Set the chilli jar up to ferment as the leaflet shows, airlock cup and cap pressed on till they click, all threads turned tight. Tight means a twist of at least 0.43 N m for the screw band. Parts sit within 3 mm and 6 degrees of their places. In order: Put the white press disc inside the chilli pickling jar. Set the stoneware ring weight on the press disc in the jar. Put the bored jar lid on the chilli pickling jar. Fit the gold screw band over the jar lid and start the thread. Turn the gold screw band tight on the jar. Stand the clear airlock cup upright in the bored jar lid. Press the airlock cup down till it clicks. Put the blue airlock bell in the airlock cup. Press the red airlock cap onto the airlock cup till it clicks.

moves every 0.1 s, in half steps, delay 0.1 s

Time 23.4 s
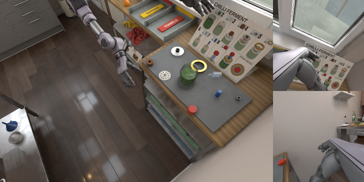C559 R481680378568564464464486408096t515488623i526605624m505606625r484606622l460602603e404621472 L580635445556551434438472427096t515512623i526395624m505394625r484394622l460398603e501621530

hold
Lm500502500
Lm500519499r501511501l500502501
Lm500544485r504542494l505524507
Lm500555462r505563467l511553495
Li500501500m500542456r504551447l512561467
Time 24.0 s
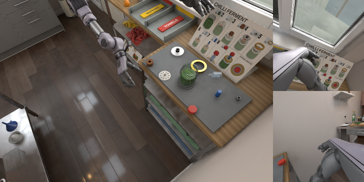C559 R481680378568564464464486408096t515488623i526605624m505606625r484606622l460602603e404621472 L580635445556551434438472427086t515512623i526395624m505427618r486422620l463412609e501621530

Lm500518468r501523457l507539453
Lr500504479l502511465
Li500499500m500501494r500501493l499498485
Lm500500496r500500495l500499494
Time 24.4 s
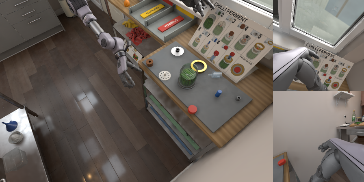C559 R481680378568564464464486408096t515488623i526605624m505606625r484606622l460602603e404621472 L580635445556551434438472427071t515512623i526396625m505456578r489460571l473463564e501621530

B502498494
B507494480
Lr500500499 B514489462
B519484448
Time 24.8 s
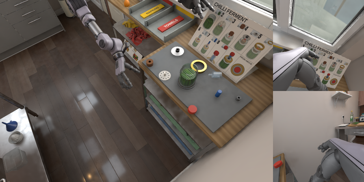C559 R478680376567564463462487408096t515488623i526605624m505606625r484606622l460602603e403621471 L578635441554551433436473428072t515512623i526395624m505456575r489460567l473462560e501621527

B522482441
B521482440
B518484448
B513489463
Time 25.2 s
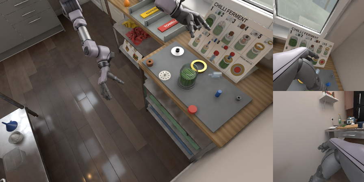C559 R454680359560564452447486416096t515488623i526605624m505606625r484606622l460602603e395621466 L563635406542551425425472440072t515512623i526395625m505456575r489460566l473463560e502621505

B507495481
hold
hold
hold
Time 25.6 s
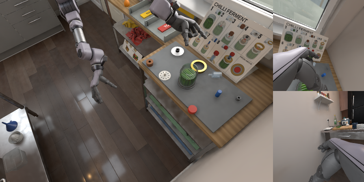C559 R443680354557564448442487420096t515488623i526605624m505606625r484606622l460602603e392621464 L555635393537551422421472445072t515512623i526395625m505456575r489460566l473463560e501621495

hold
hold
hold
L501498498
L505496496499502494500
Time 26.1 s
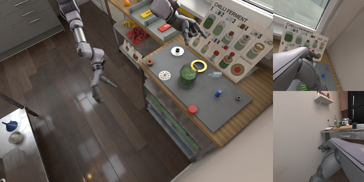C559 R443680355556564448442486420096t515488623i526605624m505606625r484606622l460602603e392621465 L555635394537551422421472445072t515512623i526395625m505456575r489460566l473463560e501621496

L512490494497504486500
L517482490498506479500
L522472486498508472500
L524464480497512462500
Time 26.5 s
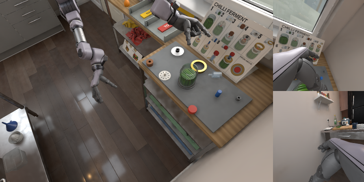C559 R443680354556564448442486420096t515488623i526605624m505606625r484606622l460602603e392621465 L558632392539545420417481448072t515512623i526395625m505456575r489460566l473463560e501621496

L522458476497516454500
L515454474500520447500
L506452470504524442500
L492452465507528437500
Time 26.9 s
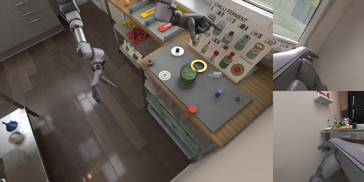C559 R443680354556564448442486420096t515488623i526605624m505606625r484606622l460602603e392621465 L563622386542531415409513460072t515512623i526395625m505456575r489460566l473463560e500621496

L478456461512534433500
L461468458518538432500
L446484458525542429500
L432504458530546428500
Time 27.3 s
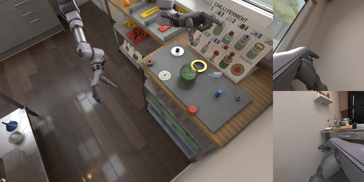C559 R443680354556564448442486420096t515488623i526605624m505606625r484606622l460602603e392621465 L557613377532523408420559487072t515512623i526395625m505456575r489460566l473463560e498621497

L423528464536548430500
L419552473541548434500
L421574484548550438500
L426592498553550442500
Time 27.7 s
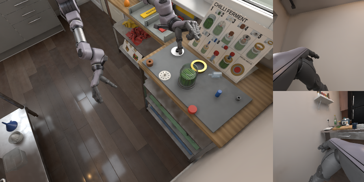C559 R443680354556564448442486420096t515488623i526605624m505606625r484606622l460602603e392621465 L539622370514539409463587531072t515512623i526395625m505456575r489460566l473463560e496621498

L435606513556546447500
L446614528559544451500
L460616543558540455500
L475606553555536463500
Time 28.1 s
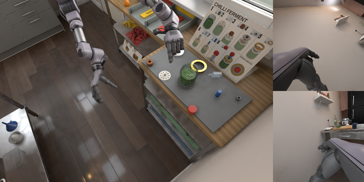C559 R443680354556564448442486420096t515488623i526605624m505606625r484606622l460602603e392621465 L526646374507570429512570570072t515512623i526395625m505456575r489460566l473463560e493621498

L485596560553530469500
L493582563550526474500
L497568561545522477500
L501554554537516482500
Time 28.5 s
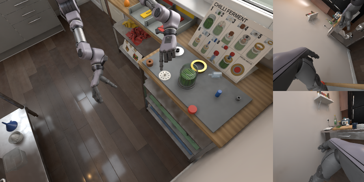C559 R443680354556564448442486420096t515488623i526605624m505606625r484606622l460602603e392621465 L523666389513590457542534584072t515512623i526395625m505456575r489460566l473463560e493621499

L504540544529512486500
L503526531521508490500
L504514519513504495500
L502506508
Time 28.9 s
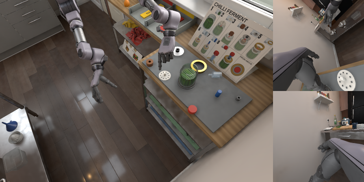C559 R443680354556564448442486420096t515488623i526605624m505606625r484606622l460602603e392621465 L524674398519595474551513585072t515512623i526395625m505456575r489460566l473463560e492621499

hold
hold
hold
L498526499t500497501i500503501
L498552499501500498500t500494501i499506501
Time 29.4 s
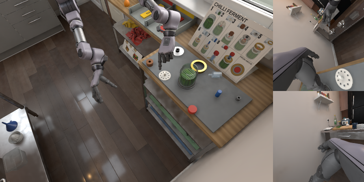C559 R443680354556564448442486420096t515488623i526605624m505606625r484606622l460602603e392621465 L524675399519595475551512585072t515512623i526395625m505456575r489460566l473463560e492621500

L500562500t500491501i499509501
L500558500t500490500i499510500
L500536500t500489500i499510500
Lt500489500i499510500
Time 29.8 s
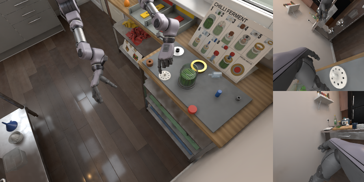C559 R443680354556564448442486420096t515488623i526605624m505606625r484606622l460602603e392621465 L524687398520595476551511585057t515503624i525405626m505456575r489460566l473463560e492621497

L500500500t500489500i499511500
Lt500489500i499511500
Lt500494500i500507500
Lt500490499i499508499m500500498r500500499l500500499
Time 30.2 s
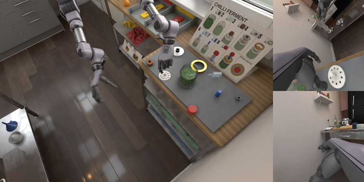C559 R443680354556564448442486420096t515488623i526605624m505606625r484606622l460602603e392621465 L524688398520595476551511585037t515490624i524418626m505456575r489460566l473463560e493621497

Lt500502500i500501500m500500499r500499500l500500499
Lt500499500i500503500r500500501l500499500
Lt500499500r500500501l500500501
Lt501487499i499513498m500500499r500500499l500500499
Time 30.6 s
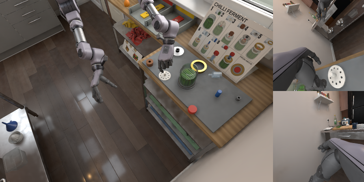C559 R443680354556564448442486420096t515488623i526605624m505606625r484606622l460602603e392621465 L524688398520595476551511585031t515486624i523424626m505456574r489460566l473462559e493621497

L499506502t500499500i500502500m500500501r500500499l500501500
L498520503t500498500i500503500
L498532503t499499501i500502501l500500501
L501538503
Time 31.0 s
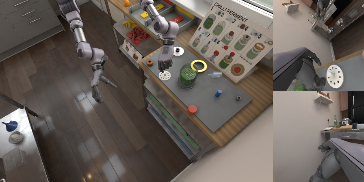C559 R443680354556564448442486420096t515488623i526605624m505606625r484606622l460602603e392621465 L524691399520595476551511585023t515481624i523429625m505456574r489460566l473463559e493621497

L501540503500502500500t500496500i500505500
L499534502t500494500i499505500
L500526500t500494500i500505500
L500520500i500505500
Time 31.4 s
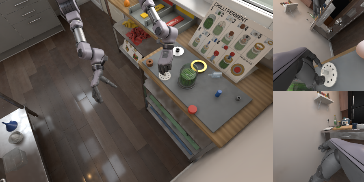C559 R443680354556564448442486420096t515488623i526605624m505606625r484606622l460602603e392621465 L524698399519595476552511585015t515476624i522435626m505456574r489460566l473463560e494621494

L500512500t500495500i500505500
Lt500495500i500505500
Lt500495500i500505500
Lt500495500
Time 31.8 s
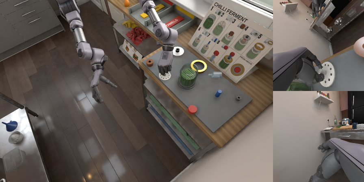C559 R443680354556564448442486420096t515488623i526605624m505606625r484606622l460602603e392621465 L524701399519595476552511585005t515469625i521441626m505456574r489460566l473463560e495621493

Lt500499500
Lt500495499i499506498m500500499l500500499
Lt501491497i499510496m500500497r500500497l500500497
L500488500t501489496i499511495
L501462498t502488496i499512496m500500497r500500497
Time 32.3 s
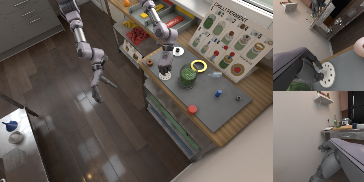C559 R443680354556564448442486420096t515488623i526605624m505606625r484606622l460602603e392621465 L524701399519595476552511585003t515468625i521443626m505456574r489460566l473463559e495621493

L504434498t502488496m500500497r500500497l500500498
L511410495t503488497m500500497l500500498
L524398490i499512495m500500497r500500497l500500498
L536400483m500500497r500499497l500500498
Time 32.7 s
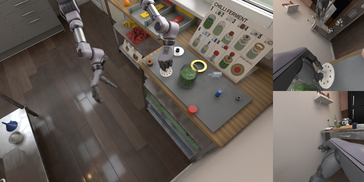C559 R443680354556564448442486420096t515488623i526605624m505606625r484606622l460602603e392621465 L525688399519595476552511585001t514466624i521445626m505456569r489460561l473463556e493621497

L548402477m500500497l500499498
L561412472m500500497r500499498l500499498
L572426467
L585440462t503491498i499508497m500500497r500499498l500499498
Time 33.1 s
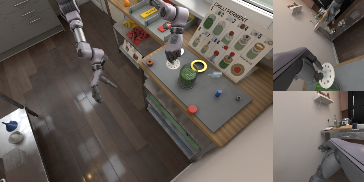C559 R443680354556564448442486420096t515488623i526605624m505606625r484606622l460602603e392621465 L535667394519595476552511585001t514466624i521445626m505456566r488459558l473462553e502621496

L584468463t503494498i499505498m500499499r500499499
L574498466m500500501r500500501l500499500
L553526476
L526546487t502493498i499507497
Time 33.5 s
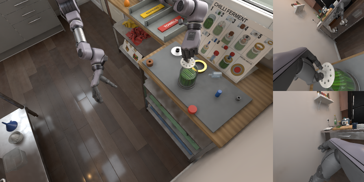C559 R443680354556564448442486420096t515488623i526605624m505606625r484606622l460602603e392621465 L552660387519595476552511585002t515467624i521444626m505455564r488458557l472461552e518616487

L509544497t502491498i499509497
L500524500t502490498i499510497m500500499r500499499
Lt502491498i499508497l500500499
Lt502494499i500506498
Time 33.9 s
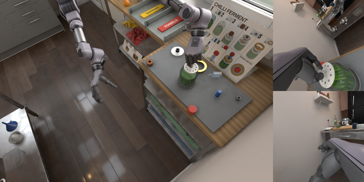C559 R443680354556564448442486420096t515488623i526605624m505606625r484606622l460602603e392621465 L556667385519595476552511585001t515467624i521444626m505456565r488458558l472460552e519615484

Lm500500501r500501501l500500501
Lm500500502r500501502
hold
L497504501498500499500
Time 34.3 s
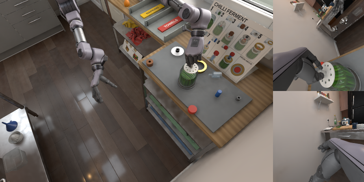C559 R443680354556564448442486420096t515488623i526605624m505606625r484606622l460602603e392621465 L556667385519595476552511585002t515467625i521444626m505456565r488458558l472461553e519615484

L494512505492500497500
L491522506490500498500
L494530505
L500534500
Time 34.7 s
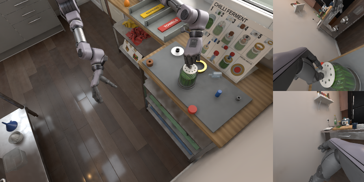C559 R443680355556564448442486420096t515488623i526605624m505606625r484606622l460602603e392621465 L555670386521594472552514584002t515467625i521444626m505456566r488458559l472460553e518616486

L501538498
L500536500
L499528502
L500518500
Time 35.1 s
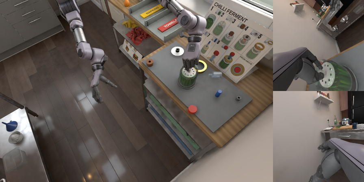C559 R443680354556564448442486420096t515488623i526605624m505606625r484606622l460602603e392621465 L555677386521594471552515584002t515467625i521444626m505456566r488458559l472460553e518616485

L500508500
L500502500
hold
hold
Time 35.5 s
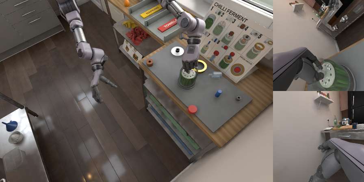C559 R443680354556564448442486420096t515488623i526605624m505606625r484606622l460602603e392621465 L555680386521593471552515584002t515467625i521444626m505456566r488458559l472460553e517615484

Lt500497499i500504499
Lt500499500i500501500
Lt500501500i500499500
hold
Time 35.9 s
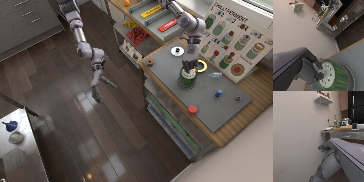C559 R443680354556564448442486420096t515488623i526605624m505606625r484606622l460602603e392621465 L555680386521593471552515584002t515467625i521443626m505456566r488458559l472460553e517615484

Lt500501500i500499500
Lt500501500i500499500
Lt500505500i500496500
Li500493500m500501504r500501503l500501503
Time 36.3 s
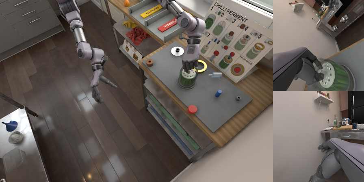C559 R443680354556564448442486420096t515488623i526605624m505606625r484606622l460602603e392621465 L555680386521593471552515584004t515468625i521442626m505456566r488458559l472460553e518615484

Lt500503499i500495499m500500505r500501505l500501504
Lt500500499m500500506r500501505l500501504
Lm500500504r500501504l500501503
Lt500499500m500500503l500501502
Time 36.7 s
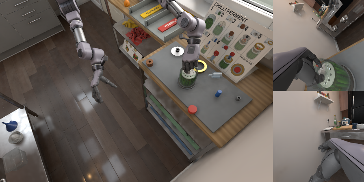C559 R443680354556564448442486420096t515488623i526605624m505606625r484606622l460602603e392621465 L555680386521593471552515584010t515472624i522436626m505456570r489459562l473461556e517615484

L500492500
L500474500r500500501l500500501
L500458500
L500450500
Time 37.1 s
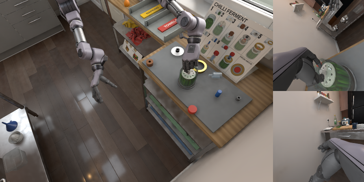C559 R443680354556564448442486420096t515488623i526605624m505606625r484606622l460602603e392621465 L555679386521593471552515584009t515471624i522436625m505456574r489460565l473462559e517616485

L500460500
L500480500
hold
hold
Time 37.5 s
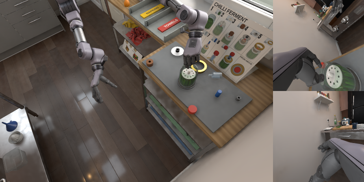C559 R443680354556564448442486420096t515488623i526605624m505606625r484606622l460602603e392621465 L555669386521593471552515584009t515471624i522436625m505456574r489460566l473462559e518616487

hold
L483494515500504500500t500504500i500496500
L460490530503508499500t500508500i501492500
L438500547503512499500t500511500i501490500
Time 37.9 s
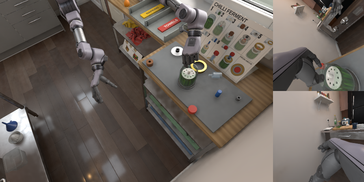C559 R443680354556564448442486420096t515488623i526605624m505606625r484606622l460602603e392621465 L552668388520593471554514583012t515473624i522434625m505456574r489460566l473462559e517616488

L425512555503516499500t500511500i501489500
L418520562504520501500t500511500i501489500
L415524563506522499500t500512500i501489500
L416528561506522499500t500512500i501489500
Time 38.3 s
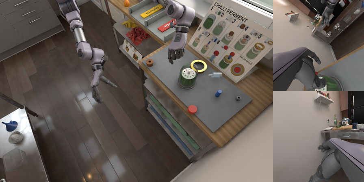C559 R443680354556564448442487420096t515488623i526605624m505606625r484606622l460602603e392621465 L535671400517594471564512576032t515486624i523420625m505456574r489460566l473462559e509620500

L419530561506522499500t500511500i501489500
L419532561506522499500
L419536561503522499500t500504500
L420540559503522499500i500499500
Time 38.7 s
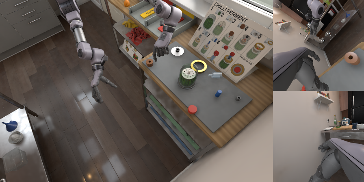C559 R443680354556564448442486420096t515488623i526605624m505606625r484606622l460602603e392621465 L517678413514595472575508565051t515498624i525408625m505456574r489460566l473462559e496621509

L427542556506518499500
L439544546506514499500
L458540532503510499500
L481524514500506500500
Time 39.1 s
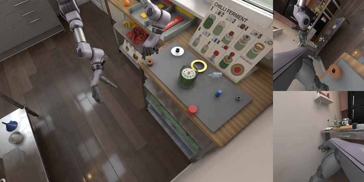C559 R443680354556564448442486420096t515488623i526605624m505606625r484606622l460602603e392621465 L503687424512596473583506555052t515499624i525408625m505456574r489460566l473462559e483620515

L494508505
L500500500
hold
hold
L500514500t500496500i499505500
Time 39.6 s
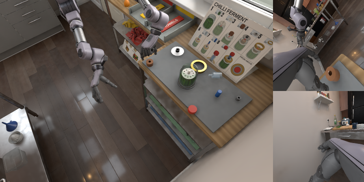C559 R443680354556564448442486420096t515488623i526605624m505606625r484606622l460602603e392621465 L501689425511596473584506554052t515499624i525408625m505456574r489460566l473462559e482620516

L502528501t500495500i499506500
L502536501t500495500i499506500
L500538500t500495500i499506500
L500536500t500495500i499506500
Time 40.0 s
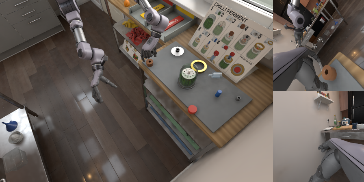C559 R443680354556564448442486420096t515488623i526605624m505606625r484606622l460602603e392621465 L501695425511596473584506554044t515494624i524414625m505456574r489460566l473462559e483620515

L500530500i499506500
L500522500t500496500i499505500
L500514500t500497500i499505500
L500506500t500497500i499505500
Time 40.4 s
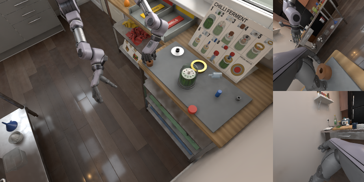C559 R443680354556564448442486420096t515488623i526605624m505606625r484606622l460602603e392621465 L501701425511596473584506554036t515490624i523421625m505456574r489460566l473462559e484621513

Lt500497500i500505500
Lt500497500i500499500
Lt500496500i500498500
Lt500496500
Lt500495500
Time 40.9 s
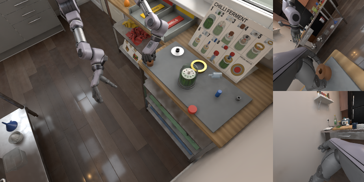C559 R443680354556564448442486420096t515488623i526605624m505606625r484606622l460602603e392621465 L501701425511596473584506554031t515486624i523423626m505456574r489460566l473462559e485621513

Lt500497500i500504500
Lt500494499i499509499m500500497r500500497l500500498
hold
L501490498t500492499i499509499m500500497r500500497l500500497
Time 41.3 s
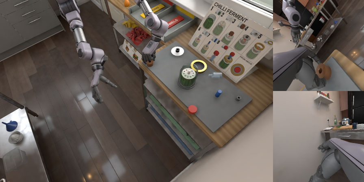C559 R443680354556564448442486420096t515488623i526605624m505606625r484606622l460602603e392621465 L501701425511596473584506554028t515483624i523424626m505456573r489460565l473462559e485621513

L503468499500498500500t501491499m500500497r500500497
L510444492500496500500m500500497r500500497l500500498
L526424479500492500500m500500497r500500497l500500498
L546418466500488500500
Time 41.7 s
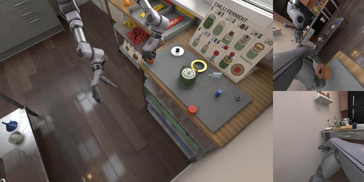C559 R443680355556564448442486420096t515488623i526605624m505606625r484606622l460602603e392621465 L502695425511596473583506555027t514483624i523425626m505456569r489460561l473462556e484620514

L558424455500488500500m500500497r500499497l500499498
L567438449500488500500
L573444444500486500500
L576450443500484500500m500499498r500499499l500499498
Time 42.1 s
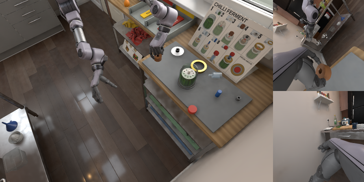C559 R443680354556564448442486420096t515488623i526605624m505606625r484606622l460602603e392621465 L516678414514596474577506563027t514483624i523425626m505456566r488459558l473461554e491621511

L576458443500484500500
L577464441500486500500
L578466440498486499500
L581470439498486499500
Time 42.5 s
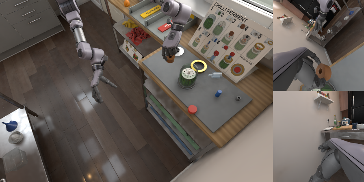C559 R443680354556564448442486420096t515488623i526605624m505606625r484606622l460602603e392621465 L533669402516596476570506571027t514483624i523425626m505455564r488458557l472461552e505621501

L581478439500486500500
L577484441500488500500
L572492445499490497500
L552508460499494497500
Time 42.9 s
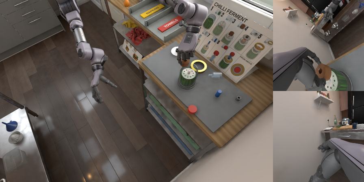C559 R443680354556564448442486420096t515488623i526605624m505606625r484606622l460602603e392621465 L550665389519596478563506578027t514483624i523425626m505455564r488458557l472461552e517617488

L529524479500496500500
L510528492
hold
L500504500
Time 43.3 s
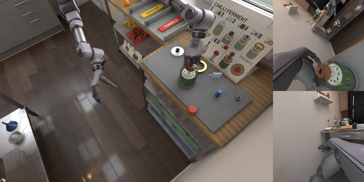C559 R443680355556564448442486420096t515488623i526605624m505606625r484606622l460602603e392621465 L556669385519596478561506579027t514483624i523425626m505455564r488458557l472461552e521614480

hold
hold
hold
L498508499498500499500
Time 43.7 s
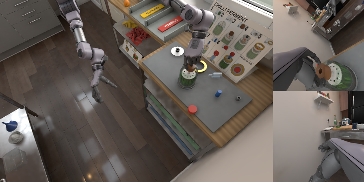C559 R443680354556564448442486420096t515488623i526605624m505606625r484606622l460602603e392621465 L556669385519596478561506579027t514483624i523425626m505455564r488458557l472461552e521614481

L496518499496500499500
L496524499t502492499r500499499
L499526502
L500522500
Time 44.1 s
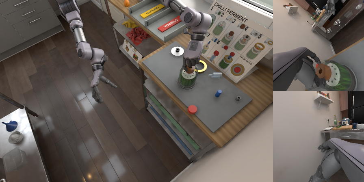C559 R443680355556564448442486420096t515488623i526605624m505606625r484606622l460602603e392621465 L555673385520595476561507579027t515483624i523425626m505455564r488458556l472461552e520614481

L500518500
hold
hold
hold
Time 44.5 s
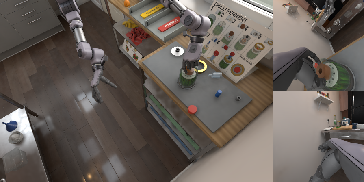C559 R443680354556564448442486420096t515488623i526605624m505606625r484606622l460602603e392621465 L555676385520595476561507579027t515483624i523425626m505455564r488457556l472461552e520614480

L500500500
Lt501494499i499506499
Lt501498500i500502500
Lt500501500i500499500
hold
Lt500501500i500499500
L500500500t500501500i500498500m500500501r500500501l500500501
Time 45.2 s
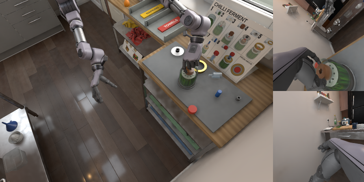C559 R443680354556564448442486420096t515488623i526605624m505606625r484606622l460602603e392621465 L555676385520595476561507579029t515484624i523424626m505455564r488457556l472461552e520614480

Li500497500m500501505r500501505l500501504
Li500498500m500500506r500503506l500502505
L500498500m500500506r500502506l500501504
L500484500t500501500m500501504
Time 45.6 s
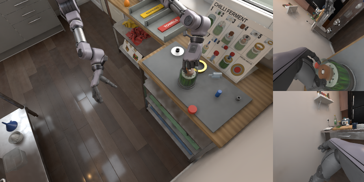C559 R443680354556564448442486420096t515488623i526605624m505606625r484606622l460602603e392621465 L555676385520595476561507579030t515485624i523422626m505456568r488459560l473462555e520614480

L501468503r500500502l500500502
L500466517502498501500
L497474537502496501500m500500502r500500502
L495492567500494500500l500500501
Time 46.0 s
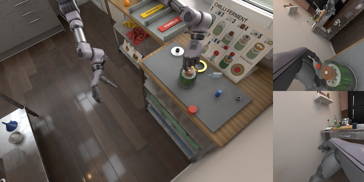C559 R443680354556564448442486420096t515488623i526605624m505606625r484606622l460602603e392621465 L555671386520595477560507580031t515485624i523422626m505457572r489460564l473462558e520614482

L495508589500492500500r500500502
L494520603499492502500
L493524605499490502500l500500501
L494528603499488502500
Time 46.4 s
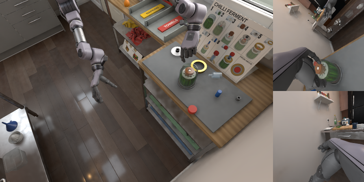C559 R443680354557564448442487420096t515488623i526605624m505606625r484606622l460602603e392621465 L554671404521595478556507583031t515485624i523422626m505457574r489460566l473462559e520617502

L495530599500490500500
L493534598502490501500
L492538599501490503500
L494540596499490502500
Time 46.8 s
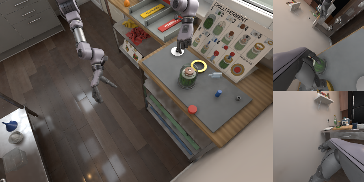C559 R443680354557564448442487420096t515488623i526605624m505606625r484606622l460602603e392621465 L552678426522595480549507587031t515485624i523422626m505457574r489460566l473462560e520613525

L497542593500490500500
L495544574500492500500
L496540548500496500500
L498526523500498500500
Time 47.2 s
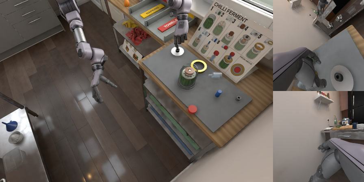C559 R443680355557564448442487420096t515488623i526605624m505606625r484606622l460602603e392621465 L551687445523595481542508590031t515485624i523422626m505457574r489460566l473462560e519607540

hold
hold
L500500500
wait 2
L499514502t500497500i500504500
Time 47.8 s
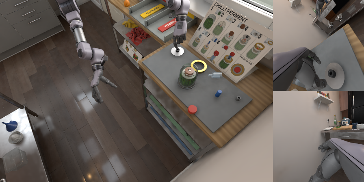C559 R443680354556564448442486420096t515488623i526605624m505606625r484606622l460602603e392621465 L551690448523595481542508591031t515485624i523422626m505457574r489460566l473462560e519607541

L496528502t500495500i500505500
L496536502i500505500
L499538502i500503499
L499536502t500493499i499508498m500500499r500500498l500500499
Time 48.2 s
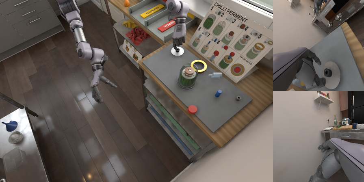C559 R443680354556564448442486420096t515488623i526605624m505606625r484606622l460602603e392621465 L550696448523595481542508591024t515481624i523427626m505457574r489460566l473462560e517609539

L498532499t500499500i500501500m500500501r500500501l500501500
L500522500t500497500i500503500m500499500r500500499
L500512500t500502501i501496501m500500501r500500501
L500506500
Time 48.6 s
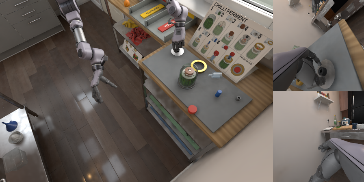C559 R443680354556564448442486420096t515488623i526605624m505606625r484606622l460602603e392621465 L550702449523595481542508591020t515478624i523430625m505456574r489460566l473463560e516611535

Lt500502500
Li500499500
hold
Lt500497500i500502500
Lt500495500i500505500
Lt500495500
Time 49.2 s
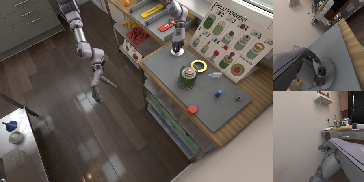C559 R443680354556564448442486420096t515488623i526605624m505606625r484606622l460602603e392621465 L550703448523595481542508591022t515479624i523428626m505457574r489460566l473463560e516611535

Lt500496500i500505500
Lt500496500i500505500
Lt500496500i500505500
Lt500496500i500505500
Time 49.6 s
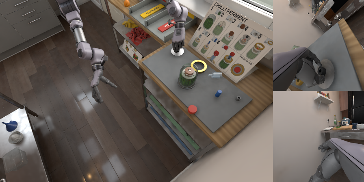C559 R443680354556564448442486420096t515488623i526605624m505606625r484606622l460602603e392621465 L550703449523595481542508591013t515474624i522434626m505457574r489460566l473463560e516611535

Lt500499500i500502500
Lt500495499i499506498m500500499r500500499l500499499
Lt501490497i499511496m500500497r500500497l500500498
L500496500t501487496i499513495l500500497
L500474500500496500500i499511496m500500497r500500497
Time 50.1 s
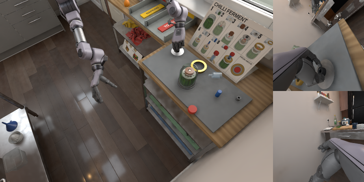C559 R443680354556564448442486420096t515488623i526605624m505606625r484606622l460602603e392621465 L550703449523595481542508591010t515472625i522436626m505457574r489460566l473462559e516611535

L501450498500492500500t502486496i499512496m500500497r500500497l500500497
L501422496500484500500t503487497m500500497
L500400490500474500500m500500497r500500497l500500498
L498388489500468500500m500500497r500499497l500499498
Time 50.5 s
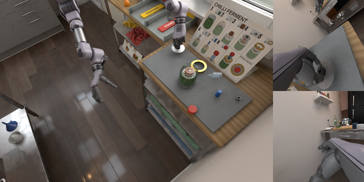C559 R443680354556564448442487420096t515488623i526605624m505606625r484606622l460602603e392621465 L550693448524596483536508593009t514471624i522437625m505456569r489460561l473463555e515609540

L499392487498470499500
L501404488498474499500m500500497r500499497l500499498
L501420491500480500500
L501454496500488500500m500500497r500499498l500499498
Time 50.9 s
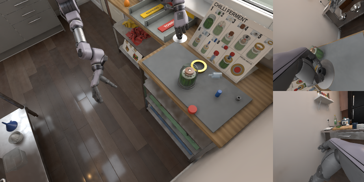C559 R443680354557564448442487420096t515488623i526605624m505606625r484606622l460602603e392621465 L550670446527595488515508598009t514471624i522437625m505456566r488459558l473462553e514605548

L499484497
L498500499
Lm500499499r500499500l500499499
hold
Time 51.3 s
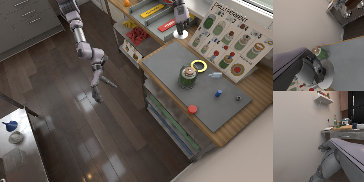C559 R443680354556564448442486420096t515488623i526605624m505606625r484606622l460602603e392621465 L550664445527596489510508599009t514471624i522437625m505456563r488458556l472461551e514604549

hold
B503502496
B514506485
B529511470
B542515456
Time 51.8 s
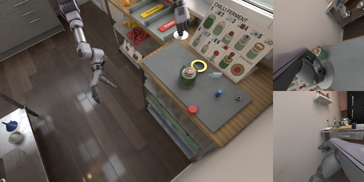C559 R442680354555564447440487421096t515488623i526605624m505606625r484606622l460602603e393621464 L551664443527596489512508599010t514471624i522437625m505455563r488457556l472460551e517604546

B550518448
B554519444
Lt504487496 B550518447
B541515456
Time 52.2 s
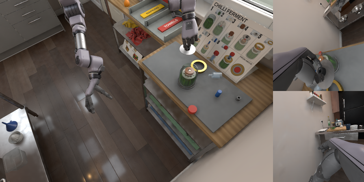C559 R435680336547564440429487431096t515488623i526605624m505606625r484606622l460602603e403621453 L556664408526595485526508596010t514471624i522437625m505455563r488457556l472460551e537604516

B529510469
B515505484
hold
hold
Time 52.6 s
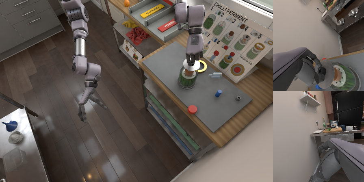C559 R429680325541564435423486438096t515488623i526605624m505606625r484606622l460602603e408621446 L556664385524595482536509593010t515471624i522437625m505455563r488457556l472460551e548604495

hold
hold
hold
hold
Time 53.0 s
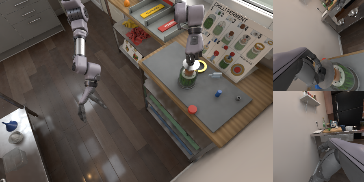C559 R429680326541564435423486438096t515488623i526605624m505606625r484606622l460602603e408621446 L556664386524596482535508593010t515471624i522437625m505455563r488457556l472460551e548604496

L498504496500490500500
L497510493500480500500
L496520495500484500500
L499526497500492500500
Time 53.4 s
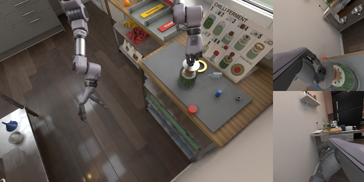C559 R429680326541564435423487438096t515488623i526605624m505606625r484606622l460602603e408621446 L556665386525596484531508595010t515471624i522437625m505455563r488457556l472460551e543606495

L501516498
L500504500
hold
hold
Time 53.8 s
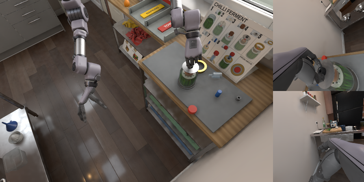C559 R429680326541564435423486438096t515488623i526605624m505606625r484606622l460602603e408621446 L556668385525596485525508596010t515471624i522437625m505455563r488457556l472460551e540608494

hold
L498510499499500497500
L498520499
L498520499
L501514498
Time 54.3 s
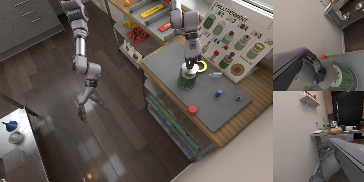C559 R429680326541564435423486438096t515488623i526605624m505606625r484606622l460602603e408621446 L555671385526595485525508596010t515471624i522437625m505455563r488457556l472460551e538609493

L500508500
L500504500
hold
hold
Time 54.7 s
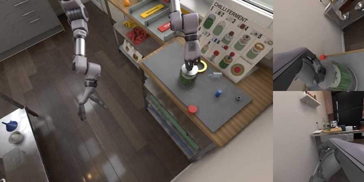C559 R429680326541564435423486438096t515488623i526605624m505606625r484606622l460602603e408621446 L555673385527595485525508596010t515471624i522437625m505455563r488457556l472460551e537610493

Lt501490498i499510498
Lt501497499i500503499
Lt500501500i500500499
Li500499500
Lt500501500i500499500
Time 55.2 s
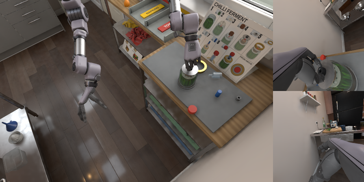C559 R429680326541564435423486438096t515488623i526605624m505606625r484606622l460602603e408621446 L555673385527595485525508596012t515472624i522436625m505455563r488457556l472460551e537610493

Li500499500
Lt500503500i500497500
Lt500506500i500493500m500501503r500501503l500501502
Lt500509500i501490500m500501507r500501505l501502505
Lm500502507r500501505l501503506
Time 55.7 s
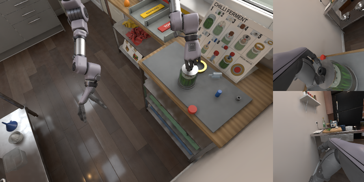C559 R429680326541564435423486438096t515488623i526605624m505606625r484606622l460602603e408621446 L555673385527595485525508596017t515476624i522432626m505456563r488457557l472460551e537610493

Lm500500506r500501505l500501505
Lt500502500m500500505r500501505l500500504
L500496500r500501504
L500484500500498500500l500500502
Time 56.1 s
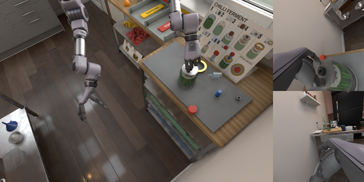C559 R429680326541564435423486438096t515488623i526605624m505606625r484606622l460602603e408621446 L555673385527595485525508596027t515482624i523424625m505457571r489459563l473463557e537610493

L504470505500494500500m500500501r500501501
L520470521502480504500
L537478538503464509500
L551496550504450512500
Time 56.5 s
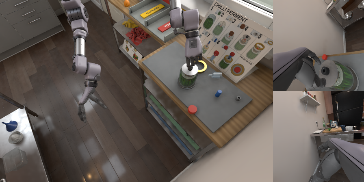C559 R429680326541564435423486438096t515488623i526605624m505606625r484606622l460602603e408621446 L556668386527595486522508597027t515483624i523424625m505457574r489460566l473462559e539608495

L555512555503442514500
L553526554501438516500
L551536552501436516500
L546546546499436516500
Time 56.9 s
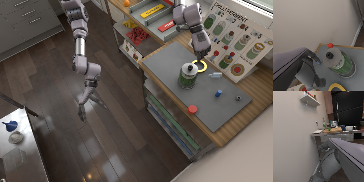C559 R429680326541564435423487438096t515488623i526605624m505606625r484606622l460602603e408621446 L568670399519598498478506597027t515483624i523424625m505457574r489460566l473462559e546601501

L539554539497438515500
L532566534494438515500
L527574528494440513500
L516568519493452510500
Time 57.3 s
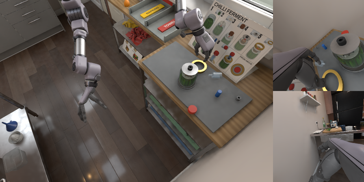C559 R429680326541564435423486438096t515488623i526605624m505606625r484606622l460602603e408621446 L576681408506600502436502577027t515483624i523424625m505457574r489460566l473462559e545602500

L507552507495466507500
L503528502498482503500
hold
hold
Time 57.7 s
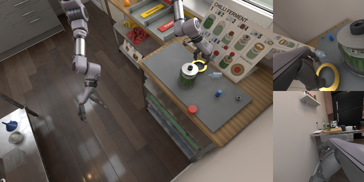C559 R429680326541564435423486438096t515488623i526605624m505606625r484606622l460602603e408621446 L578693410500600499418501557027t515483624i523424625m505457574r489460566l473462559e540608496

hold
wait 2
L499500502
hold
hold
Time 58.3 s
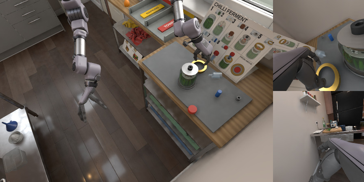C559 R429680326541564435423486438096t515488623i526605624m505606625r484606622l460602603e408621446 L578693411500600499418501557027t515483624i523424625m505457574r489460566l473462559e539608496

hold
Lt500501500i500498500m500500501
Lt500507502i501491502m500499512
Lt500517501i502481501m500490532
Lt500524500i502479500m500461547
Lt500522497i502481497m500440537
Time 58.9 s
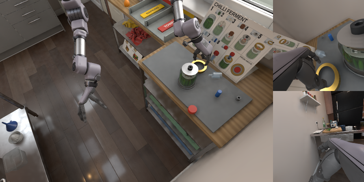C559 R429680326541564435423486438096t515488623i526605624m505606625r484606622l460602603e408621446 L578693411500600499418501557040t515490626i524414627m505456588r489460566l473462559e539608496

Li501488497m500455518
Lm500474502
Lm500489500
hold
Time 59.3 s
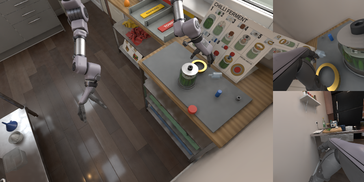C559 R429680326541564435423486438096t515488623i526605624m505606625r484606622l460602603e408621446 L578693411500600499418501557096t515511623i526395624m505401625r489460566l473462559e539608496

Lm500496500
hold
hold
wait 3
L499514502
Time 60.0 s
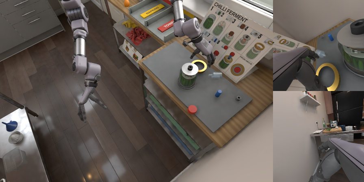C559 R429680326541564435423486438096t515488623i526605624m505606625r484606622l460602603e408621446 L578693411500600499418501557096t515512623i526394624m505394625r489460566l473462559e539608496

L498528503
L499536502
L500538500
L500536500
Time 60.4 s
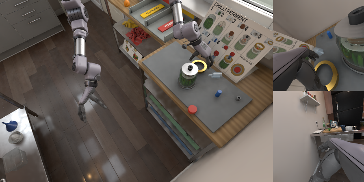C559 R429680326541564435423486438096t515488623i526605624m505606625r484606622l460602603e408621446 L578699411500600500418501557096t515512623i526394624m505394625r489460566l473462559e538609494

L499532502
L500522500
L500514500
hold
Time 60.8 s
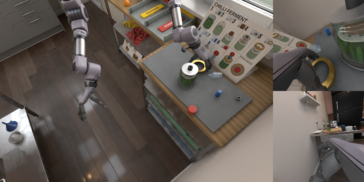C559 R429680326541564435423486438096t515488623i526605624m505606625r484606622l460602603e408621446 L578705411500600500418501557096t515512623i526394624m505394625r489460566l473462559e536612490

hold
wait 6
Lt500491502i499508502m500503500
Lt500489502i499510502m500505500
Lm500505500
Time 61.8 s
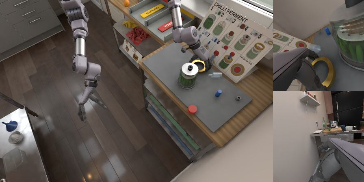C559 R429680326541564435423486438096t515488623i526605624m505606625r484606622l460602603e408621446 L578705411500600499418501557096t515509624i526398625m505395625r489460566l473462559e536612489

Lt500498501i500501500m500505500
Lm500505500
Lt501489502i500506501m500503500
Lt501478502i499510502m500506501r500500497l500500498
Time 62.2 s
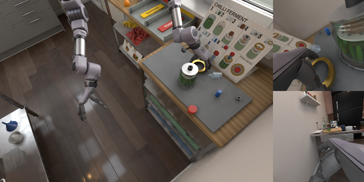C559 R429680326541564435423486438096t515488623i526605624m505606625r484606622l460602603e408621446 L578705411500600499418501557094t514509624i525399625m505399625r489460566l473462559e536612490

Lt501470502i499514503m500511501
L500488500500496500500i499515503m500512501r500500497l500500497
L500460500500488500500t501475501m500513500r500500497
L499430497499476497500t502474501i499516502l500500498
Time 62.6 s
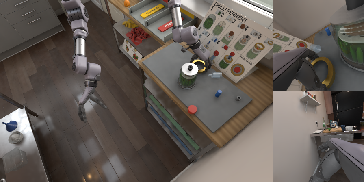C559 R429680326541564435423486438096t515488623i526605624m505606625r484606622l460602603e408621446 L578703411500600500416500555091t514505624i525399625m505399625r489460563l473462557e536612490

L496408492501458498500r500500497l500500498
L490396486500442500500
L482392480500434500500r500499497l500500498
L473396472500432500500
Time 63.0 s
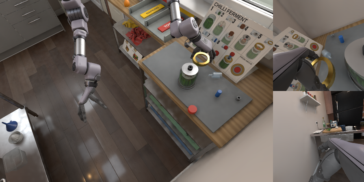C559 R429680326541564435423486438096t515488623i526605624m505606625r484606622l460602603e408621446 L577683409501600499403501524091t514505624i525400625m505399625r489460559l473462555e535610493

L462406459502430501500t503473502r500499498l500499498
L452422447502428501500
L440444432502430501500r500499499l500499498
L435474426502436501500
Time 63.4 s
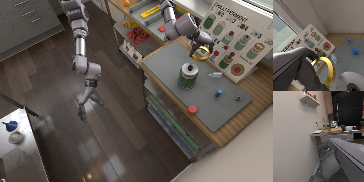C559 R429680326541564435423486438096t515488623i526605624m505606625r484606622l460602603e408621446 L568664400501600499404500473091t514506624i525400625m505400625r488459557l473462553e526618477

L431504423501442498500
L444528440501454498500r500499499l500499499
L470542467502474501500
L491538489502488501500
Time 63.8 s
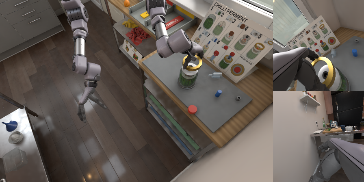C559 R429680326541564435423486438096t515488623i526605624m505606625r484606622l460602603e408621446 L556665387501600500419501441091t514506624i525400625m505400625r488458556l473461551e513621450

L498520499
hold
hold
hold
L499508497499500502500
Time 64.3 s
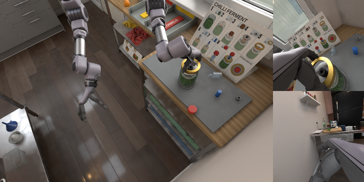C559 R429680326541564435423486438096t515488623i526605624m505606625r484606622l460602603e408621446 L555670386501600501423501437091t514506624i525400625m505400625r488457556l472460551e512621447

L501518496
L501520496
L499518497
L500516500
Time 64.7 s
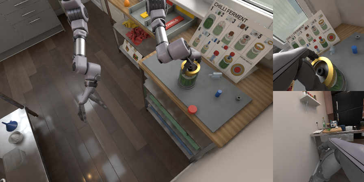C559 R429680326541564435423486438096t515488623i526605624m505606625r484606622l460602603e408621446 L555673385500600500423500437091t514506624i525400625m505400625r488457556l472460551e513621447

L500512500500506500500
L500508500500528500500
L498504499500554500500
L500504500500580500500
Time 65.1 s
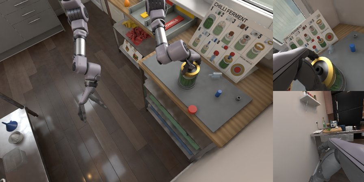C559 R429680326541564435423486438096t515488623i526605624m505606625r484606622l460602603e408621446 L555676385500600501420500440091t514506624i525400625m505399625r488457556l472460551e512621448

L500504500500596500500
L499504502500602500500
L499504502500604500500
L499504502500604500500
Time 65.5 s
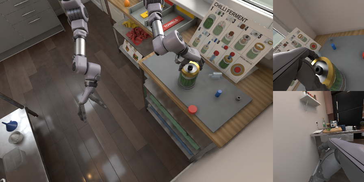C559 R429680326541564435423487438096t515488623i526605624m505606625r484606622l460602603e408621446 L555676385500600501400500495091t514506624i525400625m505400625r488457556l472460551e510621465

L499504502500604500500
L499504502499604502500
L499504502499604502500
L500504500499604502500
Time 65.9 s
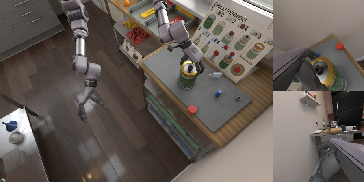C559 R429680326541564435423487438096t515488623i526605624m505606625r484606622l460602603e408621446 L555676385501600501431500572091t514506624i525400625m505400625r488457556l472460551e520618482

L500504500499604502500
L502504501499604502500
L500504500500604500500
L500504500500606500500
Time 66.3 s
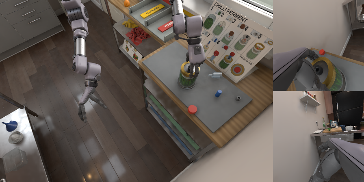C559 R429680326541564435423487438096t515488623i526605624m505606625r484606622l460602603e408621446 L555676385501600500499500600091t515506624i525400625m505400625r488457556l472460551e542611488

L500504500501606503500
L502504501502604501500
L500504500502602501500
L500504500502604501500
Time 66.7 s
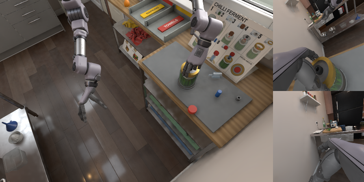C559 R429680326541564435423486438096t515488623i526605624m505606625r484606622l460602603e408621446 L555676385502600499568500573091t516506624i525400625m505400625r488457556l472460551e561604478

L500504500502606501500
L500504500502604501500
L500504500503600499500t500473502m500511501l500499500
L500504500503590499500
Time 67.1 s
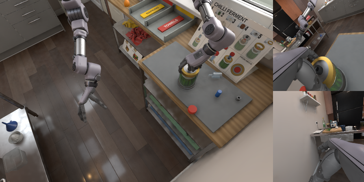C559 R429680326541564435423486438096t515488623i526605624m505606625r484606622l460602603e408621446 L556677385500600498600500506091t516506624i525400625m505400625r488457556l472460551e560608459

L500502500503572499500
L500502500503544499500
hold
hold
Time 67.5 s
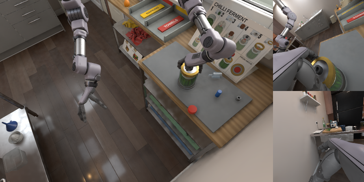C559 R429680326541564435423486438096t515488623i526605624m505606625r484606622l460602603e408621446 L556677385499600499590500456091t515506624i525400625m505399625r488457556l472459551e551612445

hold
Lt500481502i499511502m500509501
Lt500494501i500504501m500503500
Lt500501500i500499500m500499500
hold
Li500499500m500499500
Lt500500501m500499500
Lt500502500i500499500m500497500
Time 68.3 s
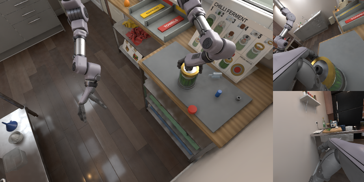C559 R429680326541564435423486438096t515488623i526605624m505606625r484606622l460602603e408621446 L556677385500600500589500455096t515508624i526397624m505397625r488457556l472459551e551612444

Lt500505499i500498500m500496500r500501503l500501502
Li500497499m500497500r500502506l501502505
Lt501502499i500498500r500503507l501503505
Lr500501506l500502506
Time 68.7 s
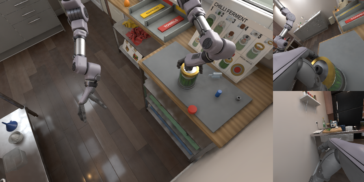C559 R429680326541564435423486438096t515488623i526605624m505606625r484606622l460602603e408621446 L556677385500600500589500455096t514512623i526394624m505394625r488459560l473461554e551612444

Lr500500504
Lr500500503l500500503
Li500501500
hold
hold
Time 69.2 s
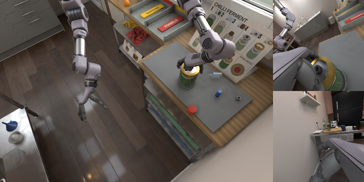C559 R429680326541564435423486438096t515488623i526605624m505606625r484606622l460602603e408621446 L556677385500600500589500455096t515512623i526394624m505394625r489460566l473463559e551612444

hold
hold
L500500500500496500500
L500500500500474500500
L499498502500448500500
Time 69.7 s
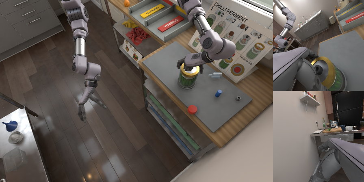C559 R429680326541564435423486438096t515488623i526605624m505606625r484606622l460602603e408621446 L555677385500600500590500456096t515512623i526395624m505394625r489460566l473463559e551612444

L499498502500426500500
L499498502499408502500
L500498500499402502500
L500498500499402502500
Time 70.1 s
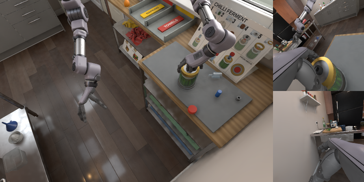C559 R429680326541564435423487438096t515488623i526605624m505606625r484606622l460602603e408621446 L555677385500600500600500505096t515512623i526395624m505394625r489460566l473463559e559609458

L498500499499404502500
L499500502497402501500
L499500502497402501500
L497500501497402501500
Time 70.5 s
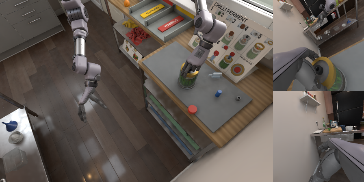C559 R429680326541564435423487438096t515488623i526605624m505606625r484606622l460602603e408621446 L556677385500600500571500571096t515512623i526395624m505394625r489460566l473463559e562604476

L498500499497402501500
L498500499498402499500
L498500499498400499500
L497500498499402497500
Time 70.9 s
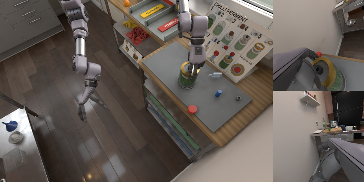C559 R429680326541564435423487438096t515488623i526605624m505606625r484606622l460602603e408621446 L555677385499600500498500600096t515512623i526395624m505394625r489460566l473463559e546609487

L498500499499400497500
L498500499499402497500
L500500500499402497500
L498500499499400497500
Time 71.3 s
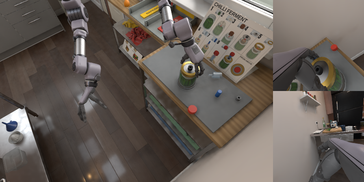C559 R429680326541564435423486438096t515488623i526605624m505606625r484606622l460602603e408621446 L555677385499600499432500573096t515512623i526395624m505394625r489460566l473463559e523616484

L499498497499400497500
L499498497501402498500
L501500498501402498500
L500500500501402498500
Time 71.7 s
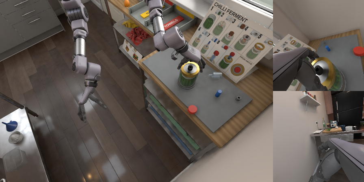C559 R429680326541564435423486438096t515488623i526605624m505606625r484606622l460602603e408621446 L555677385500600499400500509096t515512623i526395624m505394625r489460566l473463559e511620469

L498500499503402499500
L499498497503406499500
L501496498503418499500
L502498501502434501500
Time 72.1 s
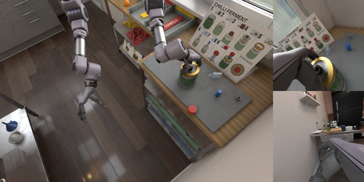C559 R429680326541564435423486438096t515488623i526605624m505606625r484606622l460602603e408621446 L555677385501600499418500442096t515512623i526395624m505394625r489460566l473463559e511621450

L499500502502462501500
L500500500503486499500
hold
L500500500500500500500
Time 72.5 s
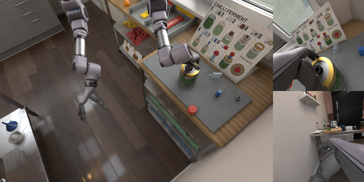C559 R429680326541564435423486438096t515488623i526605624m505606625r484606622l460602603e408621446 L555676385501600501435501424096t515512623i526395624m505394625r489460566l473463559e514620443

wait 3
Lt500491502i499507501m500503500
Lt500489502i499509501m500505500
Lt500490501i499508501m500505500
Lt500497501i500502501m500505500
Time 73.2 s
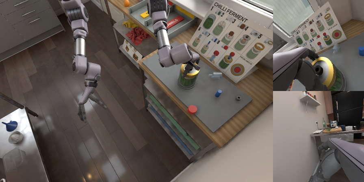C559 R429680326541564435423486438096t515488623i526605624m505606625r484606622l460602603e408621446 L555676385501600500435501424095t515508624i525399625m505396625r489460566l473463559e514620443

Lm500505500
Lt500487502i499510502
Lt501470502i499517502m500511501r500500497l500500498
Lt502455498i498523501m500518500
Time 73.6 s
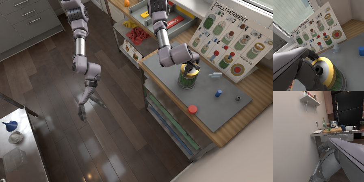C559 R429680326541564435423486438096t515488623i526605624m505606625r484606622l460602603e408621446 L555676385501600501435501424094t515508624i525399625m505399625r489460566l473463559e514620443

L500500500500508500500t502455498i498524502m500519500r500500497l500500497
L500502500500530500500r500500497
L502502501500556500500i498524502m500520500r500500497l500500498
L502504501500580500500r500500497l500500498
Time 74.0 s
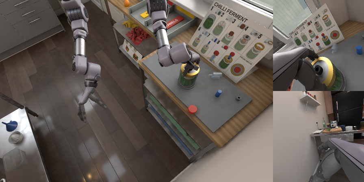C559 R429680326541564435423486438096t515488623i526605624m505606625r484606622l460602603e408621446 L555676385501600500431501428090t514505624i525400625m505400625r489460563l473462557e513621445

L502504501500592500500
L501504503498596499500t505457498r500499497l500499498
L502504501498598499500
L502504501498598499500r500499498l500499498
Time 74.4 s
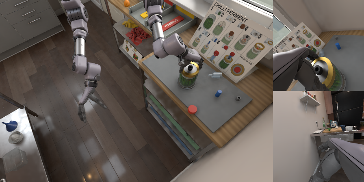C559 R429680326541564435423486438096t515488623i526605624m505606625r484606622l460602603e408621446 L555677385500600500401500487090t513505624i525400625m505400625r489460559l473462554e509621461

L500504500498598499500
L500504500500598500500m500519500r500499499l500499498
L500504500500598500500
L501504498497596501500
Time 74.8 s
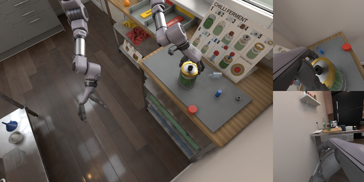C559 R429680326541564435423487438096t515488623i526605624m505606625r484606622l460602603e408621446 L555677385501600500417501556090t515505624i525400625m505400625r488459557l473461552e515619478

L501504498499596502500t504456498r500499499l500499499
L501504498499598502500
L500506500499598502500
L498508499499596502500
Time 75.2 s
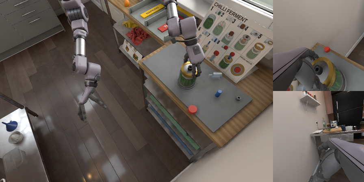C559 R429680326541564435423487438096t515488623i526605624m505606625r484606622l460602603e408621446 L555677385501600500466500594090t515506624i525401625m505400625r488458556l472460551e534613487

L498510499499598502500
L498514499501596503500
L498516499502596501500
L500518500502598501500t501455498
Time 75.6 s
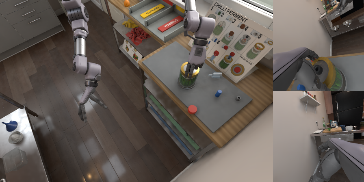C559 R429680326541564435423487438096t515488623i526605624m505606625r484606622l460602603e408621446 L555677385501600499543501590090t516506624i525401625m505401625r488457556l472460551e556606483

L497518501502598501500
L497518501502598501500
L499518502503592502500
L497516501503580502500
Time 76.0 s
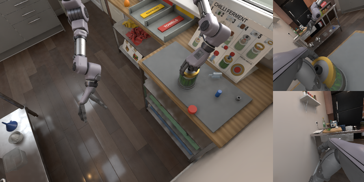C559 R429680326541564435423487438096t515488623i526605624m505606625r484606622l460602603e408621446 L555678385500600499588500547090t516506624i525401625m505401625r488457556l472460551e562606467

L496516502502564501500
L496516502503536499500
L497516505503512499500
hold
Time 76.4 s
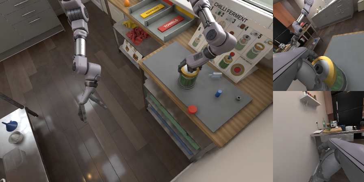C559 R429680326541564435423486438096t515488623i526605624m505606625r484606622l460602603e408621446 L556678384499600499600501498090t520505624i525400625m505401625r488457556l472460551e558610455

hold
Lt498471501i499516502m500512500
Lt499493501i500504501m500503500
Lt500501500i500499500m500499500
hold
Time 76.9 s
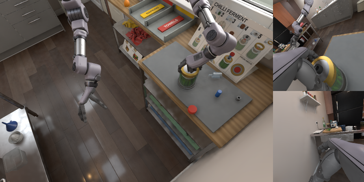C559 R429680326541564435423486438096t515488623i526605624m505606625r484606622l460602603e408621446 L555678384499600499600501497091t521506624i525399625m505401625r488457556l472460551e558610454

L498508503
Lt500499500i500499500m500499500
Lt501501500m500496500
Lt498504499i500497500m500493500r500501504l500501503
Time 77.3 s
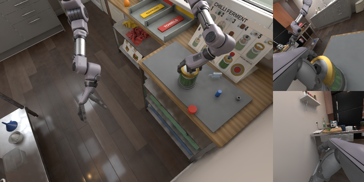C559 R429680326541564435423486438096t515488623i526605624m505606625r484606622l460602603e408621446 L555680385499600500600501496096t520509623i526398624m505399625r488457556l472460551e557610454

Lt496504499m500495500r500501505l500501504
Lt495502499i500498500m500498500r500501505l500501505
Lt497500500r500501505l500501505
Lr500501505l500501504
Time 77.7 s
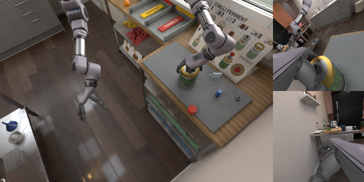C559 R429680326541564435423486438096t515488623i526605624m505606625r484606622l460602603e408621446 L555680385499600500600501495096t517513622i526394624m505393625r488458560l473461554e557610454

Lr500501504l500501503
Ll500501502
Lt499500500
Li500502500r500500501
hold
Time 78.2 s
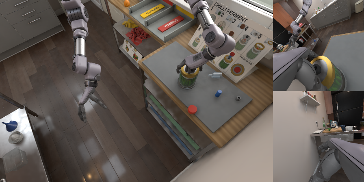C559 R429680326541564435423486438096t515488623i526605624m505606625r484606622l460602603e408621446 L555680385499600500600501495096t515513623i526394624m505393625r489460565l473463559e557610454

Li500501500
Li500499500
hold
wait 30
L500496500
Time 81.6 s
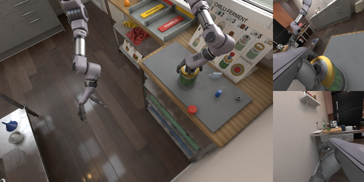C559 R429680326541564435423486438096t515488623i526605624m505606625r484606622l460602603e408621446 L555680385499600500600501495096t515513623i526394624m505393625r489460566l473463559e557610454

L500486500
L502476501
L502472501
L500474500
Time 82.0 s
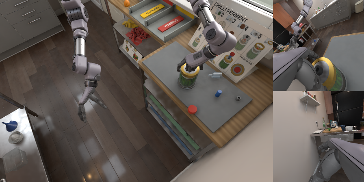C559 R429680326541564435423486438096t515488623i526605624m505606625r484606622l460602603e408621446 L555676385499600500600501495096t515513623i526394624m505393625r489460566l473463559e558609455

L498484499
hold
hold
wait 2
L507484500501490498500t500490502i499507501m500504500
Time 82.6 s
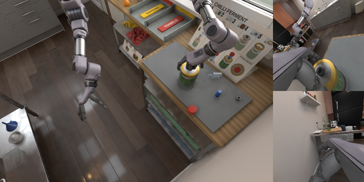C559 R429680326541564435423486438096t515488623i526605624m505606625r484606622l460602603e408621446 L555673385499600500600501495096t515513623i526394624m505393625r489460566l473463559e560608456

L519466501503478495500t500487502i499510501m500507500
L544464506505462493500t500485501i499512500m500510500
L566470507506448492500t500494500i499511500m500511500
L580484507508442491500t500496500i500505500m500511500
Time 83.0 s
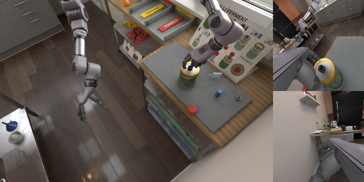C559 R429680326541564435423486438096t515488623i526605624m505606625r484606622l460602603e408621446 L562667386503600503599497516079t515498624i525407625m505402625r489460566l473463559e567603461

L580498504507440493500t500497500i500503500m500505500
L576512506509440494500i500501500m500500501
L573518507511442495500t500493500i500503500m500501500r500500499
L570526505511440495500t500499500i500501500r500501500
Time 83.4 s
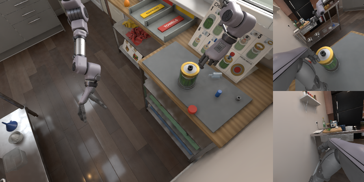C559 R429680326541564435423487438096t515488623i526605624m505606625r484606622l460602603e408621446 L579667388504599512581489557070t515495624i524411625m505408626r489460566l473463559e578592467

L567532505511440495500m500503500
L564542506512442496500m500502500
L561550503511442498500
L552562502510442500500r500499500
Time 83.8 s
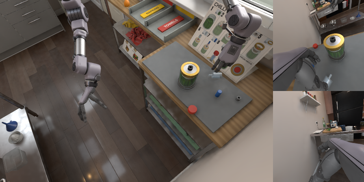C559 R429680326541564435423487438096t515488623i526605624m505606625r484606622l460602603e408621446 L593675389499598522549481585067t515494624i524412625m505411625r489461566l473463559e579591467

L544572504510444500500
L526564501509456501500
L512550501507470500500
L503528499503486499500
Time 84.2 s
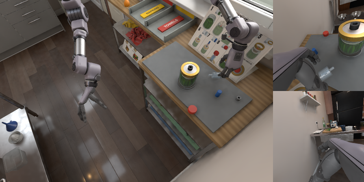C559 R429680326541564435423486438096t515488623i526605624m505606625r484606622l460602603e408621446 L601687390489596526517476596067t515494624i524412625m505411625r489460566l473463559e573598460

hold
hold
hold
hold
hold
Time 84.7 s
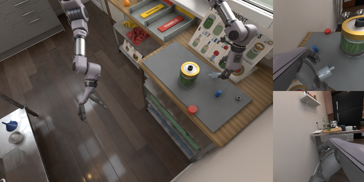C559 R429680326541564435423486438096t515488623i526605624m505606625r484606622l460602603e408621446 L601691390487595527511475596067t515494624i524412625m505411625r489460566l473463559e571600458

L497514501t500498500i500503500m500502500
L497528501t500495500i499506500m500505500
L496536499m500505500
L497538501t500495500i499506500m500505500
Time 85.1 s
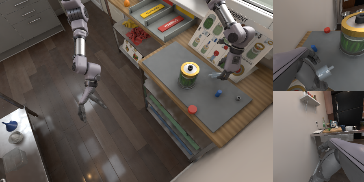C559 R429680326541564435423486438096t515488623i526605624m505606625r484606622l460602603e408621446 L601693390487596527511475596063t515493624i524415625m505413625r489460566l473463559e569602456

L497536501t500495500i499505500m500505500
L500532500i500505500m500505500
L501522498t500496500i500505500m500505500
L500514500t500496500i500505500m500505500
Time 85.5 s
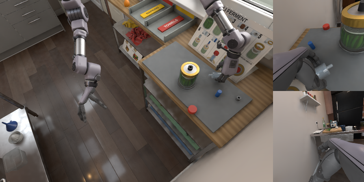C559 R429680326541564435423486438096t515488623i526605624m505606625r484606622l460602603e408621446 L600701390487595527511475596051t515487624i523422625m505420625r489460566l473463559e566604449

Lt500496500i500505500m500505500
L500502500t500496500i500505500m500505500
Lt500496500i500504500m500505500
Lt500496500i500504500m500505500
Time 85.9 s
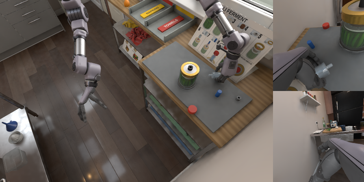C559 R429680326541564435423486438096t515488623i526605624m505606625r484606622l460602603e408621446 L600703390487596527511475596039t515482624i523429625m505427625r489460566l473463559e565604447

Lt500496500i500505500m500505500
Lt500501500i500499500m500505500
Lt500496499i500501499m500501499
Lt501488498i500504499m500503498r500500498l500500498
Lt501481496i499508498m500506497r500500497
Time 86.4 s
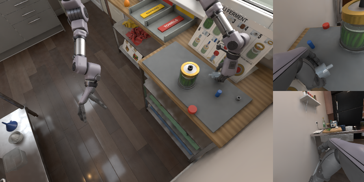C559 R429680326541564435423486438096t515488623i526605624m505606625r484606622l460602603e408621446 L600703390487596527511475596036t515482625i523430625m505431626r489460566l473463559e565604447

Lt501482496i499509498m500508497l500500497
L500496500501500498500r500500497
L500478500498500492500i499509498r500500497l500500498
L499456502496502485500l500500498
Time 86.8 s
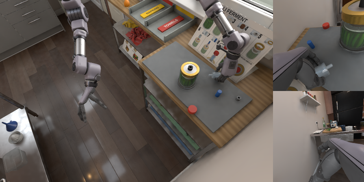C559 R429680326541564435423486438096t515488623i526605624m505606625r484606622l460602603e408621446 L600703390488595527511474596033t515479624i523430625m505430625r489460563l473463556e565604447

L489438505493504475500r500500497l500500498
L480426501490504466500
L467422499488504458500r500499497l500499498
L456420496485506448500
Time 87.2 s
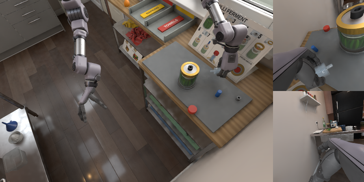C559 R429680326541564435423487438096t515488623i526605624m505606625r484606622l460602603e408621446 L599690390506597523509477597033t515479624i522431625m505431625r489460559l473463554e567602468

L445420496485506441500
L437426496484504438500r500499498l500499498
L434436493486502439500
L431444494487500438500
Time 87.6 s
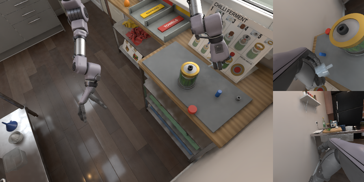C559 R429680326541564435423487438096t515488623i526605624m505606625r484606622l460602603e408621446 L590673389546588512504484599033t515479624i522431625m505431625r488458557l473461552e555606484

L426448495488498436500
L421456494490498437500
L414462491493498437500
L410472489493496439500
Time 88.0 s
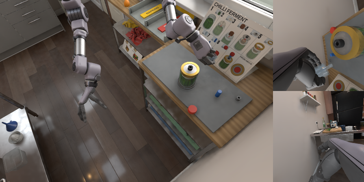C559 R429680326541564435423486438096t515488623i526605624m505606625r484606622l460602603e408621446 L576660387580560506498493600033t515479624i522431625m505431625r488458556l472461551e525615486

L413482488494496445500
L420494489496498456500
L438510491497500469500
L466528493498500482500
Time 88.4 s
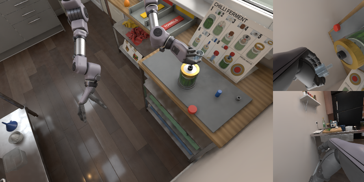C559 R429680326541564435423486438096t515488623i526605624m505606625r484606622l460602603e408621446 L558654385597524507493499600033t515479624i522431625m505431625r488458556l472461551e504617482

L488532496500500490500
hold
L500504500
hold
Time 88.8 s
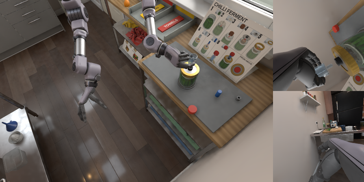C559 R429680326541564435423486438096t515488623i526605624m505606625r484606622l460602603e408621446 L554658384599515507493500600033t515479624i522431625m505431625r488458556l472461551e503618479

hold
Lt503483497m500508498r500499500l500499500
hold
L500506500501500503500
L503516499499500504500
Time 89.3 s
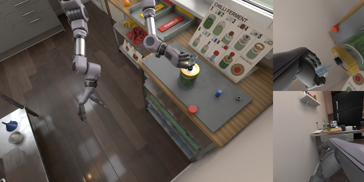C559 R429680326541564435423486438096t515488623i526605624m505606625r484606622l460602603e408621446 L554658385599516507493500600033t516479624i523430625m505431625r488457556l472460551e503618479

L503526499499500504500
L500530500
L498528499
L500524500
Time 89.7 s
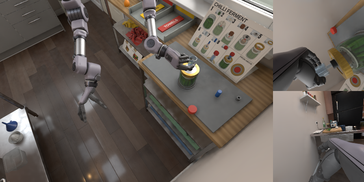C559 R429680326541564435423486438096t515488623i526605624m505606625r484606622l460602603e408621446 L554663385598518507493500600033t516479624i522431625m505431625r488457556l472460551e504618478

L500518500t501483496i499509498
L500510500
hold
hold
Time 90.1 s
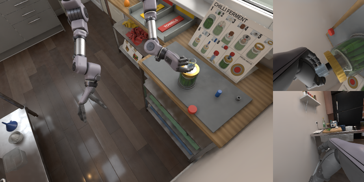C559 R429680326541564435423486438096t515488623i526605624m505606625r484606622l460602603e408621446 L554667384598518507493500600033t515479624i522431625m505431625r488457556l472460551e505619476

Lt501486497i499507498m500506498
Lt500495499i500503499m500502499
Lt500501500i500499500m500499500
hold
Li500499500m500499500
Lt500501500i500499500m500499500
Lt500502500i500497500m500497500
Lt501506500i501494500m500493500r500501502l500501502
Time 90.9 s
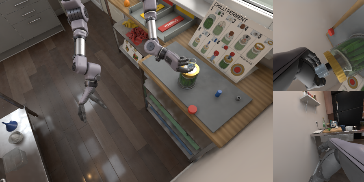C559 R429680326541564435423486438096t515488623i526605624m505606625r484606622l460602603e408621446 L554667385598518507493500600038t515481624i523429625m505429625r488457556l472460551e505619476

Lt501508500i501491500m500490500r500502506l500501504
Lt500506500i501492500r500503507l500501504
Lm500495500r500502506l500501505
Lr500501504l500501504
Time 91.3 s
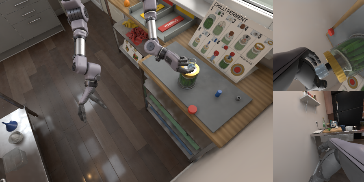C559 R429680326541564435423486438096t515488623i526605624m505606625r484606622l460602603e408621446 L554667385598518507493500600054t515489625i524419625m505419625r489460562l473461555e505619476

L500498500r500500503l500501504
L500484500498500506500
L500468500498502513500
L502458504497502522500
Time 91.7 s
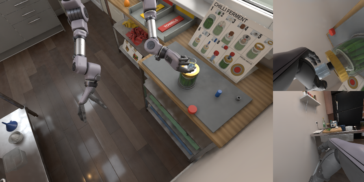C559 R429680326541564435423486438096t515488623i526605624m505606625r484606622l460602603e408621446 L554665384597521507493501600056t515489624i524418625m505418625r489460566l473462559e505618477

L503456507495502528500
L502458511494504533500
L504464515493504534500
L507468522493504534500
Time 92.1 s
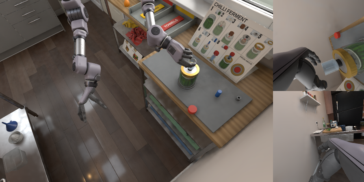C559 R429680326541564435423486438096t515488623i526605624m505606625r484606622l460602603e408621446 L554657386591542503495503600056t515489624i524418625m505418625r489460566l473462560e502616485

L508476527494504533500
L507492532494506533500
L509508533494506533500
L507522522497502522500
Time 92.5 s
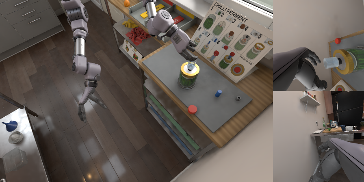C559 R429680326541564435423486438096t515488623i526605624m505606625r484606622l460602603e408621446 L555654391579562498498506600056t515489624i524418625m505418625r489460566l473462560e502612494

L502530508499500512500
L499526502
L500516500
L502512501502500501500
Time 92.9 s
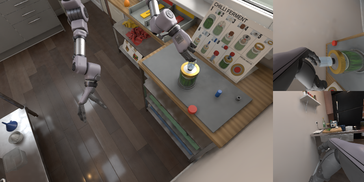C559 R429680326541564435423486438096t515488623i526605624m505606625r484606622l460602603e408621446 L555659394571570496498508600056t515489624i524418625m505418625r489460566l473462560e507611497

L499514504504500501500
L499518509508500503500
L496526512510500502500i500499501
L497532515510498502500
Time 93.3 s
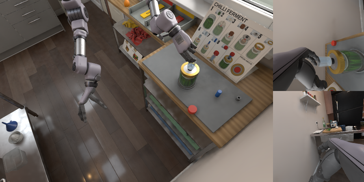C559 R429680326541564435423487438096t515488623i526605624m505606625r484606622l460602603e408621446 L556660394571571496499507600056t515489624i524418625m505418625r489460566l473462560e507611497

L497538518513498502500i500499501
L497540518
hold
hold
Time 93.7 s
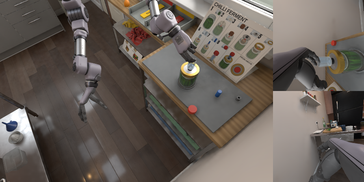C559 R429680326541564435423487438096t515488623i526605624m505606625r484606622l460602603e408621446 L556660394571570496499507600056t515489624i524419625m505418625r489460566l473462560e506611497

L499520509506500502500i500498502
L501498503502500501500
L500480500502500501500
L505466493i500499500
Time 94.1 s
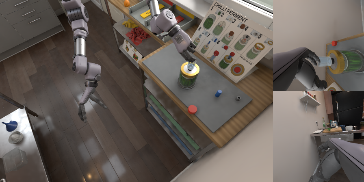C559 R429680326541564435423487438096t515488623i526605624m505606625r484606622l460602603e408622446 L555660394571570495499509600057t515489624i524417626m505418625r489460566l473462560e507611498

L519470484504500505500i500501499
L534482468503500514500
L554500450503498524500
L568516437503498531500
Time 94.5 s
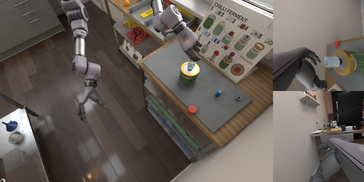C559 R429680326541564435423486438096t515488623i526605624m505606625r484606622l460602603e408621446 L560655389565575495498508600056t515489624i524418626m505418625r489460566l473462560e512612495

L572528435502498536500
L567532439499498536500
L561536443499498536500
L561538443501500537500
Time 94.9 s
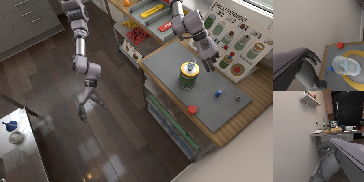C559 R429680326541564435423486438096t515488623i526605624m505606625r484606622l460602603e408621446 L575661376544590497495506600056t515489624i524418626m505418625r489460566l473462560e538614483

L560542444501500537500
L561548447499498536500
L560558449499496536500
L553564452499498533500
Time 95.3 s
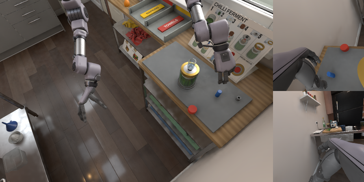C559 R429680326541564435423486438096t515488623i526605624m505606625r484606622l460602603e408621446 L587671364519598498493504600056t515489624i524418626m505418625r489460566l473462560e555610468

L539562464498498528500
L521550480499498519500
L508532496
L501512498501500503500
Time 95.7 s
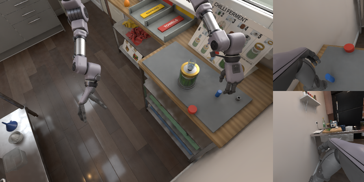C559 R429680326541564435423486438096t515488623i526605624m505606625r484606622l460602603e408621446 L594684358501600497491503600056t515489624i524418626m505418625r489460566l473462560e559609453

hold
hold
L499514502t500498500i500501500m500502500
L497530505t500495500i500505500m500505500
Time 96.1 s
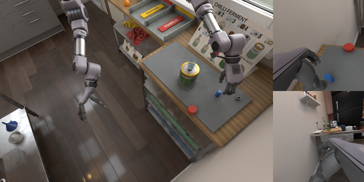C559 R429680326541564435423486438096t515488623i526605624m505606625r484606622l460602603e408621446 L594684358500600497491503600056t515489624i524418626m505418625r489460566l473462560e559609451

L497538505
L498538503t500495500i500505500m500505500
L500536500t500496500i500505500m500505500
L500532500t500496500i499506500m500505500
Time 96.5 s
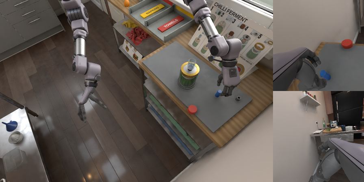C559 R429680326541564435423486438096t515488623i526605624m505606625r484606622l460602603e408621446 L594692359500600497491503600045t515484625i523423626m505423625r489460566l473462560e556610448

L500522500t500496500i499506500m500505500
L500514500t500496500i499506500m500505500
Lt500496500i499506500m500505500
Lt500495500i499506500m500505500
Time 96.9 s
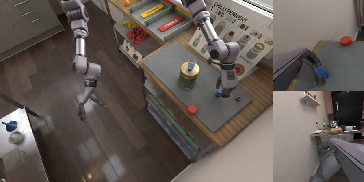C559 R429680326541564435423486438096t515488623i526605624m505606625r484606622l460602603e408621446 L594697359500600497491503600034t515479625i522430626m505430625r489460566l473462560e554610444

Lt500495500i499506500m500505500
Lt500495500i499506500m500505500
Lt500495500i499506500m500505500
Lt500495500i499507500m500505500
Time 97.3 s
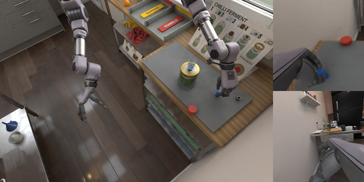C559 R429680326541564435423486438096t515488623i526605624m505606625r484606622l460602603e408621446 L594697359500600497491503600022t515474625i522438626m505436625r489460566l473462560e554610444

Lt500495500m500505500
Lt500499500i500502499m500503500
Lt501494498i500504498m500501499l500500499
Lt501489497i500506498m500503498r500500497l500500497
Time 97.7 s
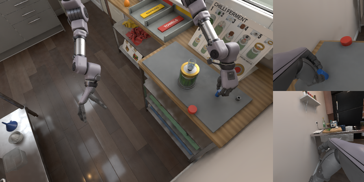C559 R429680326541564435423486438096t515488623i526605624m505606625r484606622l460602603e408621446 L594696358500600497491503600017t515473625i521441626m505439626r489460566l473462560e554610444

Lt501488497
L499492502m500504498r500500497
L495468504500502500500r500500497l500500498
L485444511500508500500l500500498
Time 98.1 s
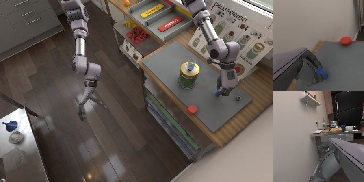C559 R429680326541564435423486438096t515488623i526605624m505606625r484606622l460602603e408621446 L593696359500600497491503600016t515471625i521441626m505439625r489460563l473462557e555611445

L470422523500514500500r500500497l500500498
L456410533500520500500r500499497l500500498
L448408537499524502500
L445410537499524502500r500499498l500499498
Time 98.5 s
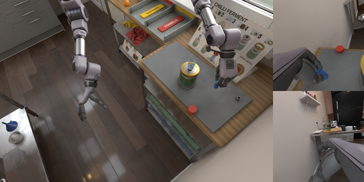C559 R429680326541564435423487438096t515488623i526605624m505606625r484606622l460602603e408621446 L586678364501600497503503600016t515471625i521441626m505439625r488459559l473462554e560608460

L442412538501524503500
L441414539502526501500r500499498l500499498
L440412541502528501500
L439414543501526503500
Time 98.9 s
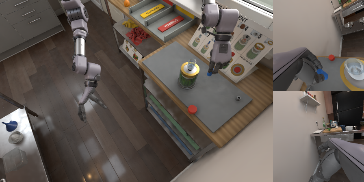C559 R429680326541564435423487438096t515488623i526605624m505606625r484606622l460602603e408621446 L574659372501600497521503598016t515471625i521441626m505439625r488458557l473461552e571597475

L437418546499524502500r500499499l500499499
L435430545501522503500
L439452538501518503500
L456480528502512501500
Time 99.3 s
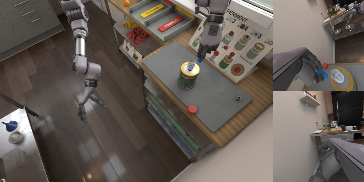C559 R429680326541564435423487438096t515488623i526605624m505606625r484606622l460602603e408621446 L560643382500600497537503593016t515471625i521441626m505439625r488457555l472460551e587573481

L476514517502508501500
L488532506
L494522501499502502500
L498506499
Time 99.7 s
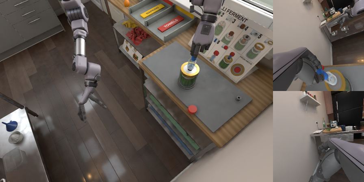C559 R429680326541564435423486438096t515488623i526605624m505606625r484606622l460602603e408621446 L554646385499600497541503591016t515471625i521441626m505439625r488457555l472460551e585576484

L503500499
hold
hold
L502510501502500504500
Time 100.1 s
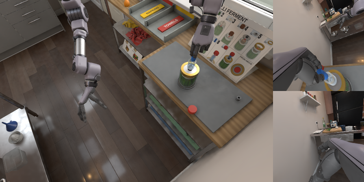C559 R429680326541564435423486438096t515488623i526605624m505606625r484606622l460602603e408621446 L555646385499600497542503591016t515471625i521441626m505439625r488457555l472460551e584577484

L498522503504500505500
L499528502
L497528501
L500532500
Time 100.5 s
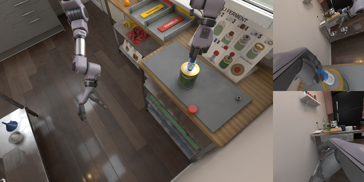C559 R429680326541564435423486438096t515488623i526605624m505606625r484606622l460602603e408621446 L554650385497600498542503591016t515471625i521441626m505439625r488457555l472460551e580582485

L500534500
L500530500
L499522502
L500510500
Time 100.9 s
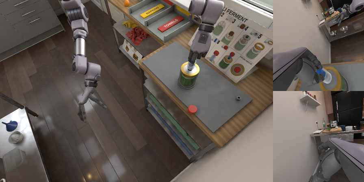C559 R429680326541564435423486438096t515488623i526605624m505606625r484606622l460602603e408621446 L554657385497600499542503591016t515471625i521441626m505439625r488457555l472460551e573591486

hold
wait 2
Lt501492498i500505498m500503499
L500500500500498500500t500497500i500502500m500501500
Lt500501500i500499500m500499500
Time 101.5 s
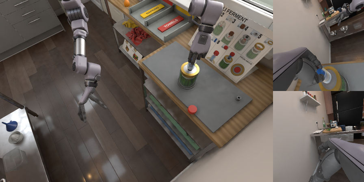C559 R429680326541564435423486438096t515488623i526605624m505606625r484606622l460602603e408621446 L554658385497600499542503591016t515471625i521441626m505439625r488457555l472460551e571592486

hold
Lt500501500i500499500m500499500
Li500499500m500499500
Lt500503500i500497500m500497500
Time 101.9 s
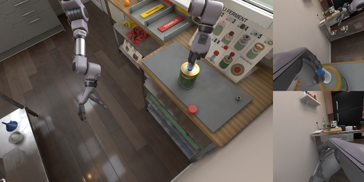C559 R429680326541564435423486438096t515488623i526605624m505606625r484606622l460602603e408621446 L554658385497600499541503591019t514473625i522440626m505438625r488457555l472460551e571592486

L500498500t500505500i501492500m500493500r500501503l500501502
L500482500t501508499i501487499m500490500r500502506l501502505
L500466493498502499500t501509499i501487499m500489500r500502507l501502506
L501464471498500496500t500510500i501488500m500489500r500502506l500501505
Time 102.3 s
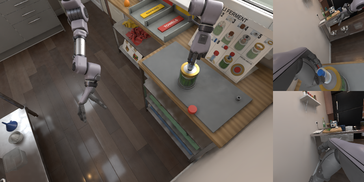C559 R429680326541564435423486438096t515488623i526605624m505606625r484606622l460602603e408621446 L554656385497600499541503591031t515478625i522433626m505431625r488458558l473461553e573591486

L499478448497496493500t500511500i501489500m500489500r500501505l500500504
L496502424495494489500t500511500i501489500m500489500
L498526408495492487500t500512500i501489500m500489500
L496544407494492484500t500510500i501490500m500490500
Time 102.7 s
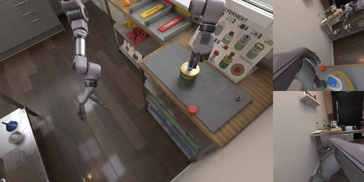C559 R429680326541564435423486438096t515488623i526605624m505606625r484606622l460602603e408621446 L555652377501600497540503592055t515489624i524419626m505419625r489460565l473462558e566600479

L495552412493492483500t500506500
L496562414494492481500t500501500
L495570419494492481500
L496576424494492481500
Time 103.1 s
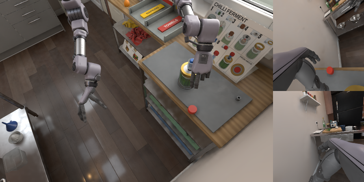C559 R429680326541564435423486438096t515488623i526605624m505606625r484606622l460602603e408621446 L555661358512599493535503594077t515500624i525408626m505408625r489460566l473462559e542617460

L497582434495492482500
L499588446495492482500
L498588457494492484500
L497576476496496488500
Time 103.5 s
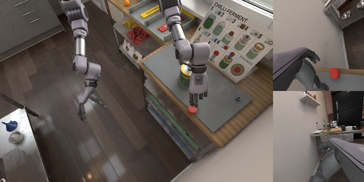C559 R429680326541564435423486438096t515488623i526605624m505606625r484606622l460602603e408621446 L555680341526596491529502596076t515499624i525408626m505408625r489460566l473462559e528619443

L498558489497498491500
L501532498
L499512502
hold
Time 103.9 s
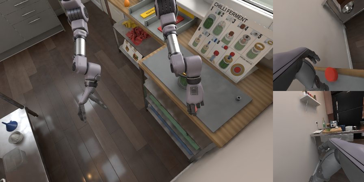C559 R429680326541564435423486438096t515488623i526605624m505606625r484606622l460602603e408621446 L554692337532594490527502596076t515499624i525408626m505408625r489460566l473462559e524619436

hold
hold
L502514501t500497500i500503500m500503500
L503528502500498500500t500495500i500504500m500505500
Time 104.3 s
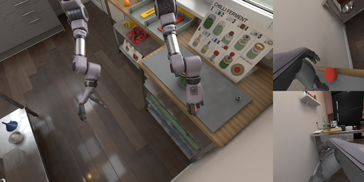C559 R429680326541564435423486438096t515488623i526605624m505606625r484606622l460602603e408621446 L554692337533594489527502596076t515499624i525408626m505408625r489460566l473462559e523619437

L501536503i500504500m500505500
L499538502t500496500i500504500m500505500
L500536500t500496500i500504500m500505500
L501532498t500496500i500504500m500505500
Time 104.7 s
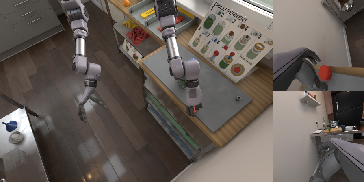C559 R429680326541564435423486438096t515488623i526605624m505606625r484606622l460602603e408621446 L555700337533594490526502597065t515494624i524413626m505414625r489460566l473462559e523618433

L502524501t500496500i500504500m500505500
L499512502t500496500i500504500m500505500
L499506502t500496500i500504500m500505500
Lt500496500i500505500m500505500
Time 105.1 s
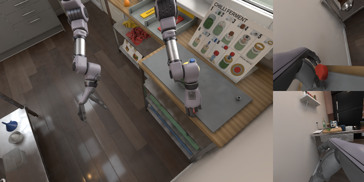C559 R429680326541564435423486438096t515488623i526605624m505606625r484606622l460602603e408621446 L555704338533594489526502597055t515489624i524418626m505420625r489460566l473462559e523617430

Lt500496500i500505500m500505500
Lt500496500i500505500m500505500
Lt500496500i499505500m500505500
Lt500496500i499505500m500505500
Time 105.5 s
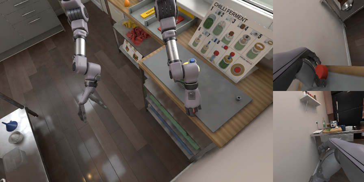C559 R429680326541564435423486438096t515488623i526605624m505606625r484606622l460602603e408621446 L555705338533594489526502597045t515485625i523424626m505426625r489460566l473462559e523617430

Lt500501500i499506500m500500499
Li499506500
Lt500494499i500503499m500503499
Lt501478496i499508498m500510498r500500498l500500499
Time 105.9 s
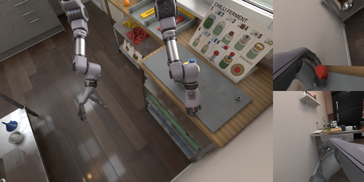C559 R429680326541564435423486438096t515488623i526605624m505606625r484606622l460602603e408621446 L555705337533594489526502597043t515486625i523429626m505427625r489460566l473462559e523617430

Lt503465491i499514496m500516495r500500497l500500497
Lt504461488i499518495m500518494
L501490498500502500500t503468492i499515496m500516495r500500497
L502468501500504500500r500500497l500500498
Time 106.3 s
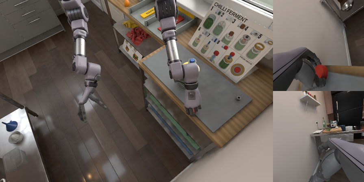C559 R429680326541564435423486438096t515488623i526605624m505606625r484606622l460602603e408621446 L555704338533594489526502597039t515482624i523429625m505428625r489460563l473462556e523617430

L503442507500506500500t503469491m500516494l500500498
L500418514500512500500r500500497l500500498
L498406523500516500500t504467490i499516496m500517494l500499498
L501406534500520500500t504463488i499518495m500519493r500499497l500499498
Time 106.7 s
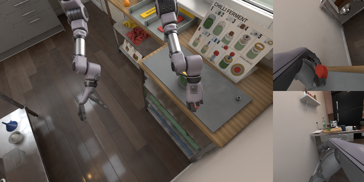C559 R429680326541564435423487438096t515488623i526605624m505606625r484606622l460602603e408621446 L555690339532594487532502595039t515482624i523429625m505428625r489460559l473462554e525619438

L503410546502520501500l500499498
L501414554502522501500l500499498
L501420562500522500500r500499499
L502426567500522500500
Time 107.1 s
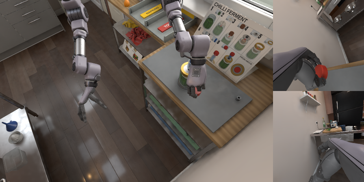C559 R429680326541564435423487438096t515488623i526605624m505606625r484606622l460602603e408621446 L555673348530594483545502589038t515482624i523429625m505428625r488459557l472461552e532620454

L502430574502522501500
L501436579501522503500r500499499l500499499
L502440584501522503500
L503448587500520500500
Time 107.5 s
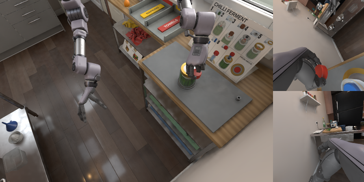C559 R429680326541564435423487438096t515488623i526605624m505606625r484606622l460602603e408621446 L554658364527594478559502581038t515482624i523429625m505428625r488458556l472460551e547613472

L503458587500518500500
L501476579502514501500
L500496556501510503500
L498520530501506503500
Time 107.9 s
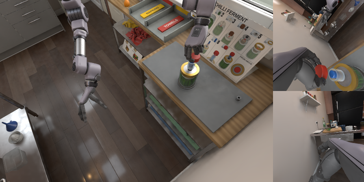C559 R429680326541564435423487438096t515488623i526605624m505606625r484606622l460602603e408621446 L554649383524594475569501572038t515482624i523429625m505428625r488457556l472460550e570592489

L499528512
hold
hold
hold
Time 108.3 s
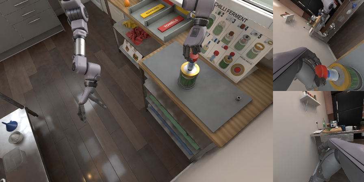C559 R429680326541564435423486438096t515488623i526605624m505606625r484606622l460602603e408621446 L554652386523594474571502571038t515482624i523429625m505428625r488457556l472460550e571589492

hold
L500514500
L503528499498500499500
L500532500
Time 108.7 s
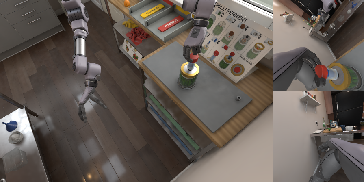C559 R429680326541564435423487438096t515488623i526605624m505606625r484606622l460602603e408621446 L554653386523594475571502571038t515482624i523429625m505428625r488457556l472460550e570590492

L502526501501500498500
L502520501
L502518504504500498500
L503520509507498497500
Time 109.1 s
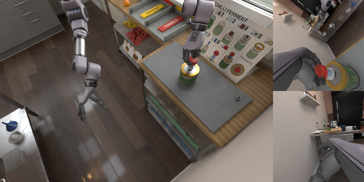C559 R429680326541564435423486438096t515488623i526605624m505606625r484606622l460602603e408621446 L554659385523594474571502571038t515482624i523429625m505428625r488457556l472460550e564595492

L505526511
L505526511506498499500
hold
hold
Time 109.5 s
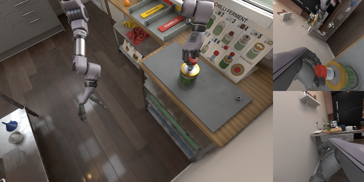C559 R429680326541564435423486438096t515488623i526605624m505606625r484606622l460602603e408621446 L554659386525594476570500571038t514482624i523429625m505428624r488457556l472460550e562597492

hold
L504514508502500501500
L502506504499502502500
L502500501499502502500
L501496498499500502500
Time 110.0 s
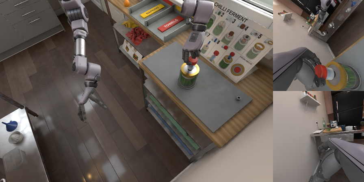C559 R429680326541564435423486438096t515488623i526605624m505606625r484606622l460602603e408621446 L554659386524594475570501571038t514482624i523429625m505428625r488457556l472460550e563596492

L501496498499500502500
hold
hold
Lt502472493i499514497m500514496
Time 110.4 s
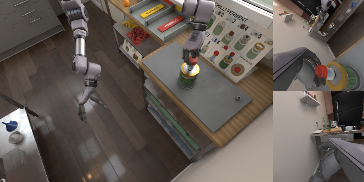C559 R429680326541564435423486438096t515488623i526605624m505606625r484606622l460602603e408621446 L554659386523594474571502571039t514482624i523429625m505428625r488457556l472460550e565595492

Lt501490499i500505499m500505499
Lt500501500i500499500m500499500
hold
Li500499500
Lt500500499i500499500m500499500
Lt500502500i500497500m500497500
Lt500505500i501493500m500493500r500501503l500501503
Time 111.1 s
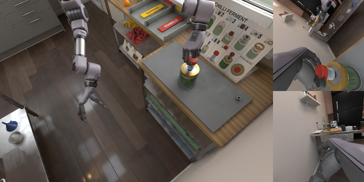C559 R429680326541564435423486438096t515488623i526605624m505606625r484606622l460602603e408621446 L554658385523594474571502571044t515485624i523427626m505426625r488457556l472460550e565595492

Lt500507500i501491500m500491500r500502506l501502505
Lt500507500i501490500m500490500r500502508l501502506
Lt500507500i501490500m500490500l500502505
Lm500494500r500501504l500501504
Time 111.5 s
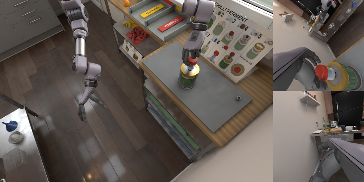C559 R429680326541564435423486438096t515488623i526605624m505606625r484606622l460602603e408621446 L554658385523594474571502571062t515492624i524416626m505415626r489460562l473462556e565595492

hold
Lr500500502
L500498500l500500501
L500484500
L497470501
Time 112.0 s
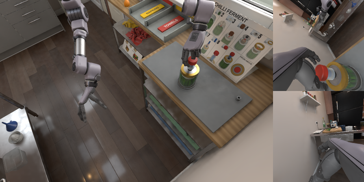C559 R429680326541564435423486438096t515488623i526605624m505606625r484606622l460602603e408621446 L554658385523594474571502571070t515496624i524411626m505411626r489460566l473463559e565595492

L483462500
L464460499
L434466501
L414474501
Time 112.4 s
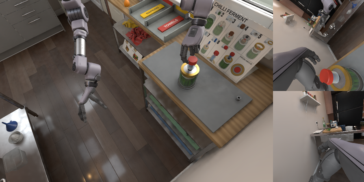C559 R429680326541564435423487438096t515488623i526605624m505606625r484606622l460602603e408621446 L552652385523594474571502571070t515496624i524411626m505411626r489460566l473463560e567593493

L402484501
L402488501
L414492501500500500500
L431496501
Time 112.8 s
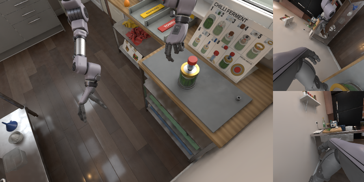C559 R429680326541564435423486438096t515488623i526605624m505606625r484606622l460602603e408621446 L531646386523594474571503571070t515496624i524411626m505411626r489460566l473463560e531612493

L461498500
hold
hold
hold
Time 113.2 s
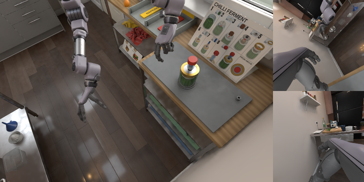C559 R428680326541564435423486438096t515488623i526605624m505606625r484606622l460602603e408621446 L521646386523594474571502571070t515496624i524411626m505411626r489460566l473463560e508615489

hold
hold
hold
hold
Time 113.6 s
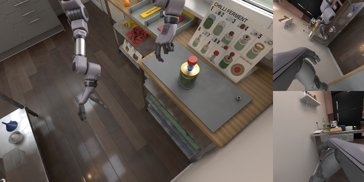C559 R429680326541564435423486438096t515488623i526605624m505606625r484606622l460602603e408621446 L522646386523594474571502571070t515496624i524411626m505411626r489460566l473463560e508615489

hold
hold
hold
hold
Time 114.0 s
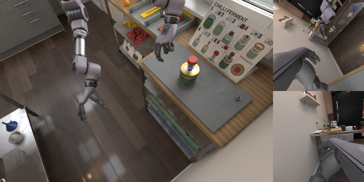C559 R429680326541564435423486438096t515488623i526605624m505606625r484606622l460602603e408621446 L522646386523594474571502571070t515496624i524411626m505411626r489460566l473463560e508615489

hold
hold
hold
hold
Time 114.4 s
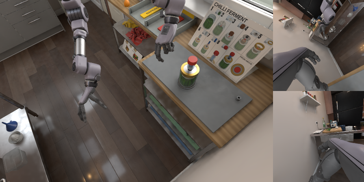C559 R429680326541564435423486438096t515488623i526605624m505606625r484606622l460602603e408621446 L522646386523594474571502571070t515496624i524411626m505411626r489460566l473463560e508615489

done
